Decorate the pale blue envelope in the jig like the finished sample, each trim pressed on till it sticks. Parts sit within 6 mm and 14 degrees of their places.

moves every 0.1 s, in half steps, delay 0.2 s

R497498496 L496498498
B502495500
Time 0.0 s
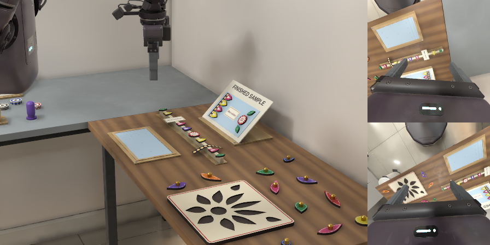C521 R484614636500600500494500600110e431510583 L480630743500600500494500600110e408540751

B506483500
L501496494 B512469500
B516458500
R505502487 B518453499
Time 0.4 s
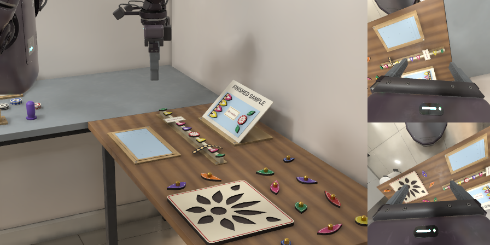C521 R486614631500600499494501600110e434509576 L482630738500600499494501600110e412539744

B517456499
B513466500
B507481501
hold
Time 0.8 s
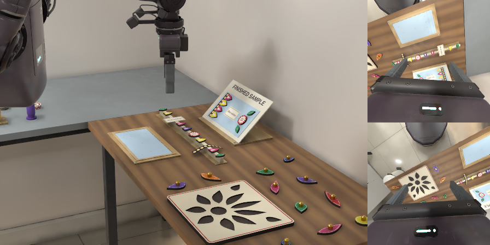C521 R496615608499600501494499600110e442510557 L493629715499600501495499600110e420540725

hold
hold
hold
hold
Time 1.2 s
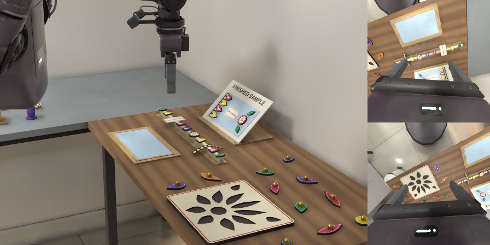C521 R495614610500600499494501600110e442509556 L491630717500600499494501600110e420540724

R502500487
hold
hold
hold
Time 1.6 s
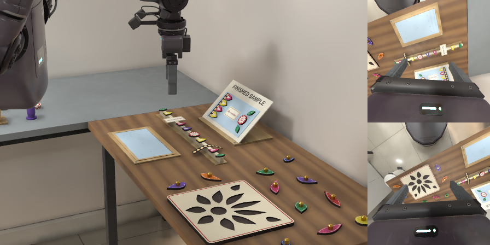C521 R496615609500600500494500600110e443510556 L493630716500600500494500600110e420539724

hold
hold
L498498499
L495498506
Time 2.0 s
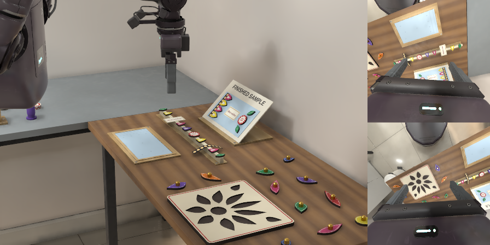C521 R495614610500600500494500600110e442510556 L492630717500600500494500600110e420540724

L489498517499502497500
L487498525
L482500531497502496500
L480502535497504496500e477508511
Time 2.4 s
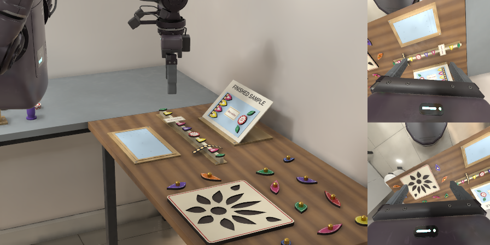C521 R495614609500600500494500600110e443510556 L491630720501600499495501600110e418541726

L477506537497506496500e475508510
L475508541496506494500e471514512
L470514541496508494500
L468522537494510495500
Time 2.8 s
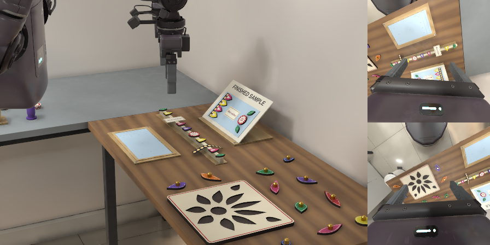C521 R495614609500600500494500600110e443510556 L486632729505600496499504600110e410544729

L468530533492512494500
L467536526492516494500
L467544517490518493500
L472552506490522493500
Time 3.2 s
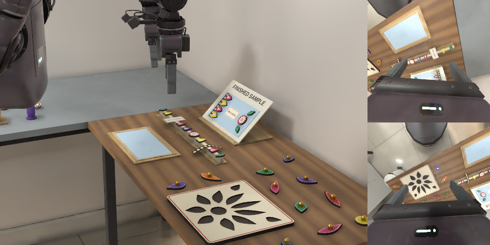C521 R495614609500600500494500600110e443510556 L480638737509599489510510599110e402553733

L477558493488526492500e486552511
L482564478487530491500e495570511
L491568464487534491500e499576511
L500570451488538489500e509574509
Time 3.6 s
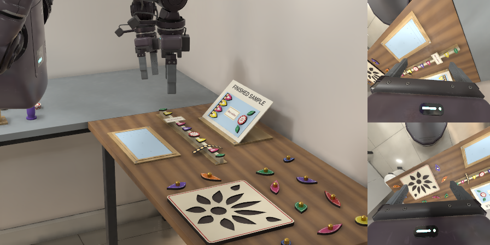C521 R495614609500600500494500600110e443510556 L476650737511597479527517595110e398560735

L509568437488544487500e519574503
L517564426489548486500e528574498
L524558418489550486500e537564494
L532550411493554483500e549558491
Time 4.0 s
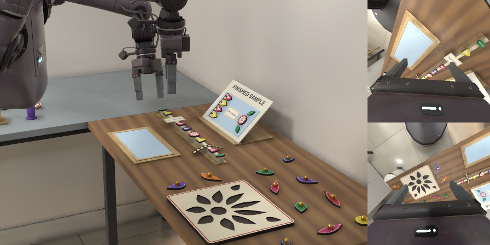C521 R495614609500600500494500600110e443509556 L478668724510593465561523576110e401579736

L538540407494558481500e558552487
L538536407496560482500e567544482
L541526411499562479500e571532480
L539518414504564479500e573520476
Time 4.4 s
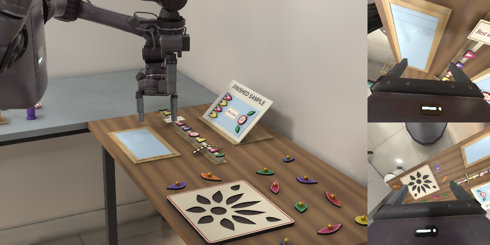C521 R495614609500600500494500600110e442510556 L486678704504590456590516541110e413590733

L539512423505564480500e574512473
L539506432508562479500e574502473
L538500443510562480500e569494470
L537492454512560481500e570484468
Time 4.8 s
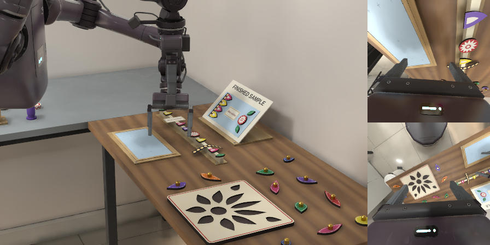C521 R495615609500600500494500600110e442510556 L495681686497591459600500493110e428593728

L536488464514558482500e565474468
L535486475515554483500e561468468
L535484484517550484500e555472467
L533480492518548487500e546468467
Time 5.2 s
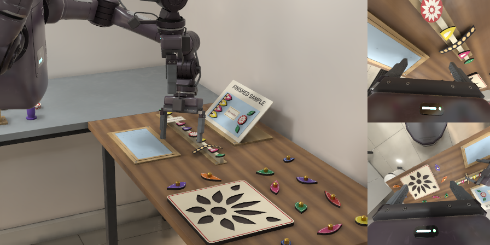C521 R495614609500600500494500600110e442510556 L504680678493595471586490450110e442587721

L532478498518544487500e542466470
L530476502517538488500e534466472
L526476506518532491500e531468473
L525476508517528493500e531472473
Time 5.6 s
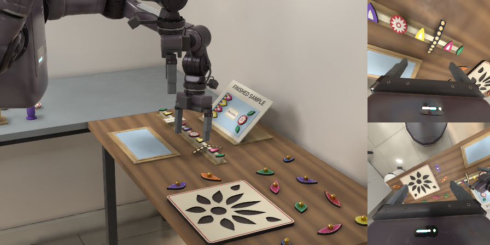C521 R495614609500600500494500600110e443509556 L511675678496599486563491422110e451580715

L522478509514524494500e523474476
L518482509512520495500e518482482
L512486506509514496500e513484487
L506490505505508498500
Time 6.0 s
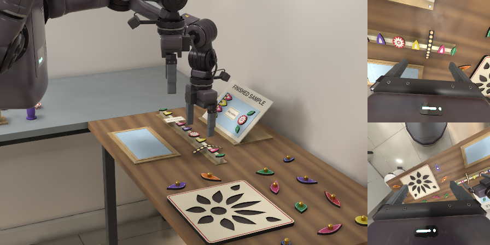C521 R495614609500600500494500600110e442509556 L517671680499600497546498411110e455574711

L503492499503504499500
L498496499
hold
hold
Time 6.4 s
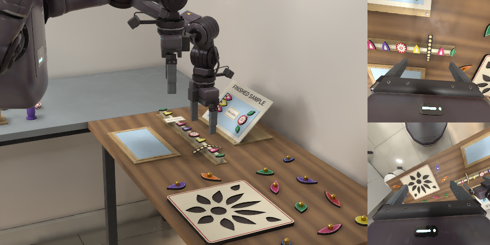C521 R495614609500600500494500600110e442509556 L518669681500600500542500409110e456572710

hold
hold
L497498496
L496498496
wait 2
L497496496
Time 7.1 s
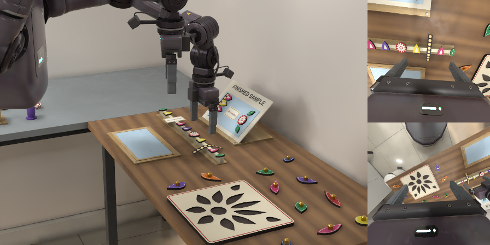C521 R495614609500600500494500600110e443509556 L518669681500600500543500409110e456572710

hold
L496494498500500500460
L496494498500502500460
L498496499501502498460
L498504499
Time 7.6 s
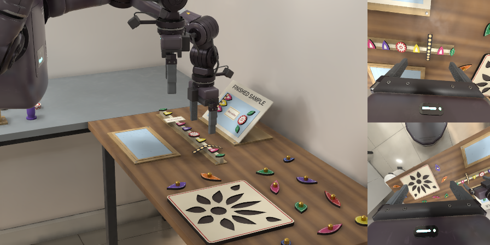C521 R495614609500600500494500600110e443509556 L518669681500600500542500409110e456572710

L496516498500500500460
L497532496500500500460
L499544497500500500460
L498546499500500500472
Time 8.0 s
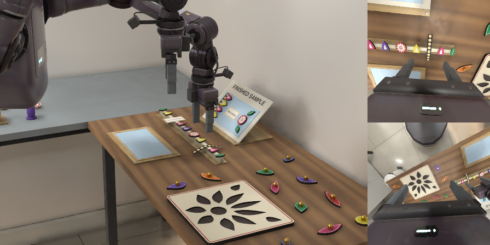C521 R495614609500600500494500600110e443509556 L518672681500600500542500409064e456574710

L496540498
L497528496
L498514499
L496506498
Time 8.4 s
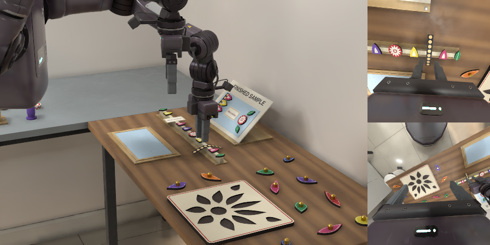C521 R495614609500600500494500600110e442509556 L518681681500600500542500409028e457578708

hold
hold
hold
hold
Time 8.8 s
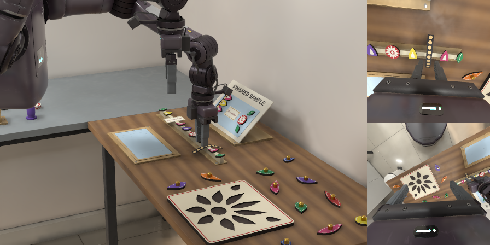C521 R495614609500600500494500600110e442509556 L518683681500600500542500409028e457579708

L498506499
L500514500
L498516499
L498512499
L496508498
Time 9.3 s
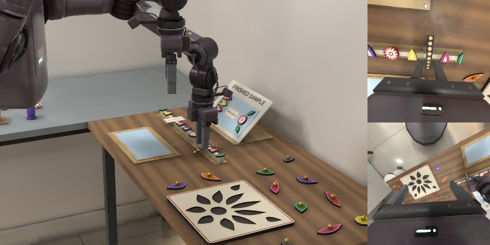C521 R495614609500600500494500600110e443509556 L518686681500600500542500409028e458580707

hold
hold
L499498497500500500485
hold
L498498499
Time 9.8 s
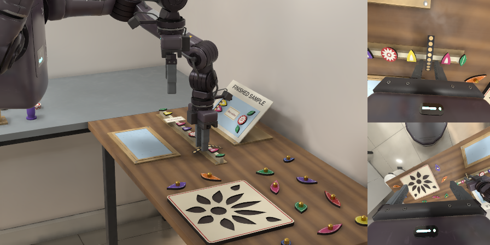C521 R495614609500600500494500600110e442509556 L518687681500600500542500409028e458581707

hold
hold
hold
L499496497
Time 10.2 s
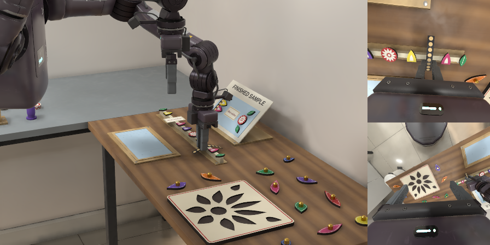C521 R495614609500600500494500600110e442509556 L518687681500600500542500409016e458581707

L499490497501500498496
L496478498
L487464503
L478454509
L463458519
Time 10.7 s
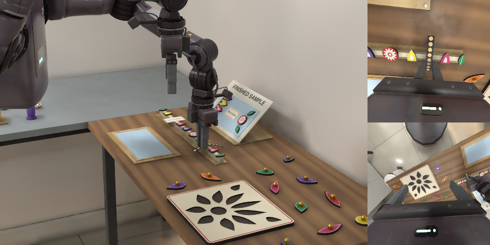C521 R495614609500600500494500600110e442509556 L518685681501600500542500409016e458580708

L444470530
L428484540
Re504504506 L417494545e437490549
L413498548
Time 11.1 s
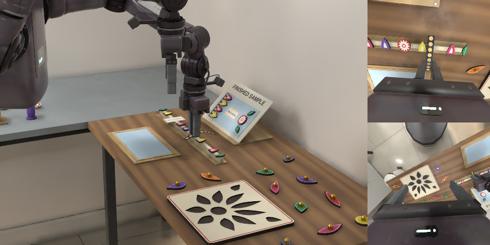C521 R495614609500600500494500600110e443509556 L508676687501600500542500409016e446575720

L413498548
L411498547
L411498547
L413500548
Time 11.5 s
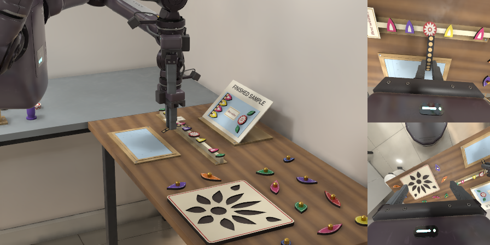C521 R495614609500600500494500600110e442509557 L489676698501600500542500409016e427574731

L413502548
L417508545
L423514542
L440520535
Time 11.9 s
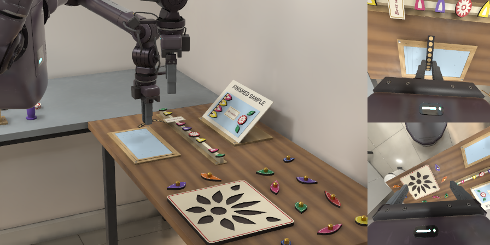C521 R495614609500600500494500600110e442509557 L470677709501600500542500409016e406576736

L457524523
L476520512
L489512504
L496504500
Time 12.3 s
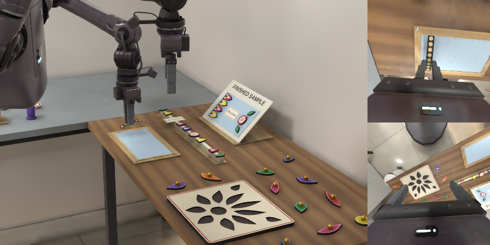C521 R495614609500600500494500600110e443510557 L458682716500600500542500409016e396577736

hold
hold
hold
hold
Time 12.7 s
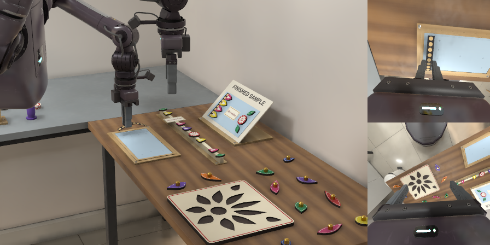C521 R495614609500600500494500600110e442510557 L457683717500600500542500409016e396577736

hold
L501496498
hold
L499498497
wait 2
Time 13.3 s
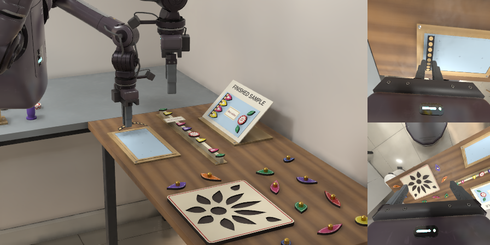C521 R495614609500600500494500600110e442510557 L458683717501600500542500409016e396577736

L497504496
L497510496501500503500
L496516498
L497520496500500500500
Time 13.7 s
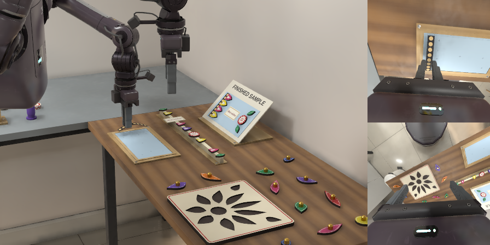C521 R495614609500600500494500600110e442510557 L458684716500600500542500409016e397577736

L496520498
L496516498
L496510498
L499504497500500500510
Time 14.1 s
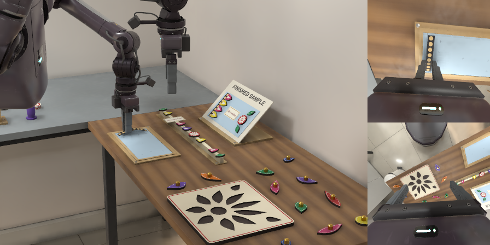C521 R495614609500600500494500600110e442510557 L457689716499600500542500409016e400577736

L499502497500500500508
hold
hold
hold
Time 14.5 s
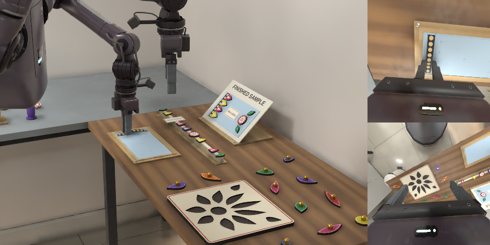C521 R495614609500600500494500600110e442510557 L457689716499600500542500409016e400577736

hold
hold
hold
L498490499
L500484500501500498500
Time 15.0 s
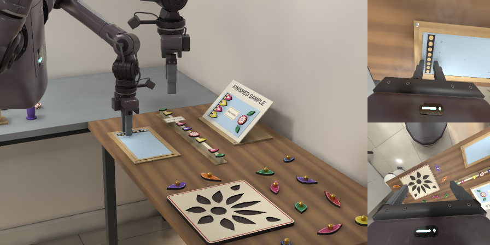C521 R495614609500600500494500600110e442510557 L457690716499600500542500409024e400577736

L515488505
L526494511
L521498508
hold
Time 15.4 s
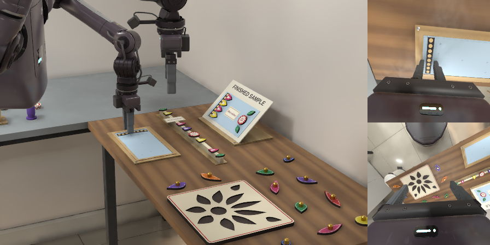C521 R495614609500600500494500600110e442510557 L460687718500600500542500409024e401577736

hold
L496498498500500500483
hold
hold
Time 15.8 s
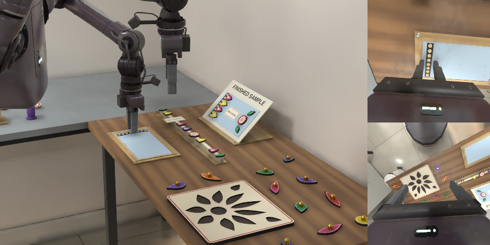C521 R495614609500600500494500600110e442510557 L462688718500600500542500409024e402577736

L499498497
hold
hold
hold
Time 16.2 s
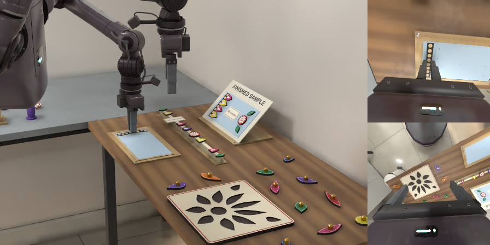C521 R495614609500600500494500600110e442510557 L462688718500600500542500409004e402577736

L496506498
L498514499
L498514499
L499510497
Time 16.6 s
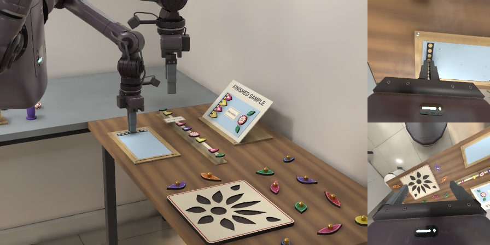C521 R495614609500600500494500600110e442509557 L461689718500600500542500409004e403577736

hold
hold
L498496499
L493488496
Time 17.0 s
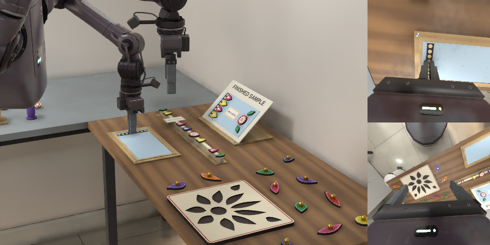C521 R495614609500600500494500600110e443510557 L462690718500600500542500409004e404577736

L468488484
L446492473
L459502479
L484510492
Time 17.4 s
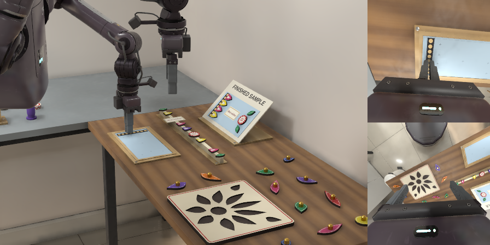C521 R496615609500600500494500600110e442510557 L457688716500600500541500409004e400577736

L498512499
L503510499
hold
L501506498
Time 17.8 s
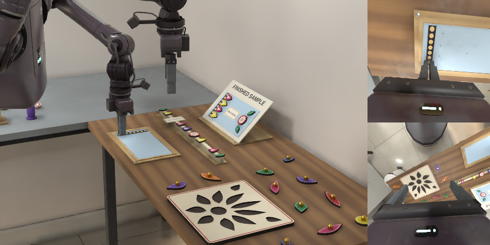C521 R495614609500600500494500600110e443510557 L453690714500600500541500409004e397577736

L501498498
L506488501
L529486513
L553492524
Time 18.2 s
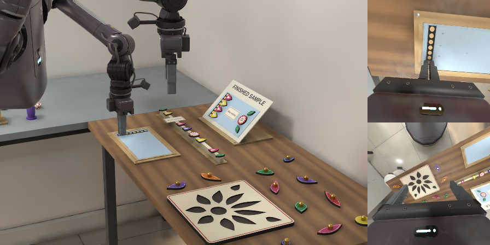C521 R495615610500600500494500600110e443510557 L454689715500600500541500409004e397577736

L566496529
L564498528
L538504517
L509510505501500498500
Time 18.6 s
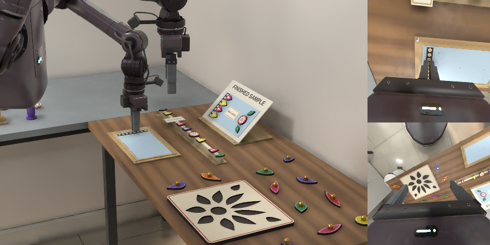C521 R496614609500600500494500600110e442510557 L468688721500600500542500409004e408578736

L496510498
L496506498
L496508498
hold
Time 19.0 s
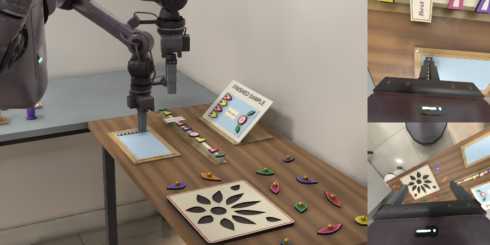C521 R495614609500600500494500600110e442509556 L470690722501600500542500409004e409578735

hold
hold
L496498498
L496488498500498500538
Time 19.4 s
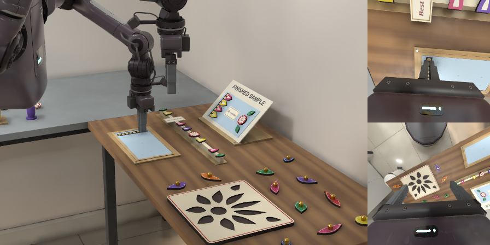C521 R495614609500600500494500600110e443510557 L470690722500600500542500409004e410578735

L503468499500490500500
L512452499500480500500
L526454502500462500500
L540466505500442500500e535492497
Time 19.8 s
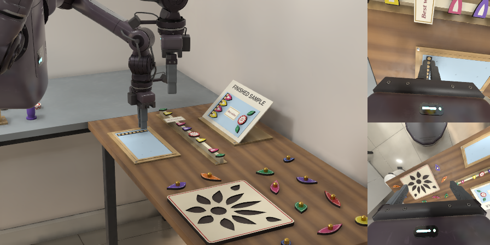C521 R495614609500600500494500600110e442509557 L471684722500600500549500413022e408577736

L554484509500424500500e551492492
L563494512500412500500
L566498511500406500500
L567498509500406500500
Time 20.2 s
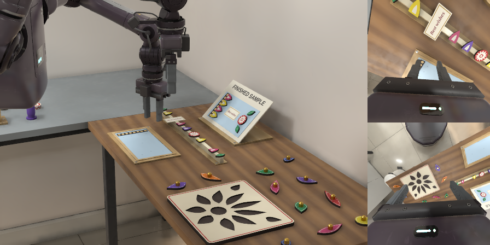C521 R495614609500600500494500600110e442510557 L483680724500600500587500452042e417576734

L563500509500410500500
L556502508501418498500
L544506506501434498500
L531510505500452500500e544510480
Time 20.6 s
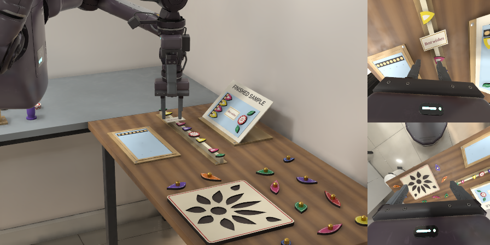C521 R495614609500600500494500600110e442509556 L497680726500600500598500518042e430579729

L517508502500472500500e532504485
L507504499501488498500
hold
L496498498
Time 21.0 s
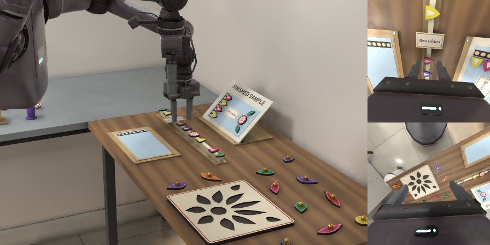C521 R496614609500600500494500600110e442509556 L502682727500600500591500542042e435580727

hold
hold
L498506499502500501500
L498516499501500503500
L497514496
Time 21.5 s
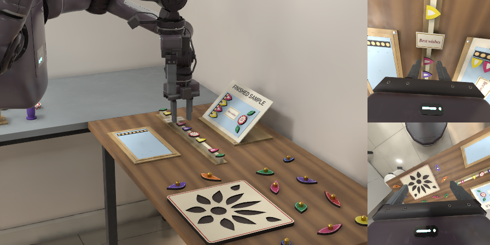C521 R495614609500600500494500600110e442509556 L502682727501600500591500542042e435580727

L497508496500500500483
hold
hold
hold
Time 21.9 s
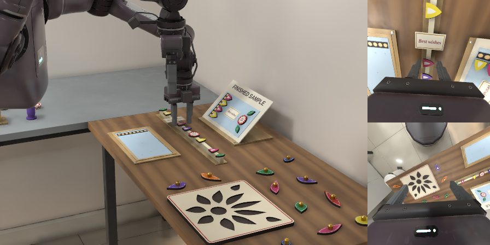C521 R495614609500600500494500600110e442509556 L502686727499600500591501542042e436581726

hold
hold
L498496499500500500495
L498490499
L496482498500502500500
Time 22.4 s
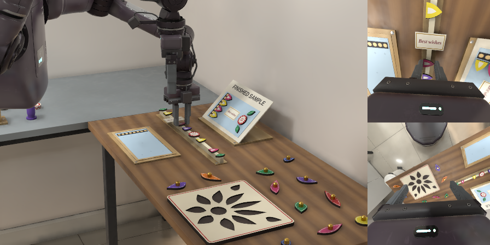C521 R495614609500600500494500600110e442509556 L502686727499600500591501542029e436581726

L491472495500510500500
L486466493500520500500
L475472487500538500500
L461484485500558500500
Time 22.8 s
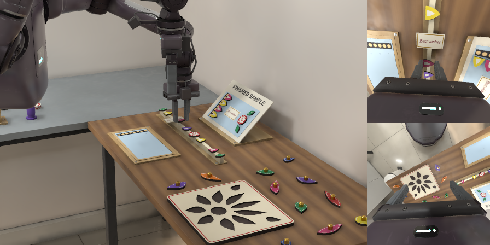C521 R495614609500600500494500600110e442509556 L501681727500600500594501534029e434579728

L449494481500576500500
L441498475500588500500
L439498474500594500500
L438502476500594500500
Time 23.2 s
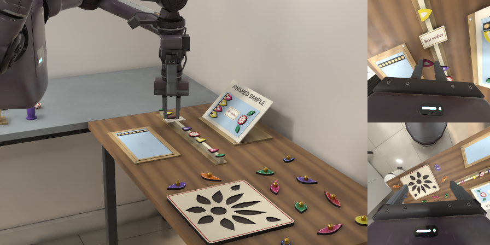C521 R495614609500600500494500600110e442509556 L492679724500600500599500488029e427577731

L441510475500590500500
L446516477499582502500e471498508
L457522483499566502500e485498504
L471526487500548500500e495500502
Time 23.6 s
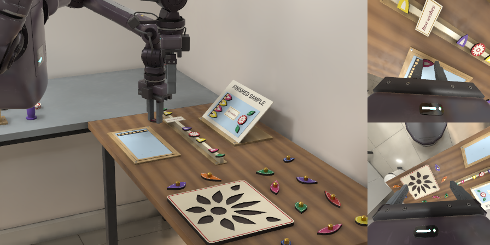C521 R495614609500600500494500600110e442509556 L477681718499600500563501422029e415576734

L482520491500528500500
L491510495500512500500
L495504497
hold
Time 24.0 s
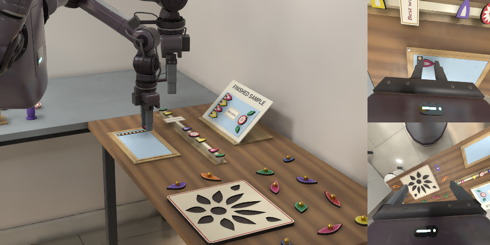C521 R495614609500600500494500600110e442510557 L473686716499600500541501409029e414577735

hold
L497506496499498497500
L497512496
L496512498
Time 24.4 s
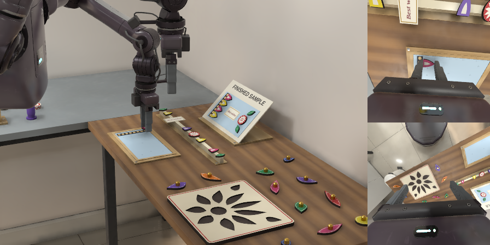C521 R495614609500600500494500600110e442510557 L473686716499600500541501409029e414577735

L499510497
L499506497
L498502499500500500510
L498500499500500500509
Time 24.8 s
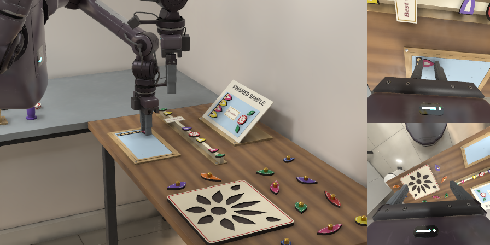C521 R495614609500600500494500600110e442509557 L473689716500600500542500409029e414577735

hold
hold
hold
hold
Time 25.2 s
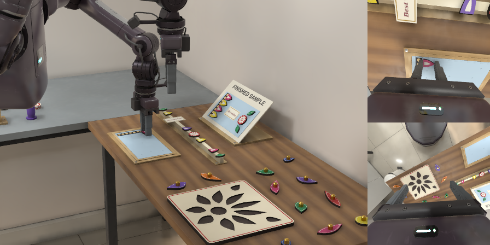C521 R495614609500600500494500600110e442510557 L473689716500600500542500409038e415577734

hold
hold
L499488497
L498482499500500500469
L498486499
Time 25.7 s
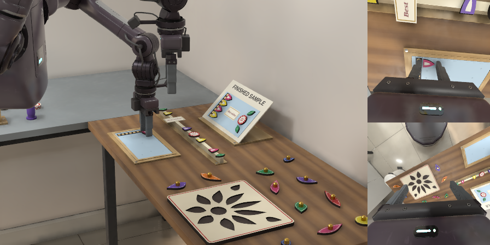C521 R495614609500600500494500600110e442510557 L473689716500600500542500409038e415577734

hold
hold
hold
hold
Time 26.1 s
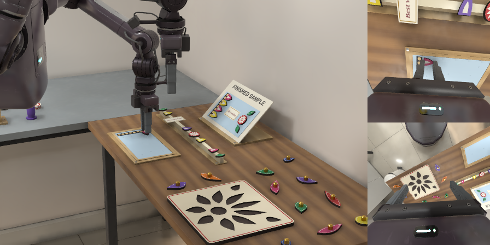C521 R495614609500600500494500600110e442510557 L473687716500600500542500409006e414577735

hold
L498504499
L497510501
L497512501
L498508499
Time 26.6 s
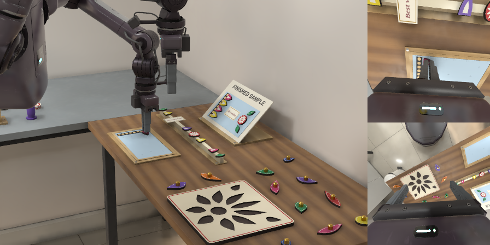C521 R495614609500600500494500600110e442510557 L473688716500600500542500409004e414577735

hold
hold
L498500499
L499490502500498500539
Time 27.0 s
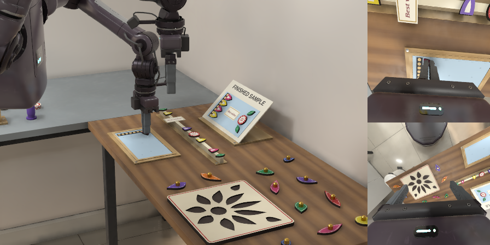C521 R495614609500600500494500600110e443510557 L473689716500600500542500409004e414577735

L501470507500490500500
L504454513501480498500
L513458527501462498500
L520472544500442500500
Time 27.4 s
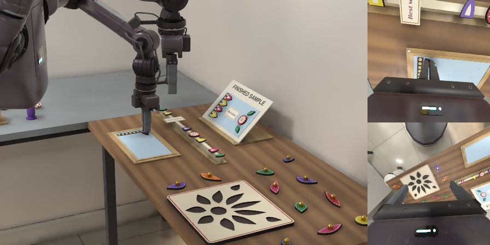C521 R496614610500600500494500600110e442510557 L474685718500600500547500412004e412577735

L528486559499424502500
L533496568500412500500
L533498573500408500500
L533498573500406500500e545498491
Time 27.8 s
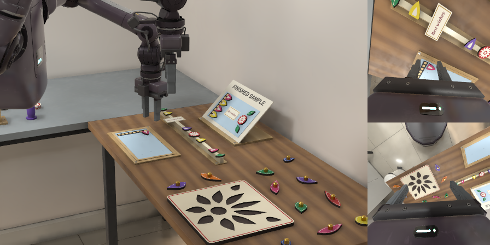C521 R495614609500600500494500600110e442510557 L479680729500600499583500445043e414577735

L533500568500410500500
L531502563500418500500
L522506549502434501500
L516508535503454499500
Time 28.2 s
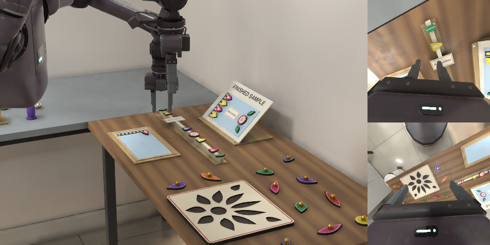C521 R495614609500600500494500600110e443509557 L487680745500600499599500512043e423577732

L506508519501474498500
L501504507500488500500
L500500500
hold
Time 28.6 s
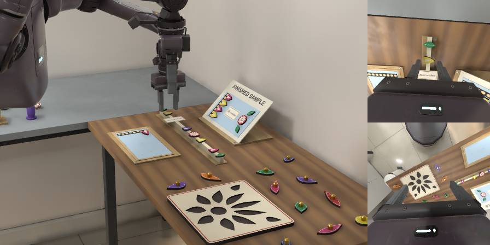C521 R495614609500600500494500600110e442509556 L490683752500600499591500541043e427579730

hold
hold
hold
L495498497
hold
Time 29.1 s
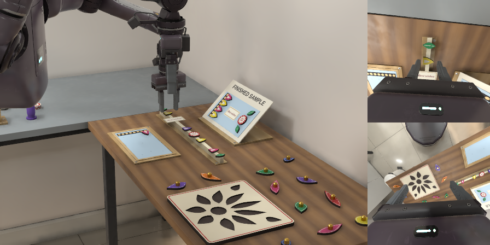C521 R495614609500600500494500600110e443509556 L491683752500600499591500542043e427579730

hold
hold
L499504497
L499512497503500499500
L497512496
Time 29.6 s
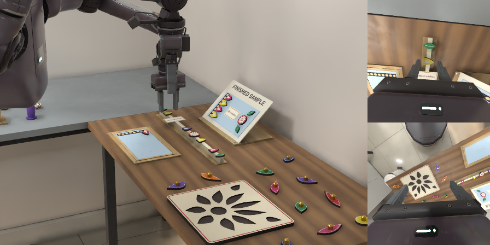C521 R495614609500600500494500600110e442509556 L490683752500600499591500542043e427580730

L497506496500500500483
L499502497
hold
hold
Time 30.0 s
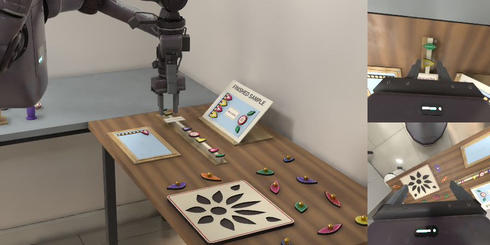C521 R495614609500600500494500600110e442509556 L490685752500600500591500542043e428580730

hold
hold
L498496499500502500494
L498490499
L497480496
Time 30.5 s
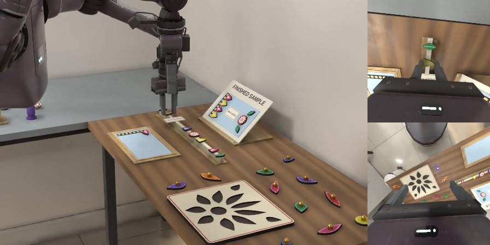C521 R495614609500600500494500600110e442509556 L491686752500600500591500541029e428581730

L492470489503508499500
L486466479502520501500
L478474464500538500500
L468484448500558500500
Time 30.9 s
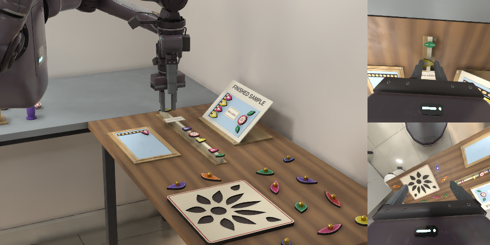C521 R495614609500600500494500600110e443509556 L489680750500600501594499534029e424578732

L458492432500576500500
L452498422499588502500
L452500417499592502500
L452502417500594500500
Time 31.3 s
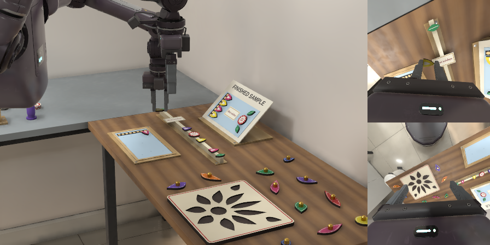C521 R495614609500600500494500600110e443509556 L481679736500600501598500479029e414576735

L453510420500590500500
L456518428500582500500
L465524442500566500500
L474528458499548502500
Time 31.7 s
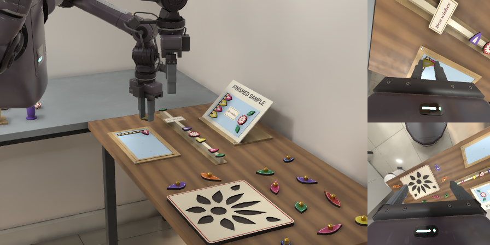C521 R495614609500600500494500600110e443509557 L471681719501600501562500422029e407577736

L486520475499526502500
L494512490500510500500
L497504496
hold
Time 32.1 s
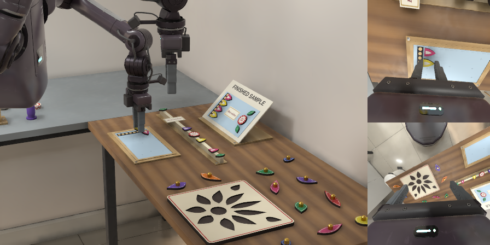C521 R495614609500600500494500600110e443509557 L467686713500600501542501409029e408577736

hold
L496504498498500499500
L497512496
L497512496
L496508498
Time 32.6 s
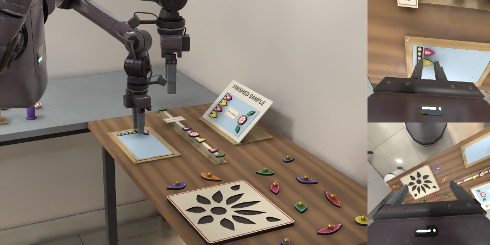C521 R495614609500600500494500600110e443509557 L467687713500600500542500409029e408578735

L498504499
L498502499500500500510
L498500499500500500509
hold
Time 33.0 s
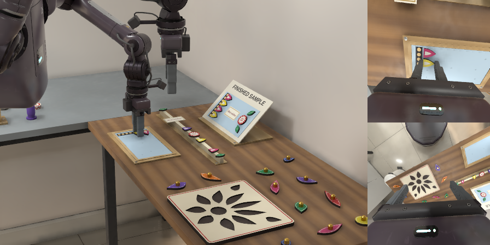C521 R495614609500600500494500600110e443509557 L467689713500600500542500409029e409578735

hold
hold
hold
hold
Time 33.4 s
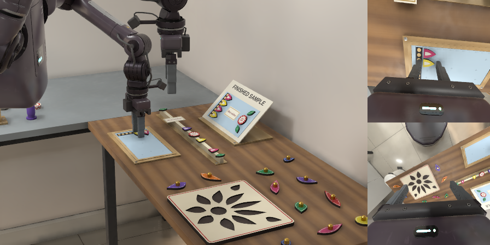C521 R495614609500600500494500600110e443509557 L467689713500600500542500409038e409578735

hold
L499490497
L499482497503500499469
L498486499
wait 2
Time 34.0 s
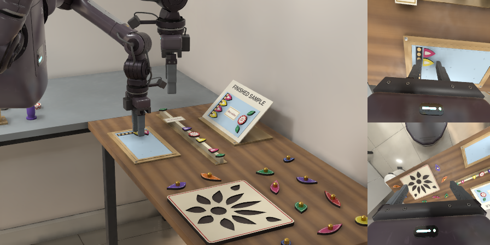C521 R495614609500600500494500600110e443509557 L467688713500600500542500409038e408578735

hold
hold
hold
hold
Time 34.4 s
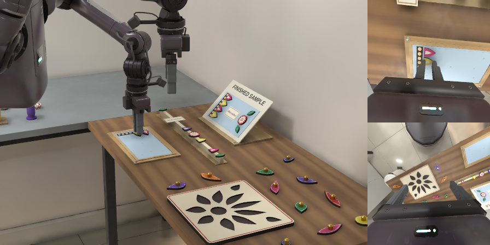C521 R495614609500600500494500600110e443509557 L467687713500600501542500409009e408578736

hold
L498504499
L499510502
L499512502
L500508500
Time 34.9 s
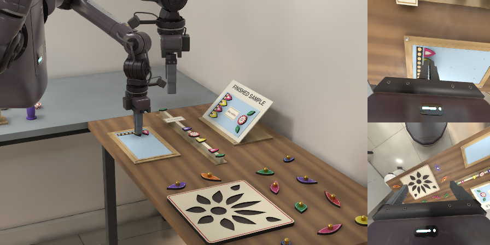C521 R495614609500600500494500600110e443509557 L467689714500600501542500409004e409578735

L500508500500500500500
hold
hold
L498500499
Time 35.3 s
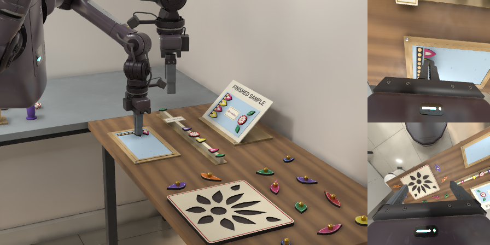C521 R495614609500600500494500600110e443509557 L467689714500600500542500409004e409578735

L500490500500498500538
L507470495500494500500
L514454485501486498500
L532458472501474498500
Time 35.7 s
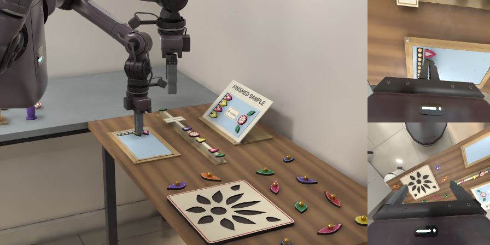C521 R496615610500600500494500600110e443509557 L468686714500600500544500410004e409578735

L551472461500462500500
L569486452500448500500
L581494447500440500500
L583498443500436500500e596506466
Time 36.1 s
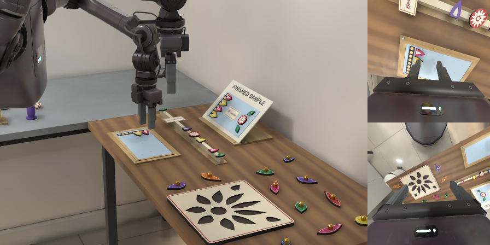C521 R495614609500600500494500600110e443509557 L479680706501600500568500426042e419578733

L582498440500434500500
L583496441500436500500
L582498440500436500500
L583498441501434498500
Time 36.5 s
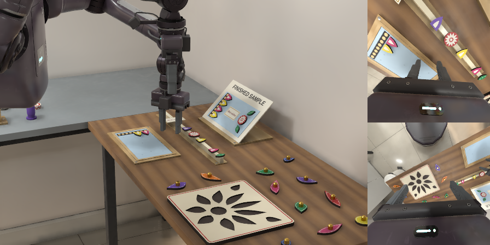C521 R496614609500600500494500600110e443509557 L496680695500600500592500461042e434579727

L583498441501436498500
L580500444501438498500
L571504448501444498500
L555508458501456498500
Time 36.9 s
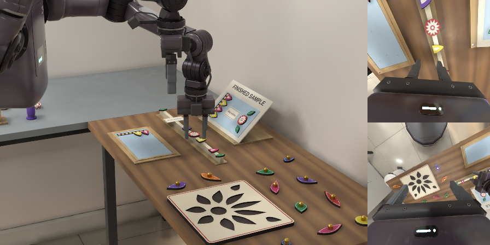C521 R495614609500600500494500600110e442509557 L517680680500600500599500516042e455585710

L539510471498468499500
L522508484498482499500
L507504495501492498500
L501500498
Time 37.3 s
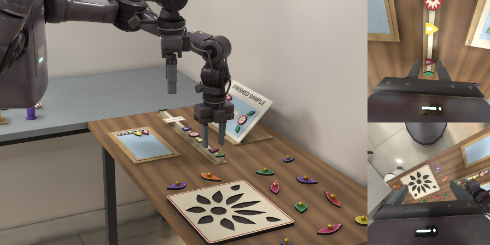C521 R495614609500600500494500600110e442509557 L527682673500600500591500541042e462588699

hold
hold
L496506498
L496514498
L496514500
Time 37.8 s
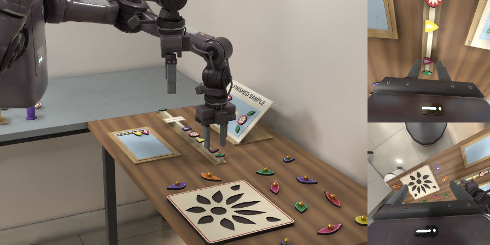C521 R495614609500600500494500600110e442509557 L527683673500600500591500542042e462588699

L496508500500500500483
L496502498
hold
hold
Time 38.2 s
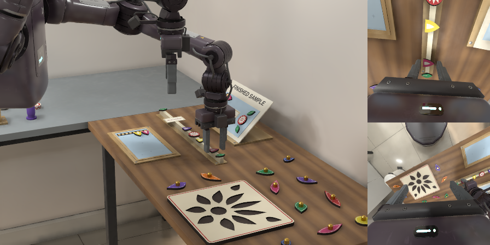C521 R495614609500600500494500600110e442509557 L527686674500600500591500542042e462590698

hold
hold
hold
L496490498500500500495
L496482500
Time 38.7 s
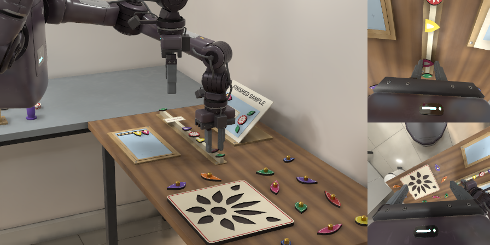C521 R495614609500600500494500600110e442509557 L527686673500600500591500542029e462590698

L489472504500506500500
L478466509500514500500e491476522
L459472519500526500500
L440484530500540500500
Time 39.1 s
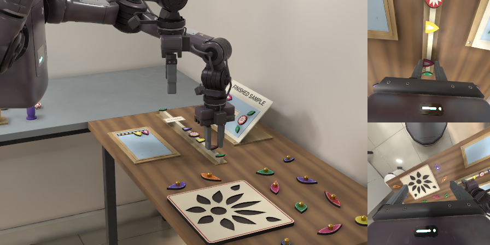C521 R495614609500600500494500600110e442509557 L526682674500600500592500540029e461588700

L423494542500552500500
L410498549499560502500
L405498551499564502500
L403498550500564500500
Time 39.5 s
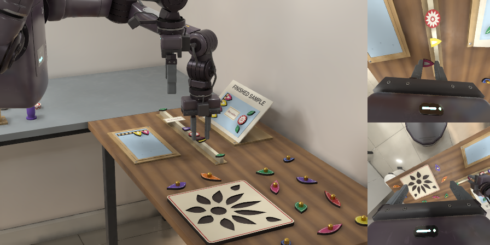C521 R495614609500600500494500600110e443509557 L511679682501600500600499506029e448582717

L405498551502564501500
L405498551502564501500
L406500549500564500500
L406504549500564500500
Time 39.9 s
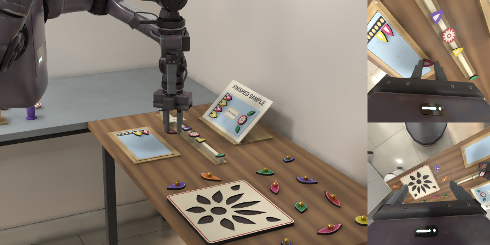C521 R495614609500600500494500600110e443509557 L490679694500600500590500457029e429579730

L410510549500562500500
L418518543499556502500
L433524535502546501500
L454526524500532500500
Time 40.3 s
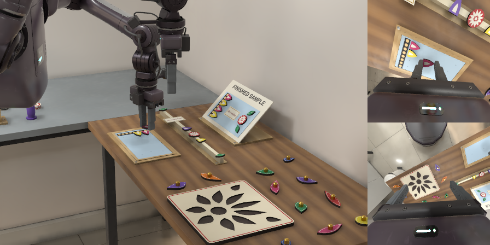C521 R495614609500600500494500600110e443509557 L470680706500600500561500420029e409578735

L474520511500518500500
L488512505500508500500
hold
hold
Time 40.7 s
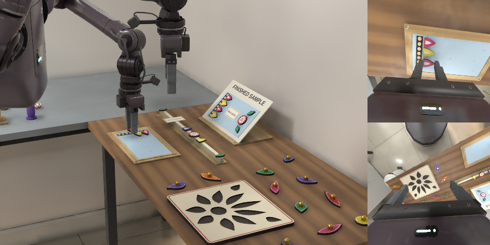C521 R495614609500600500494500600110e443509557 L462685710500600500543500410029e404577736

hold
L497504496501502498500
L497512496
L496514498
L498510499
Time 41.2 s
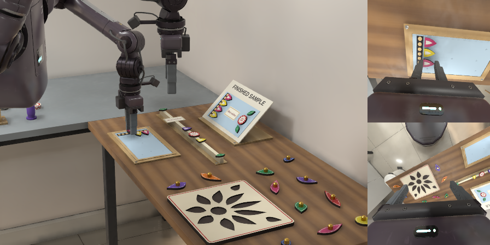C521 R495614609500600500494500600110e443509557 L461687711500600500541500409029e404578736

L499504497
L497502496500500500510
L496500498500500500509
L498498499
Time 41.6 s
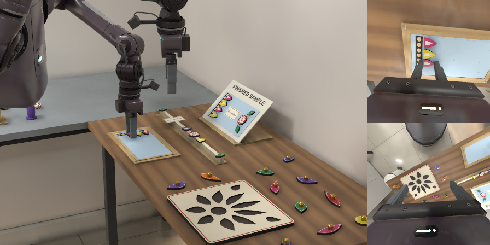C521 R495614609500600500494500600110e443509557 L461689711500600500541500409029e405578736

hold
hold
hold
hold
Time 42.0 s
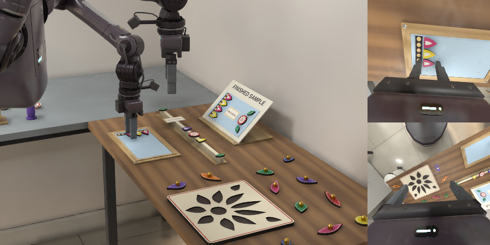C521 R495614609500600500494500600110e443509557 L461689711500600500541500409038e405578736

hold
L499490497
L498484499502500501469
L496488498
hold
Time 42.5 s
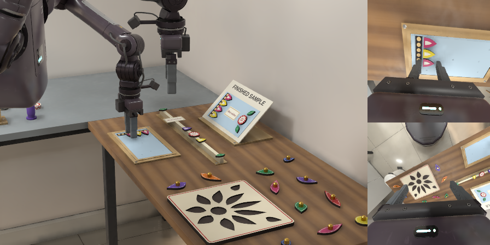C521 R495614609500600500494500600110e443509557 L461688711500600500541500409038e404578736

hold
hold
hold
hold
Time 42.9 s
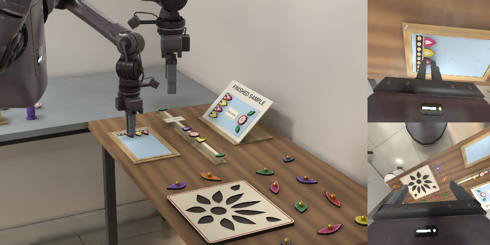C521 R495614609500600500494500600110e443509557 L461687711500600501541500409005e404578736

L500504500
L499510502
L497510501
L498510499
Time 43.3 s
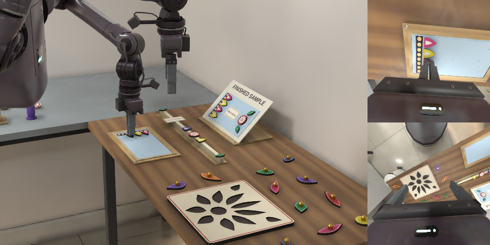C521 R495614609500600500494500600110e443509557 L461689711500600500541501409004e405578736

hold
hold
hold
L498502499
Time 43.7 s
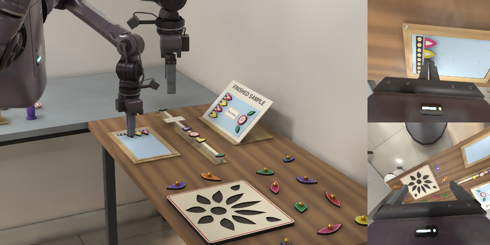C521 R495614609500600500494500600110e443509557 L461689711500600501541500409004e405578736

L498490499500498500538
L506472496501492498500
L519454489501484498500
L538458483500468500500
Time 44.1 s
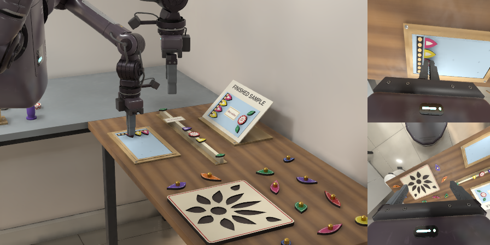C521 R496615610500600500494500600110e443509557 L462686711500600500544500410004e404578736

L558472478500452500500e558500496
L578486474500438500500e583502486
L590494472500428500500e593502480
L594498469500424500500e595508472
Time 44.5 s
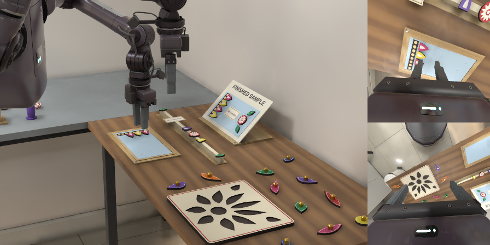C521 R495614609500600500494500600110e443509557 L475680707500600500572500430042e415578734

L594498469501424498500
L593498466501422498500
L592498468500422500500
L589500471500426500500
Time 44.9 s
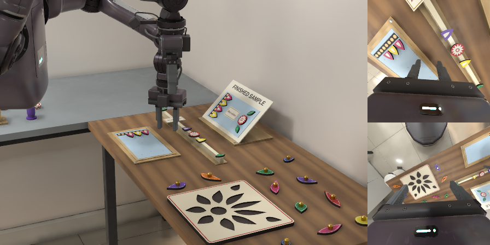C521 R495614609500600500494500600110e442509557 L496680700500600501598500482042e434580727

L582504472501434498500
L564508476501446498500
L545510482501462498500
L522508491501478498500
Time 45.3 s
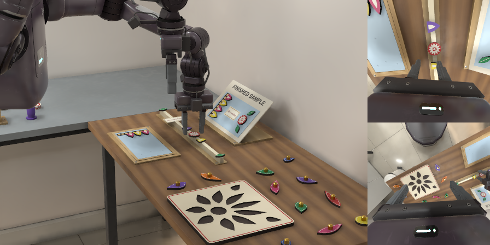C521 R496614609500600500494500600110e442509557 L514681694500600500595500532042e449584716

L509502496501490498500
L501500498
hold
hold
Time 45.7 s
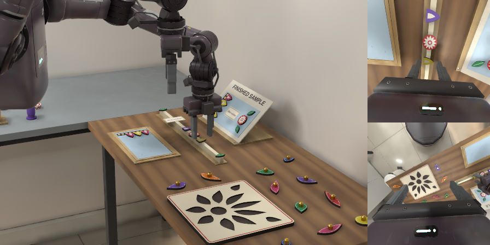C521 R495614609500600500494500600110e442509557 L518683693500600501591499542042e452586713

L498506499497502501500
L496514498
L496514498
L497506496500500500483
hold
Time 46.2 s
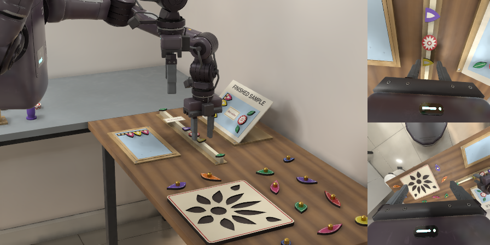C521 R495614609500600500494500600110e442509557 L518685693500600500591500542042e452587712

L498498499
L498498499
hold
hold
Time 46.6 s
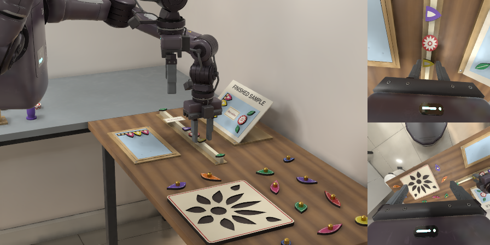C521 R495614609500600500494500600110e442509557 L518686693500600499591501542029e453587712

hold
L498492499500500500495
L496482498500502500500
L487470500501508498500
L474466503501516498500
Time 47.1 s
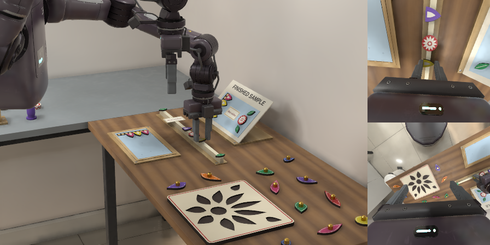C521 R495614609500600500494500600110e442509557 L518685693500600499591501542029e453587712

L453474510500532500500e471478530
L432484515499548502500
L414492519500560500500
L401498524500570500500
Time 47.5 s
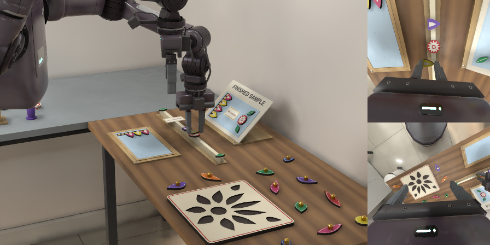C521 R495614609500600500494500600110e442509557 L508679695500600500598500518029e444582720

L392500524500576500500
L393498522500578500500
L393498522500578500500
L394502523499576502500
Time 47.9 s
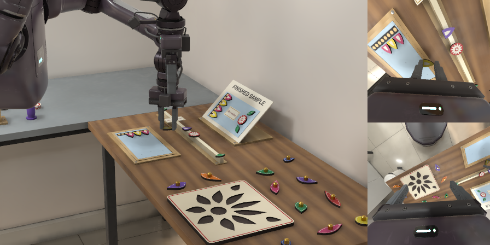C521 R495614609500600500494500600110e442509557 L488679700500600500595499469029e430580729

L399510523499572502500
L407518520500566500500
L425524516500554500500
L445526510500540500500
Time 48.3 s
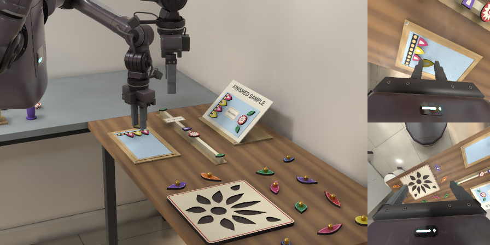C521 R495614609500600500494500600110e442509557 L463681706500600499559500419029e405578736

L470520505501522498500
L488512501500510500500
L496504500
hold
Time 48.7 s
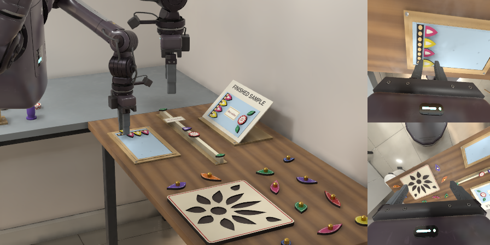C521 R495614609500600500494500600110e443510557 L456686708500600499542499409029e399577736

hold
hold
L496506498503498499500
L496512496
L497512496
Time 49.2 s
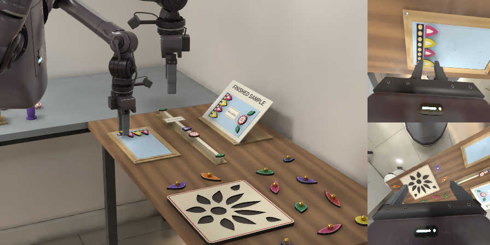C521 R495614609500600500494500600110e442509557 L456686708500600499541499409029e399577736

L498510499501500498500
L498506499
L498502499500500500510
L499500497500500500509
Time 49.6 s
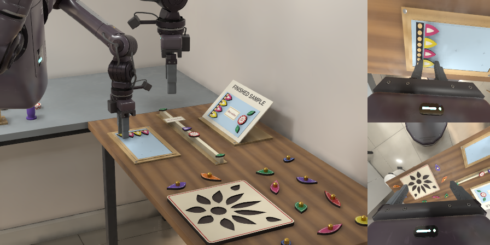C521 R495614609500600500494500600110e442510557 L455689708500600501542500409029e400578736

hold
hold
hold
hold
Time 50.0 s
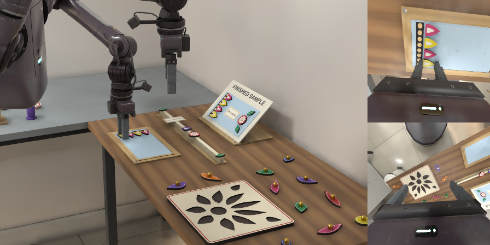C521 R495614609500600500494500600110e442510557 L455689708500600501542500409033e401578736

hold
hold
L498490499
L498482499500500500469
L499486497
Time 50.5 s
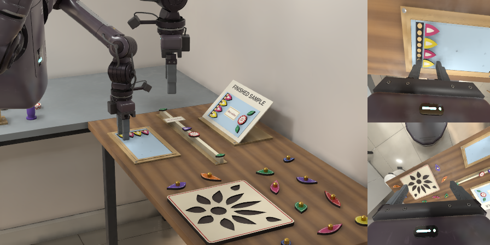C521 R495614609500600500494500600110e442510557 L455689708500600500542500409038e400578736

L499494497
hold
hold
L497504501
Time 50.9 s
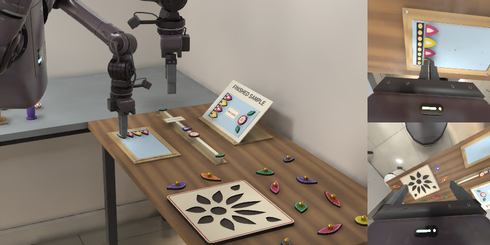C521 R495614609500600500494500600110e442510557 L455687708500600500542500409004e399577736

L496510503
L497512501
L498508499
L498510499
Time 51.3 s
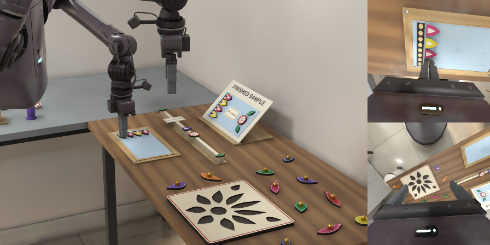C521 R495614609500600500494500600110e442509557 L455689709500600500542500409004e400578736

hold
hold
L498500499
L500490500500500500540
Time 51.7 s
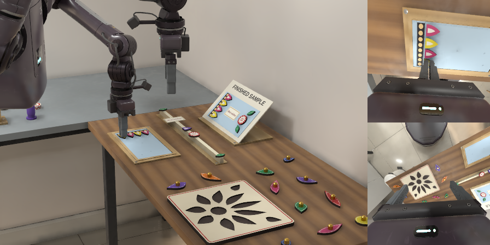C521 R495614609500600500494500600110e443510557 L455689709500600500542500409004e400578736

L504470504500500500540
L512454511500500500540
L529458523500500500540
L544472533500500500540
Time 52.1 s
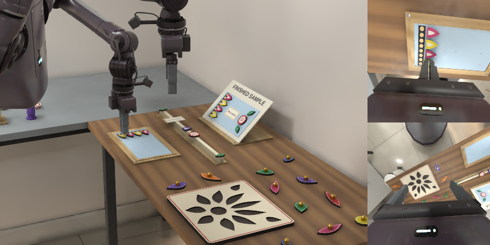C521 R496614610500600500494500600110e443510557 L456685710500600500542500409004e399577736

L561486547500500500532
L570496556e555502498
L573498559e561500495
L573498559e567500491
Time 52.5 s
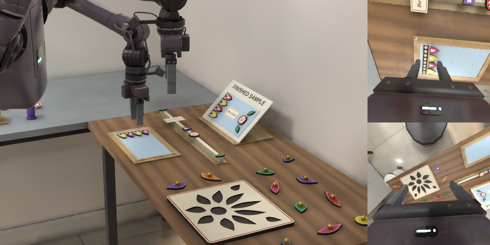C521 R495614609500600500494500600110e443509557 L470680720500600500542500409044e406577736

L569500555
L564502550
L549508540
L535510529
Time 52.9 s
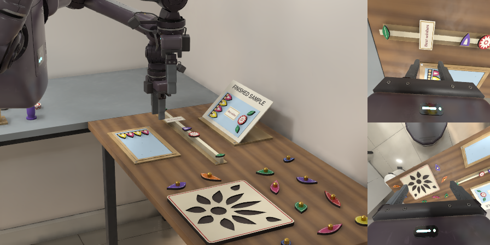C521 R495614609500600500494500600110e442509557 L486680733500600500542500409048e420578733

L519508516
L506504505
hold
L499498497501500498500
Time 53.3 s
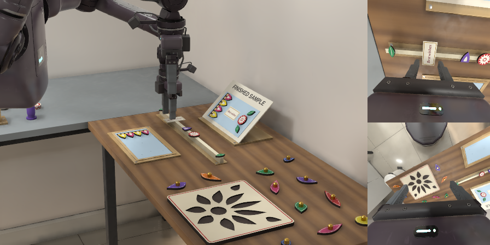C521 R495614609500600500494500600110e442509556 L492683738500600500542500409048e425579731

hold
hold
L496508500
L496516500
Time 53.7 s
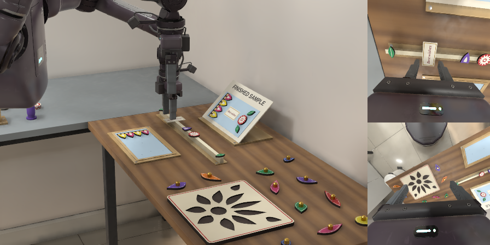C521 R495614609500600500494500600110e442509556 L492683738500600500542500409048e425579731

L498516499
L498512499
L497506496
L497502496
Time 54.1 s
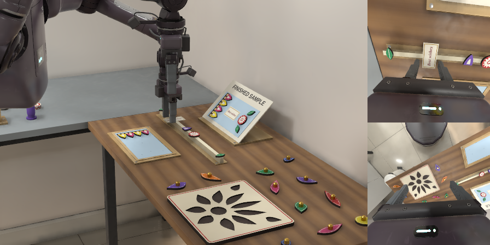C521 R495614609500600500494500600110e442509557 L491686738500600500542500409048e426580731

hold
hold
L498498499500500500485
hold
L497498496
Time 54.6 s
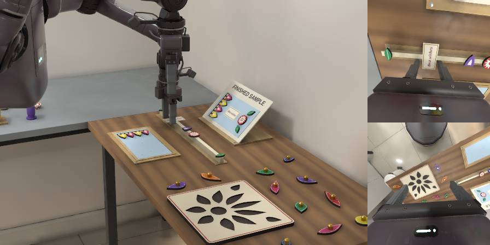C521 R495614609500600500494500600110e442509557 L491687738500600500542500409048e426581731

hold
hold
hold
L496490498502500501496
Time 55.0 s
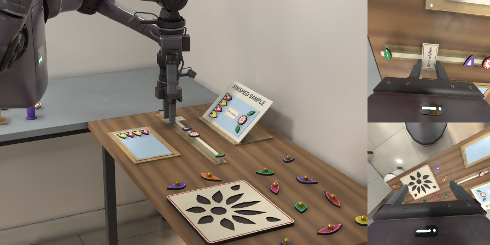C521 R495614609500600500494500600110e442509557 L492687738500600500542500409036e426581731

L496480498501502503500
L496466491500510500500
L493468487500512500500
hold
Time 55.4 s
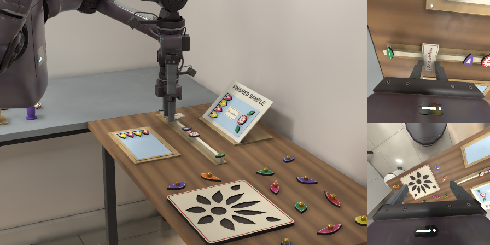C521 R495614609500600500494500600110e442509556 L491683737500600500539500408032e425579731

L497494496500502500500
L499498497
hold
L497496496
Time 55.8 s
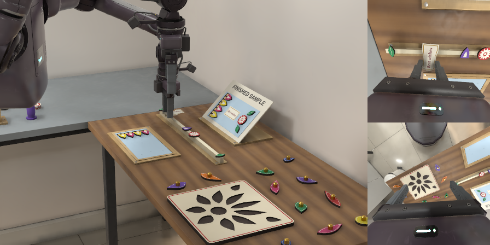C521 R495614609500600500494500600110e442509557 L490681737500600500536500407032e424579732

L496492498
L496486496501504498500
L492484489501512498500
L486486479500524500500
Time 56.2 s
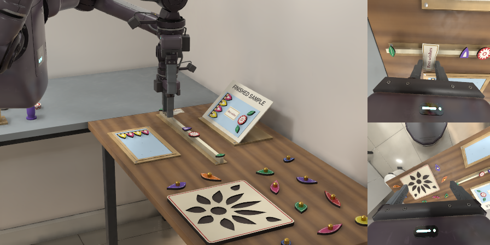C521 R495614609500600500494500600110e442509557 L490681737500600500536500407032e424578732

L478490464500542500500
L470496449500560500500
L461498435500576500500
L457498426500586500500
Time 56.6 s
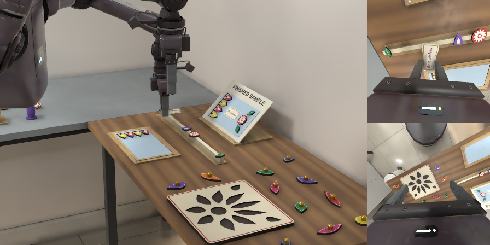C521 R495614609500600500494500600110e442509557 L486678729500600500504500400032e419577734

L453500425499590502500
L454504427499590502500
L458512432500586500500
L462520438500574500500
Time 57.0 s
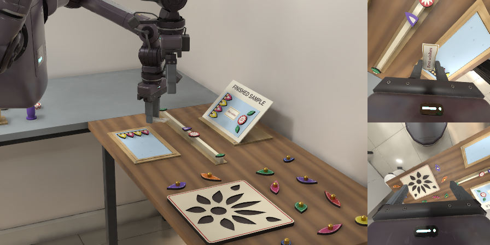C521 R495614609500600500494500600110e443509557 L476679713500600500440500420032e413577735

L471526452500558500500e512500499
L479526467500540500500
L491516482500520500500
L494508490499506502500
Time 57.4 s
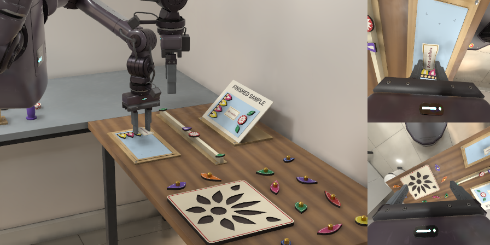C521 R495614609500600500494500600110e443509557 L470684703500600501410501455032e414577735

L497502496500502500500
hold
hold
hold
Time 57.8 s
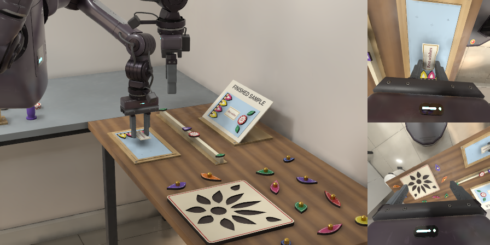C521 R495614609500600500494500600110e443509557 L469686702500600500409500459032e415578734

hold
L500498500
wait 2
L498506499
L498514499498498499500
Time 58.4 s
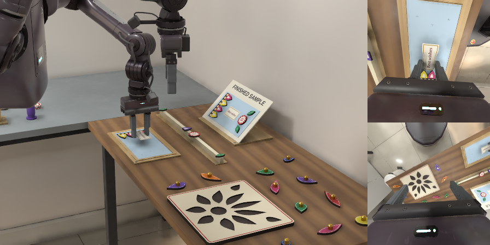C521 R495614609500600500494500600110e443509557 L469686702500600500409500458032e415578734

L499514497
L496510498500500500500
L498506499
L499502497500500500512
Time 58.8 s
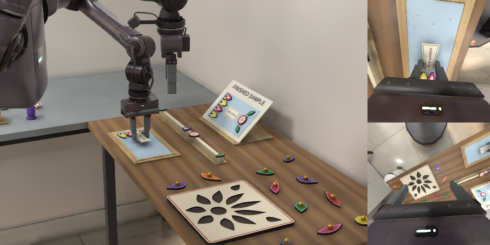C521 R495614609500600500494500600110e443509557 L469689702500600500409500458032e416579734

hold
hold
L498498499
hold
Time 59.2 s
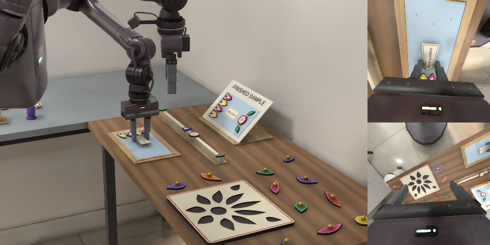C521 R495614609500600500494500600110e443509557 L469690702500600500409500458035e416579734

hold
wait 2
L498494499
L500490496
L505492480
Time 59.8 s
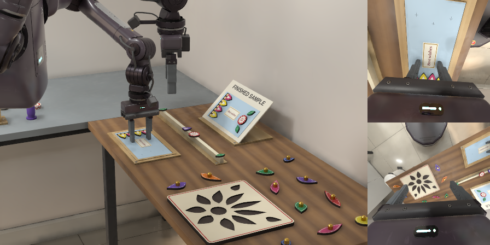C521 R495614609500600500494500600110e443509557 L469690702500600500409500458044e416579734

L512496468
L510498476
hold
hold
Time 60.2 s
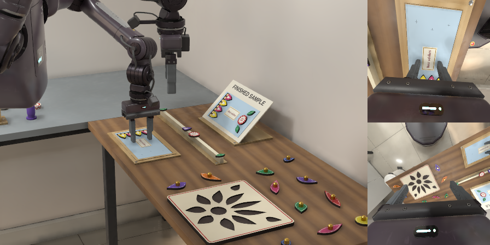C521 R495614609500600500494500600110e443509557 L471688698500600499409500458044e420579733

L496498500503500499463
hold
L499498497500500500500
hold
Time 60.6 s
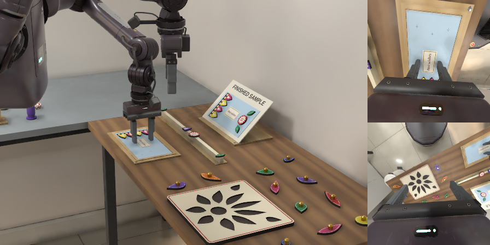C521 R495614609500600500494500600110e443509557 L471688698500600501409501458044e420579733

hold
hold
hold
hold
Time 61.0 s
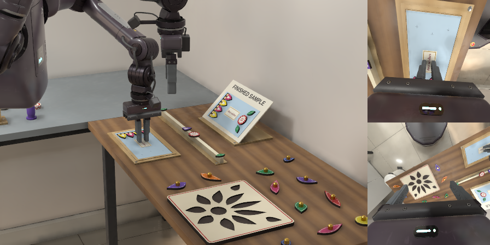C521 R495614609500600500494500600110e443509557 L471688697500600500409500458004e420579733

hold
L498504499
L498510499
L498512499
L499508497
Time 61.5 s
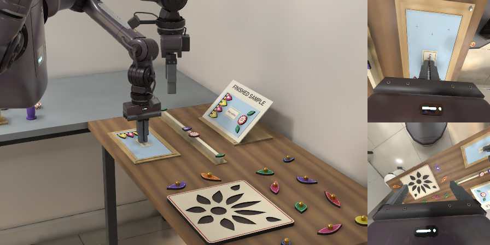C521 R495614609500600500494500600110e443509557 L471690698500600500409500458004e420579733

L498510499
L498508499
L496500498
L496490500
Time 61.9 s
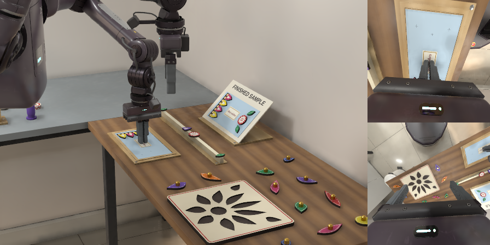C521 R495614609500600500494500600110e443509557 L471690697500600500409500458004e421580733

L488488519
L481492533
L484502523
L495510506
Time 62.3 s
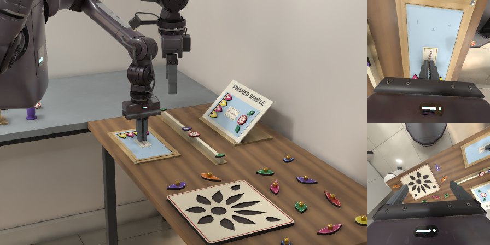C521 R496614609500600500494500600110e442509557 L470688702500600500409500458004e416579734

L500512500
L501508498
L499510497
L499508497
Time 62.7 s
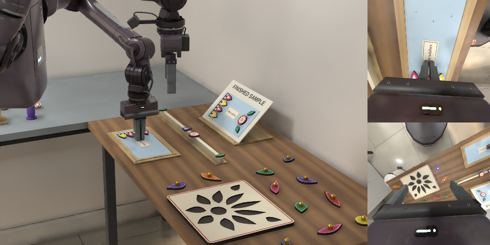C521 R495614609500600500494500600110e443509557 L469690703500600500409500458004e416579734

L499500497
L501490494
L509488478
L516492459
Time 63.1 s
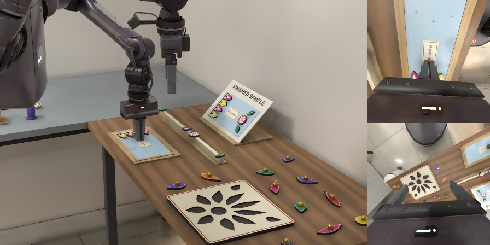C521 R495615609500600500494500600110e443509557 L469690703500600500409500458004e416579734

L518496451
L519498454e545500487
L512504472
L505510491
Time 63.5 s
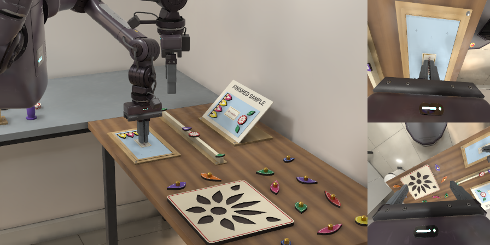C521 R495614609500600500494500600110e442509557 L473688693500600500409500458004e424580732

L498512499
L496510500
hold
hold
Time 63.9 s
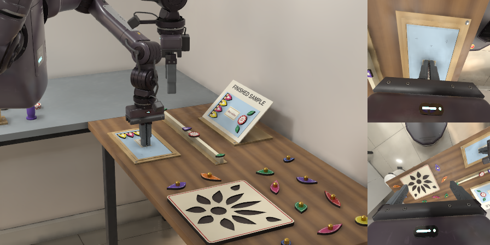C521 R495614609500600500494500600110e442509557 L474690692500600500409500458004e425580731

hold
hold
L496502500
L497490501500498500540
L504470502500492500540
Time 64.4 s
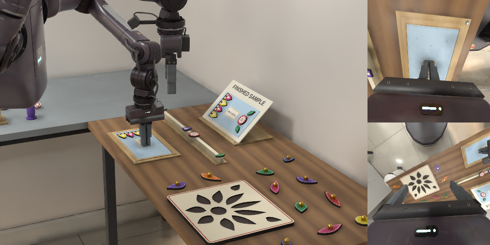C521 R495614609500600500494500600110e443509557 L474690692500600500409500458004e425580731

L514452503500480500540
L530454506500462500540
L547468513500442500533
L564482519500424500500
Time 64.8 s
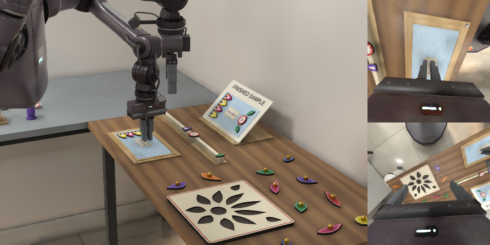C521 R495614610500600500494500600110e442509557 L476684693500600500413500451015e424579732

L574494522500412500500
L578498524502408501500e556504473
L578498524502406501500e556506470
L574500522501410498500e552510468
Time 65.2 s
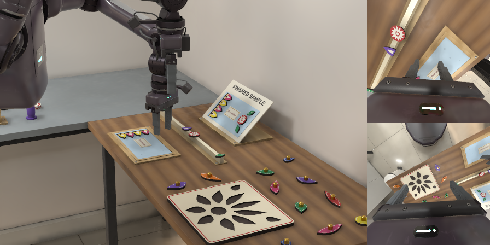C521 R496614609500600500494500600110e443509557 L492680698500600500460500408048e434579727

L566502520501418498500
L552508517501434498500
L535512511501452498500
L520508505501474498500
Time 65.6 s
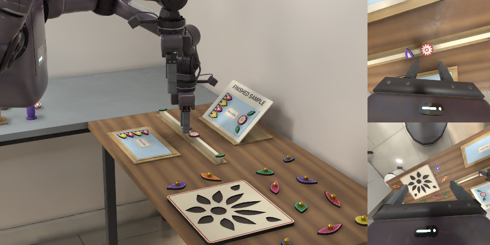C521 R495614609500600500494500600110e443509557 L508681703500600500525500403048e444582721

L506504501500490500500
L500500500
hold
hold
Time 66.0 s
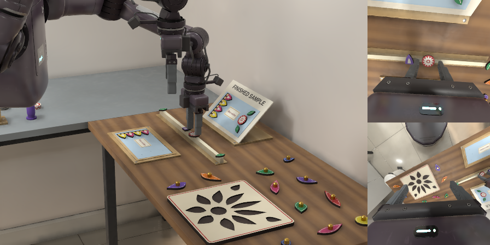C521 R495614609500600500494500600110e443509557 L512683704500600500542500409048e446583719

hold
hold
L498506499
L498512499503498499500
L498512499
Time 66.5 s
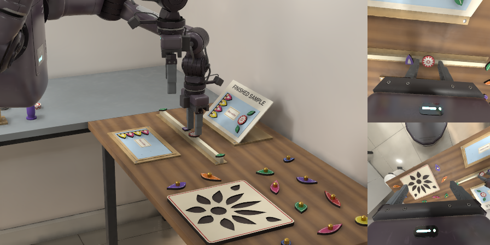C521 R495614609500600500494500600110e443509557 L512683704500600500541500409048e446583719

L498508499500500500500
hold
hold
L499498497500500500483
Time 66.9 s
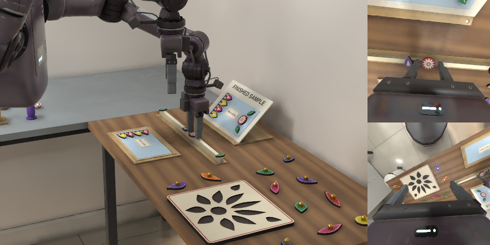C521 R495614609500600500494500600110e443509557 L512686704500600500542500409048e447584718

hold
L496498498
hold
hold
hold
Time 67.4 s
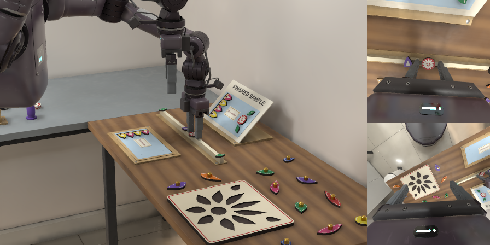C521 R495614609500600500494500600110e443509557 L512686704500600500542500409043e447584718

L499496497
L499490497
L497480496501500498495
L488472492
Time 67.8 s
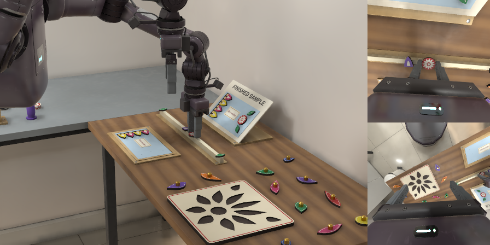C521 R495614609500600500494500600110e443509557 L512686705500600500542500409035e447584718

L477466484
L461472471
L443484458
L424496446499500502500
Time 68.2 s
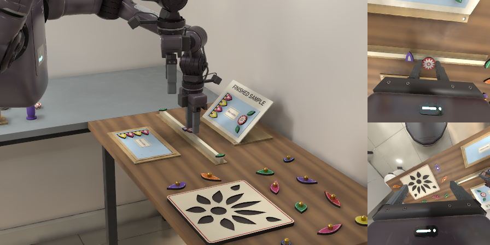C521 R495614609500600500494500600110e443509557 L510681703501600501542500409035e444582721

L414502439
L414510436
L420518441
L436524454e491506504
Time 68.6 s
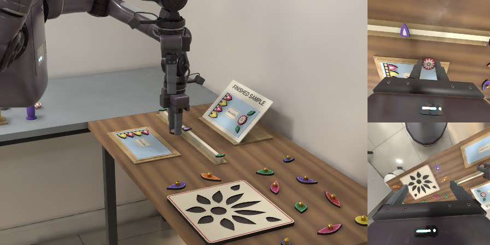C521 R495614609500600500494500600110e443509557 L495679692500600501542500409035e436582726

L454526468
L474520480
L488514489
hold
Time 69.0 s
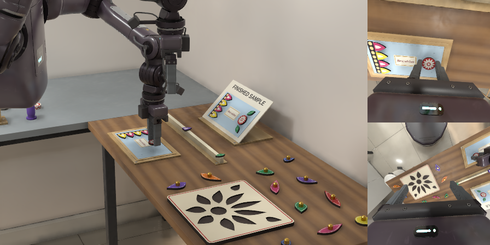C521 R495614609500600500494500600110e443509557 L480685682500600500542500409035e432584728

hold
hold
L496504500
L496512500
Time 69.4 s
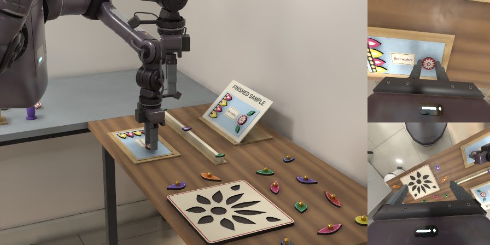C521 R495614609500600500494500600110e443509557 L479686681500600500542500409035e432584728

L497512501
L498510499
L499506497
L499502497500500500510
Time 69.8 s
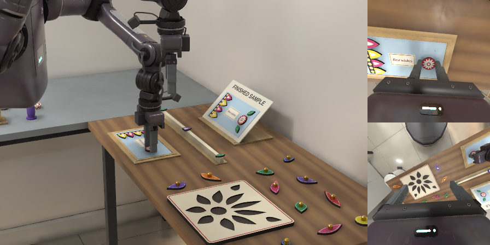C521 R495614609500600500494500600110e443509557 L479689681500600500542500409035e432585727

hold
hold
hold
hold
hold
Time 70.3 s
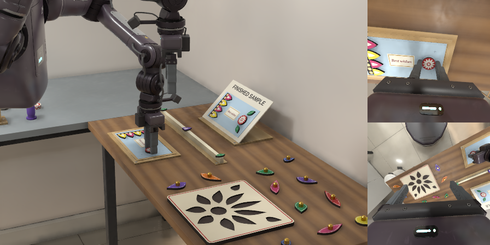C521 R495614609500600500494500600110e443509557 L479689681500600500542500409035e433586727

hold
hold
L498490499
L498482499499500497462
hold
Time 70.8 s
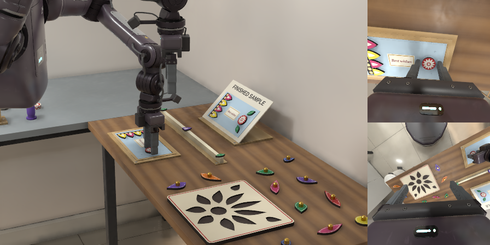C521 R495614609500600500494500600110e443509557 L479689681500600500542500409045e433586727

hold
hold
hold
hold
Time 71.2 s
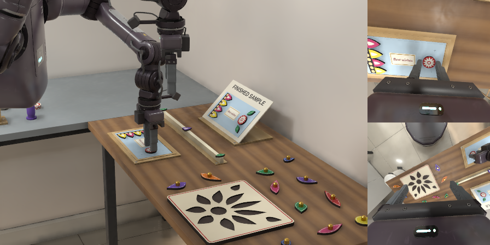C521 R495614609500600500494500600110e443509557 L479687681501600500542499409029e431585728

hold
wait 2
L496504498
L499510497
L499510497
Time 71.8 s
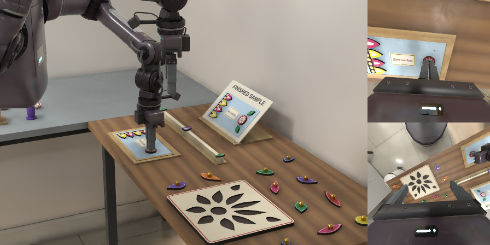C521 R495614609500600500494500600110e443509557 L479688681501600500542499409003e431585728

L499510497
hold
hold
hold
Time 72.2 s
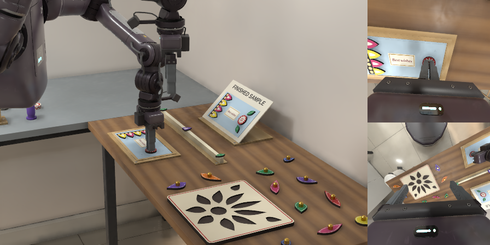C521 R495614609500600500494500600110e443509557 L479689681501600500542500409003e432585728

L498502499500500500500
L501490498500500500524
L509472496
L521454490
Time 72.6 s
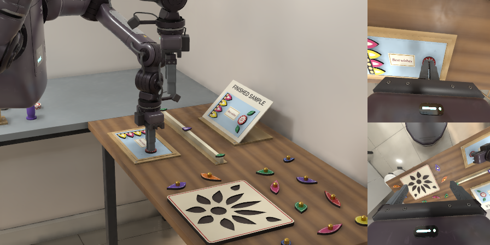C521 R495615609500600500494500600110e443509557 L479688681500600500542500409003e432585728

L542458483
L565472474
L587486470e573500454
L602494466e582500440
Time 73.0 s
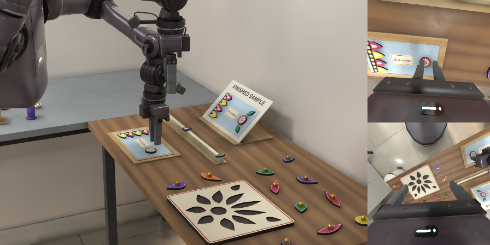C521 R495614609500600500494500600110e443509557 L484681679501600500542499409027e435584726

L608496465e583502430
L604496463
L599500465
L590502467
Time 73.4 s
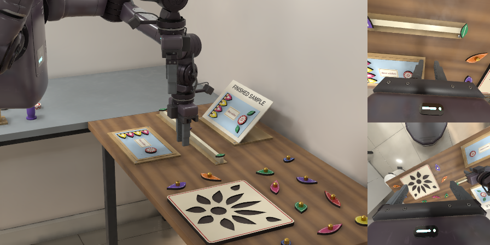C521 R496614609500600500494500600110e442509557 L509680671500600500542500409027e455584710

L573506474
L551510483
L527510491
L509506496
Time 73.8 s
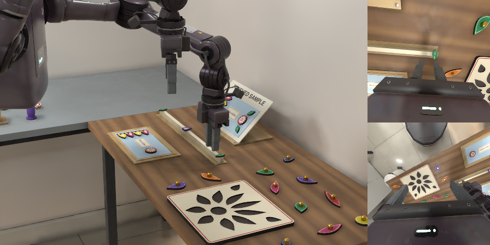C521 R495614609500600500494500600110e442509557 L528681665500600500542500409027e466586693

L501502498
hold
hold
hold
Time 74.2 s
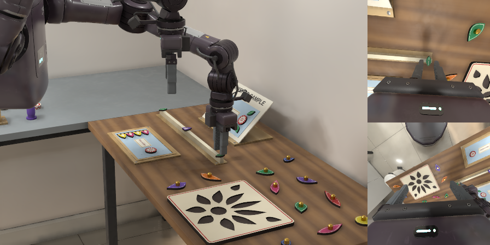C521 R495614609500600500494500600110e442509557 L531682664500600500542500409027e467586691

hold
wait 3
L496506498
L496514498
L496514498
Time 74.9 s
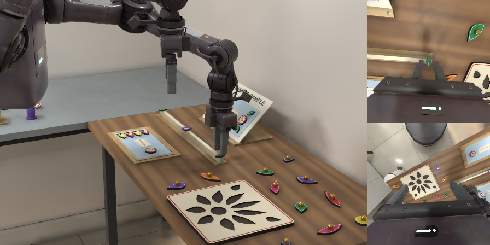C521 R495614609500600500494500600110e442509557 L531683664501600500542499409027e467587691

L496508498502500501483
hold
L496498498500500500500
hold
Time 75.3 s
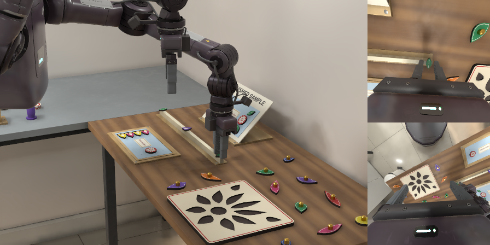C521 R495614609500600500494500600110e442509557 L531686664500600500542500409027e467588690

L498498499
hold
L498496499500500500496
L496490498500500500505
L496482500500502500500
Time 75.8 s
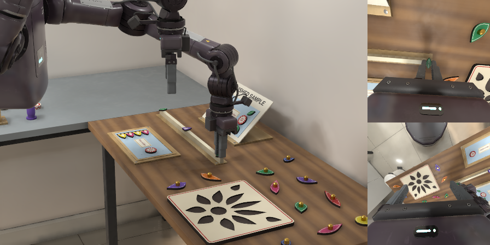C521 R495614609500600500494500600110e442509557 L531686664500600500542500409014e467588690

L487472503500506500500
L478466504500510500500
L460474513500518500500
L442486522500528500500
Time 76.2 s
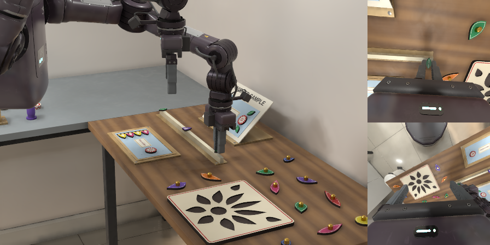C521 R495614609500600500494500600110e442509557 L529681665500600500539500408014e466586692

L425492529500538500500
L413496534500544500500
L408500536500546500500
L407504534499548502500e444488557
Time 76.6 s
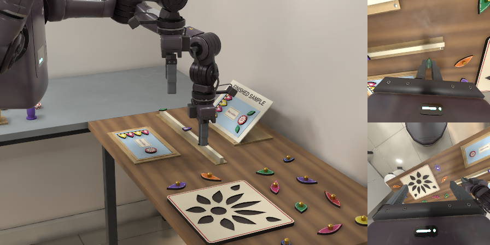C521 R495614609500600500494500600110e442509557 L513678672501600500511500401014e455582710

L413510530501546503500e447490547
L420516529502540501500e452496538
L435524523500532500500e461500528
L453526517500524500500e473504518
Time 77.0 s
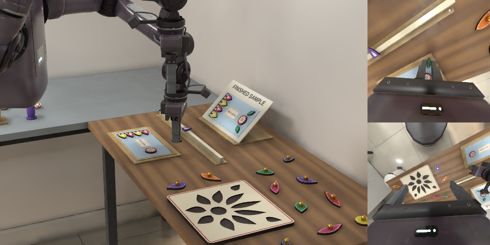C521 R495614609500600500494500600110e443509557 L494681679500600500477500403014e443580722

L473520509500512500500
L489512504500504500500
L496504498
hold
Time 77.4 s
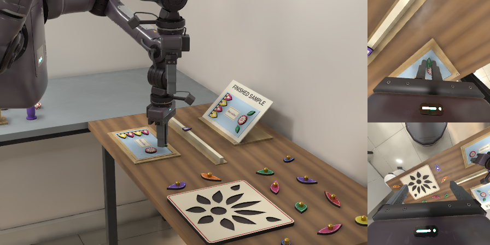C521 R495614609500600500494500600110e442509557 L487685682500600500466500406014e438581725

L499498497500500500500
L498498499
L498500499
L498506499
L496512498
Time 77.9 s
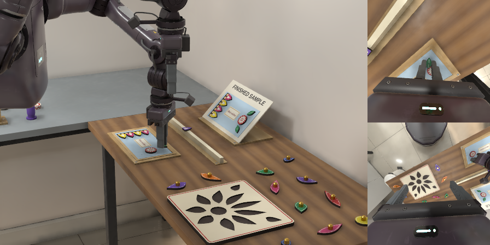C521 R495614609500600500494500600110e442509557 L487686682500600500465500406014e438581725

L496512498
L498510499
L498506499
L498502499500500500510
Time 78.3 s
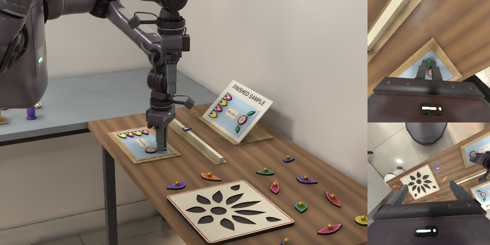C521 R495614609500600500494500600110e442509557 L487689682500600500465500406014e439582724

hold
hold
hold
hold
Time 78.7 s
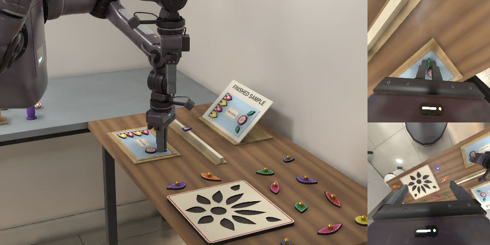C521 R495614609500600500494500600110e442509557 L487689682500600500465500406024e439582724

hold
L497488496
L497482496501500498484
L499486497
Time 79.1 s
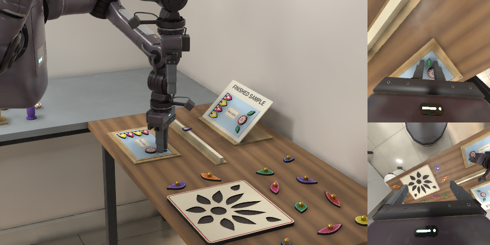C521 R495614609500600500494500600110e442509557 L487689682500600500465500406024e439582724

hold
hold
hold
L498498499
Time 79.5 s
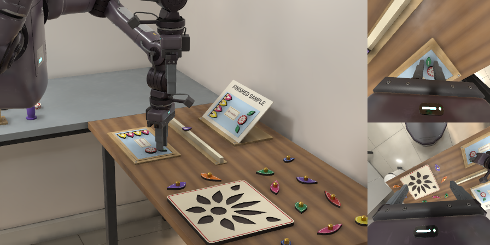C521 R495614609500600500494500600110e442509557 L487687682501600500465500406024e438582725

hold
hold
L498500499
L499506497
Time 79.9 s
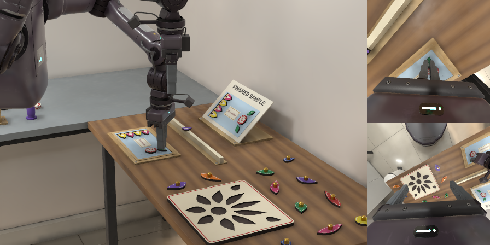C521 R495614609500600500494500600110e442509557 L487687682500600500465500406005e438582725

L500510496
L500510496
L499508497
L499510497
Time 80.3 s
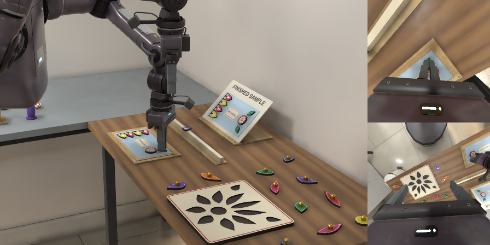C521 R495614609500600500494500600110e442509557 L487689682500600500465500406005e439582724

hold
hold
L499500497
L498490499500500500522
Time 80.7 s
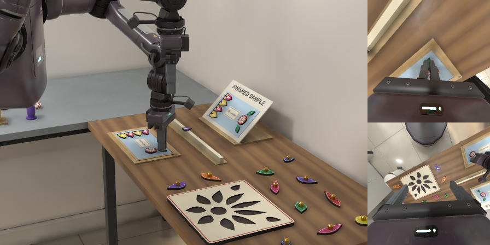C521 R495614609500600500494500600110e443509557 L487689682500600500465500406005e439582724

L498470508500498500500
L495454522500494500500
L495458545500486500500
L495472567500480500500
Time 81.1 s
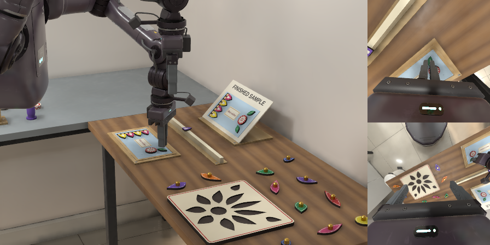C521 R496614609500600500494500600110e442509557 L488683685500600500467500405011e436580726

L497486590500474500500
L496496606500470500500
L495498612500468500500
L495498612500468500500
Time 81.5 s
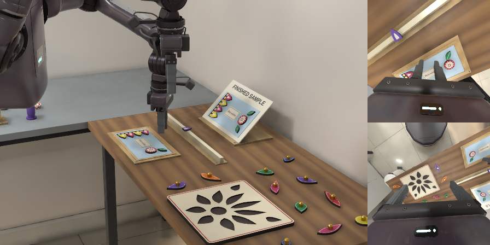C521 R495614609500600500494500600110e442509557 L487680704500600500486500401027e426578731

L495498612500468500500e483494507
L495498612502468501500e488494501
L495496612503468499500e499498502
L493498611503470499500
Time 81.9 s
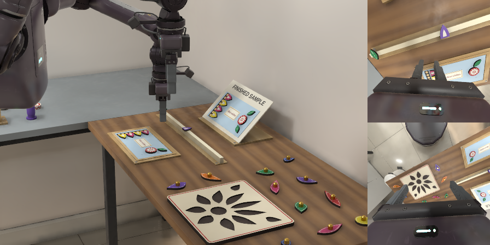C521 R495614609500600500494500600110e442509557 L487680727500600499508499400027e421578733

L496500606501470498500
L494504596500472500500
L498506575500478500500
L498508553503484499500
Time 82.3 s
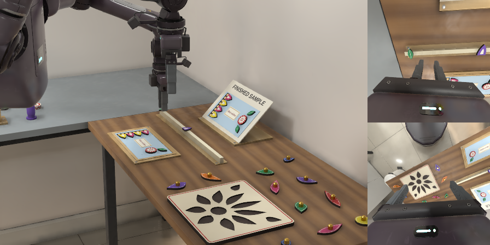C521 R495614609500600500494500600110e443509557 L486680754500600500534500406027e422578732

L496506529503492499500
L496504512
L497500501500498500500
hold
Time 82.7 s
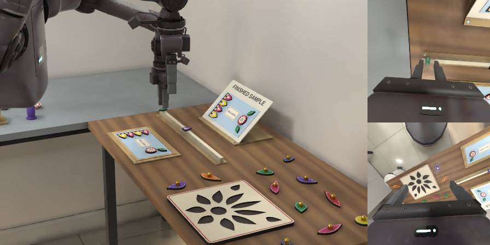C521 R495614609500600500494500600110e443509556 L486682762500600500541500409027e425580731

L499498497
hold
hold
L496506498
L496514498
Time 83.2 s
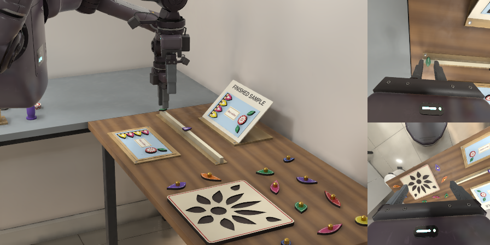C521 R495614609500600500494500600110e443509556 L486683762500600500542500409027e426580731

L496514498
L498508499
L498502499
L497498496
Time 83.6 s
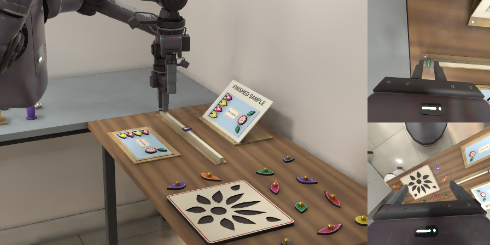C521 R495614609500600500494500600110e443509556 L486686762500600500542500409027e427582730

hold
L496496498502500501483
hold
L499498497
hold
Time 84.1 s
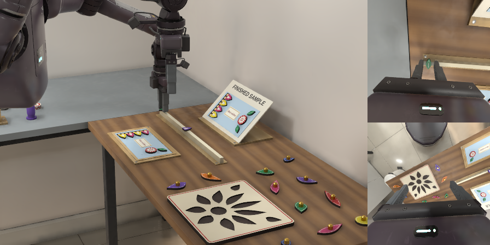C521 R495614609500600500494500600110e443509556 L486686762500600500541501409027e427582730

hold
hold
L499496497501500498496
L499490497501500498505
L497482496
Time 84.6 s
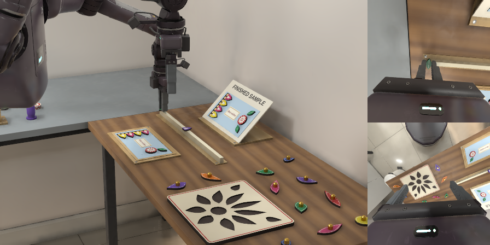C521 R495614609500600500494500600110e443509557 L486686762500600501541501409014e427581730

L494472486500498500500
L494466472500494500500
L490472453500488500500
L487484433498482499500
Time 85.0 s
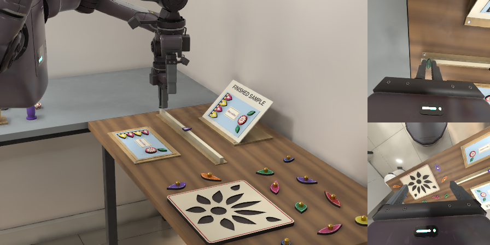C521 R495614609500600500494500600110e443509556 L485681760500600501543501410014e423579732

L484494411500478500500
L483498397499474502500
L483498393499472502500
L484498391498472499500
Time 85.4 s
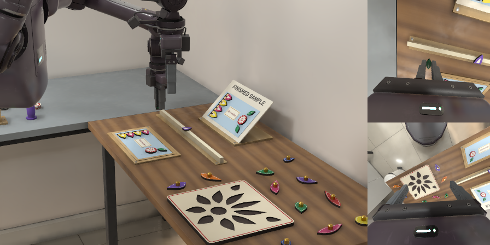C521 R495614609500600500494500600110e443509556 L482679741500600501558501418014e415578734

L482498390498472499500
L482500390500472500500e512496499
L484498391500472500500
L484498391500472500500
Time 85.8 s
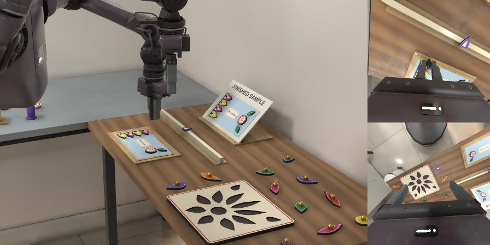C521 R495614609500600500494500600110e443509557 L479679717500600501574500433014e414578735

L482502390499472502500
L483502393498472499500
L483510397498474499500
L483518406500476500500
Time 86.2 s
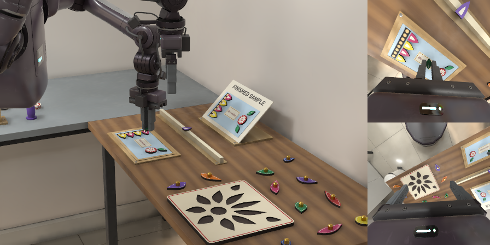C521 R495614609500600500494500600110e443509557 L476679696500600501585500448014e419579733

L487524424500480500500
L492526445500486500500
L494520468500492500500
L496512487500496500500e514502494
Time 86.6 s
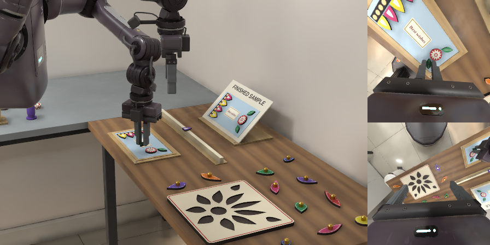C521 R495614609500600500494500600110e443509557 L472685676500600501593500463014e431584728

hold
hold
hold
hold
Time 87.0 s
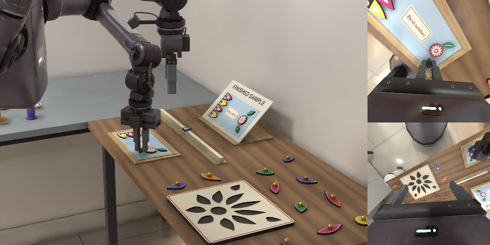C521 R495614609500600500494500600110e442509557 L472686675500600500594500465014e432585727

hold
hold
L501500498
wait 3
L497504501
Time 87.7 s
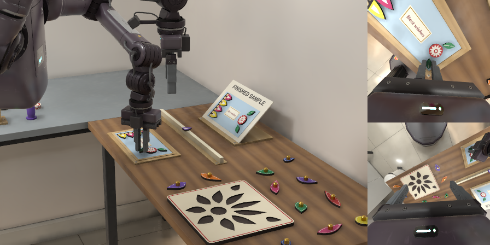C521 R495614609500600500494500600110e442509557 L472687675500600501594500465014e433585727

L497510501498498499500
L498510499
L498508499
hold
L499502497500500500510
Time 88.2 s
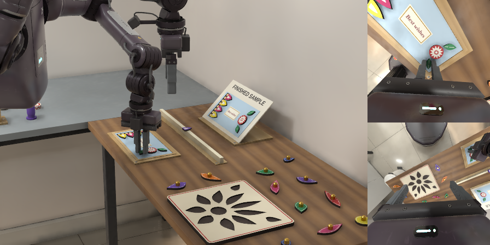C521 R495614609500600500494500600110e442509557 L472689675500600500594500466014e432586727

hold
hold
hold
hold
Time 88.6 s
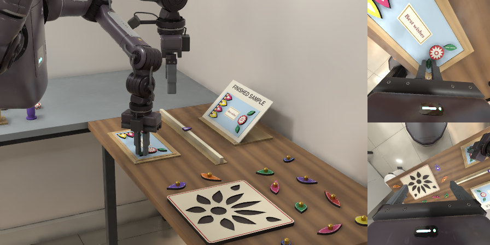C521 R495614609500600500494500600110e442509557 L472689675500600500594500466021e432586727

hold
L498488499
L498482499503500499483
L498488499
L497496496
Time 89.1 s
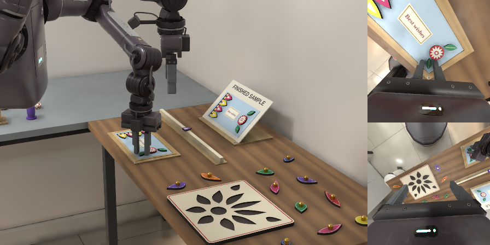C521 R495614609500600500494500600110e442509557 L472689675500600500594500466024e432585727

hold
hold
L498498499
hold
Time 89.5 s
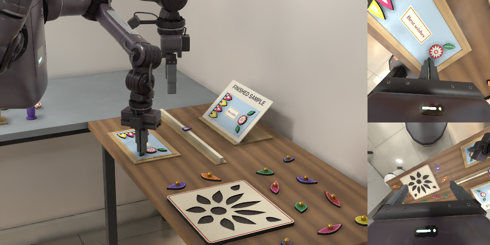C521 R495614609500600500494500600110e442509557 L472687675500600501594500466003e432585727

L499504497
L499510497
L497512496
L498508499
L498508499
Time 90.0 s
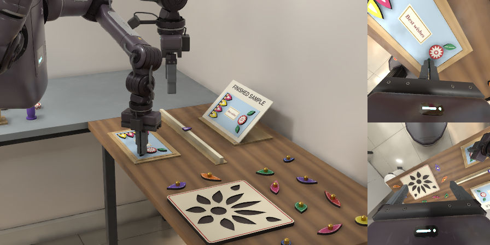C521 R495614609500600500494500600110e442509557 L472689675500600501594500466003e433586727

hold
hold
L496498498
L498484499500502500540
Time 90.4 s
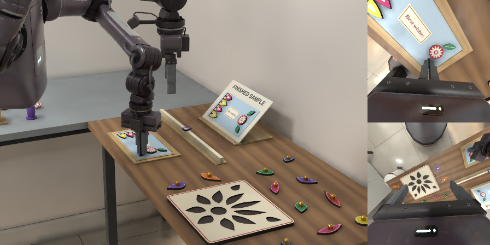C521 R495614609500600500494500600110e443509557 L472689675500600501594500465003e433586727

L499458502500508500540
L498436504500516500540
L497426510500530500540
L498424517500544500540
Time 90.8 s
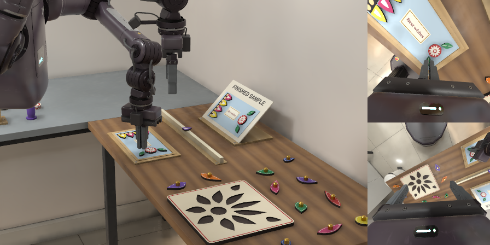C521 R496614609500600500494500600110e442509557 L473681676500600500591500459013e431583729

L502426523500558500540
L502426528502566501540e479468510
L501434525502560501540e482466509
Re504502504 L502446519500550500527e487468504
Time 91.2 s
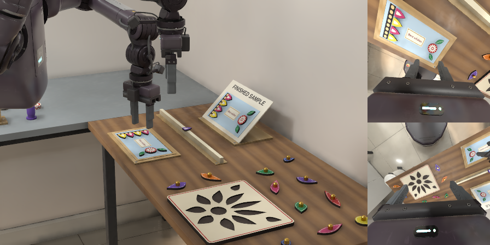C521 R495614609500600500494500600110e442509557 L473666680501600500571500430056e426578731

L498466513499536502500e489476504
L499482506500522500500e499488497
hold
L498498499
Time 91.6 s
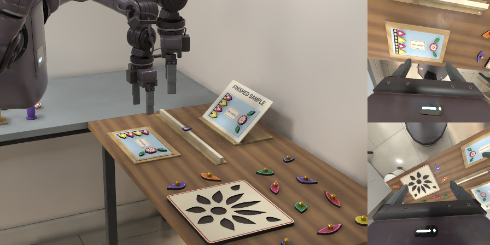C521 R495614609500600500494500600110e442510557 L473656684500600500543500409090e421571733

hold
L498500499500500500500
hold
hold
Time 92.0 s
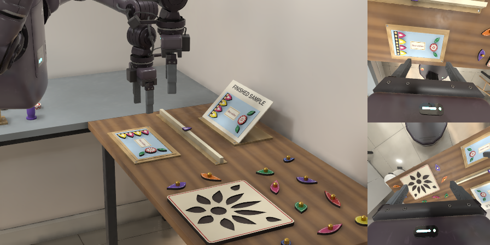C521 R495614609500600500494500600110e442509557 L473656685500600500542500409090e421571733

hold
hold
hold
hold
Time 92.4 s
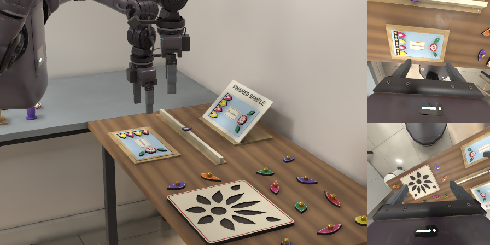C521 R495614609500600500494500600110e442509557 L473656685500600500542500409090e421571733

done
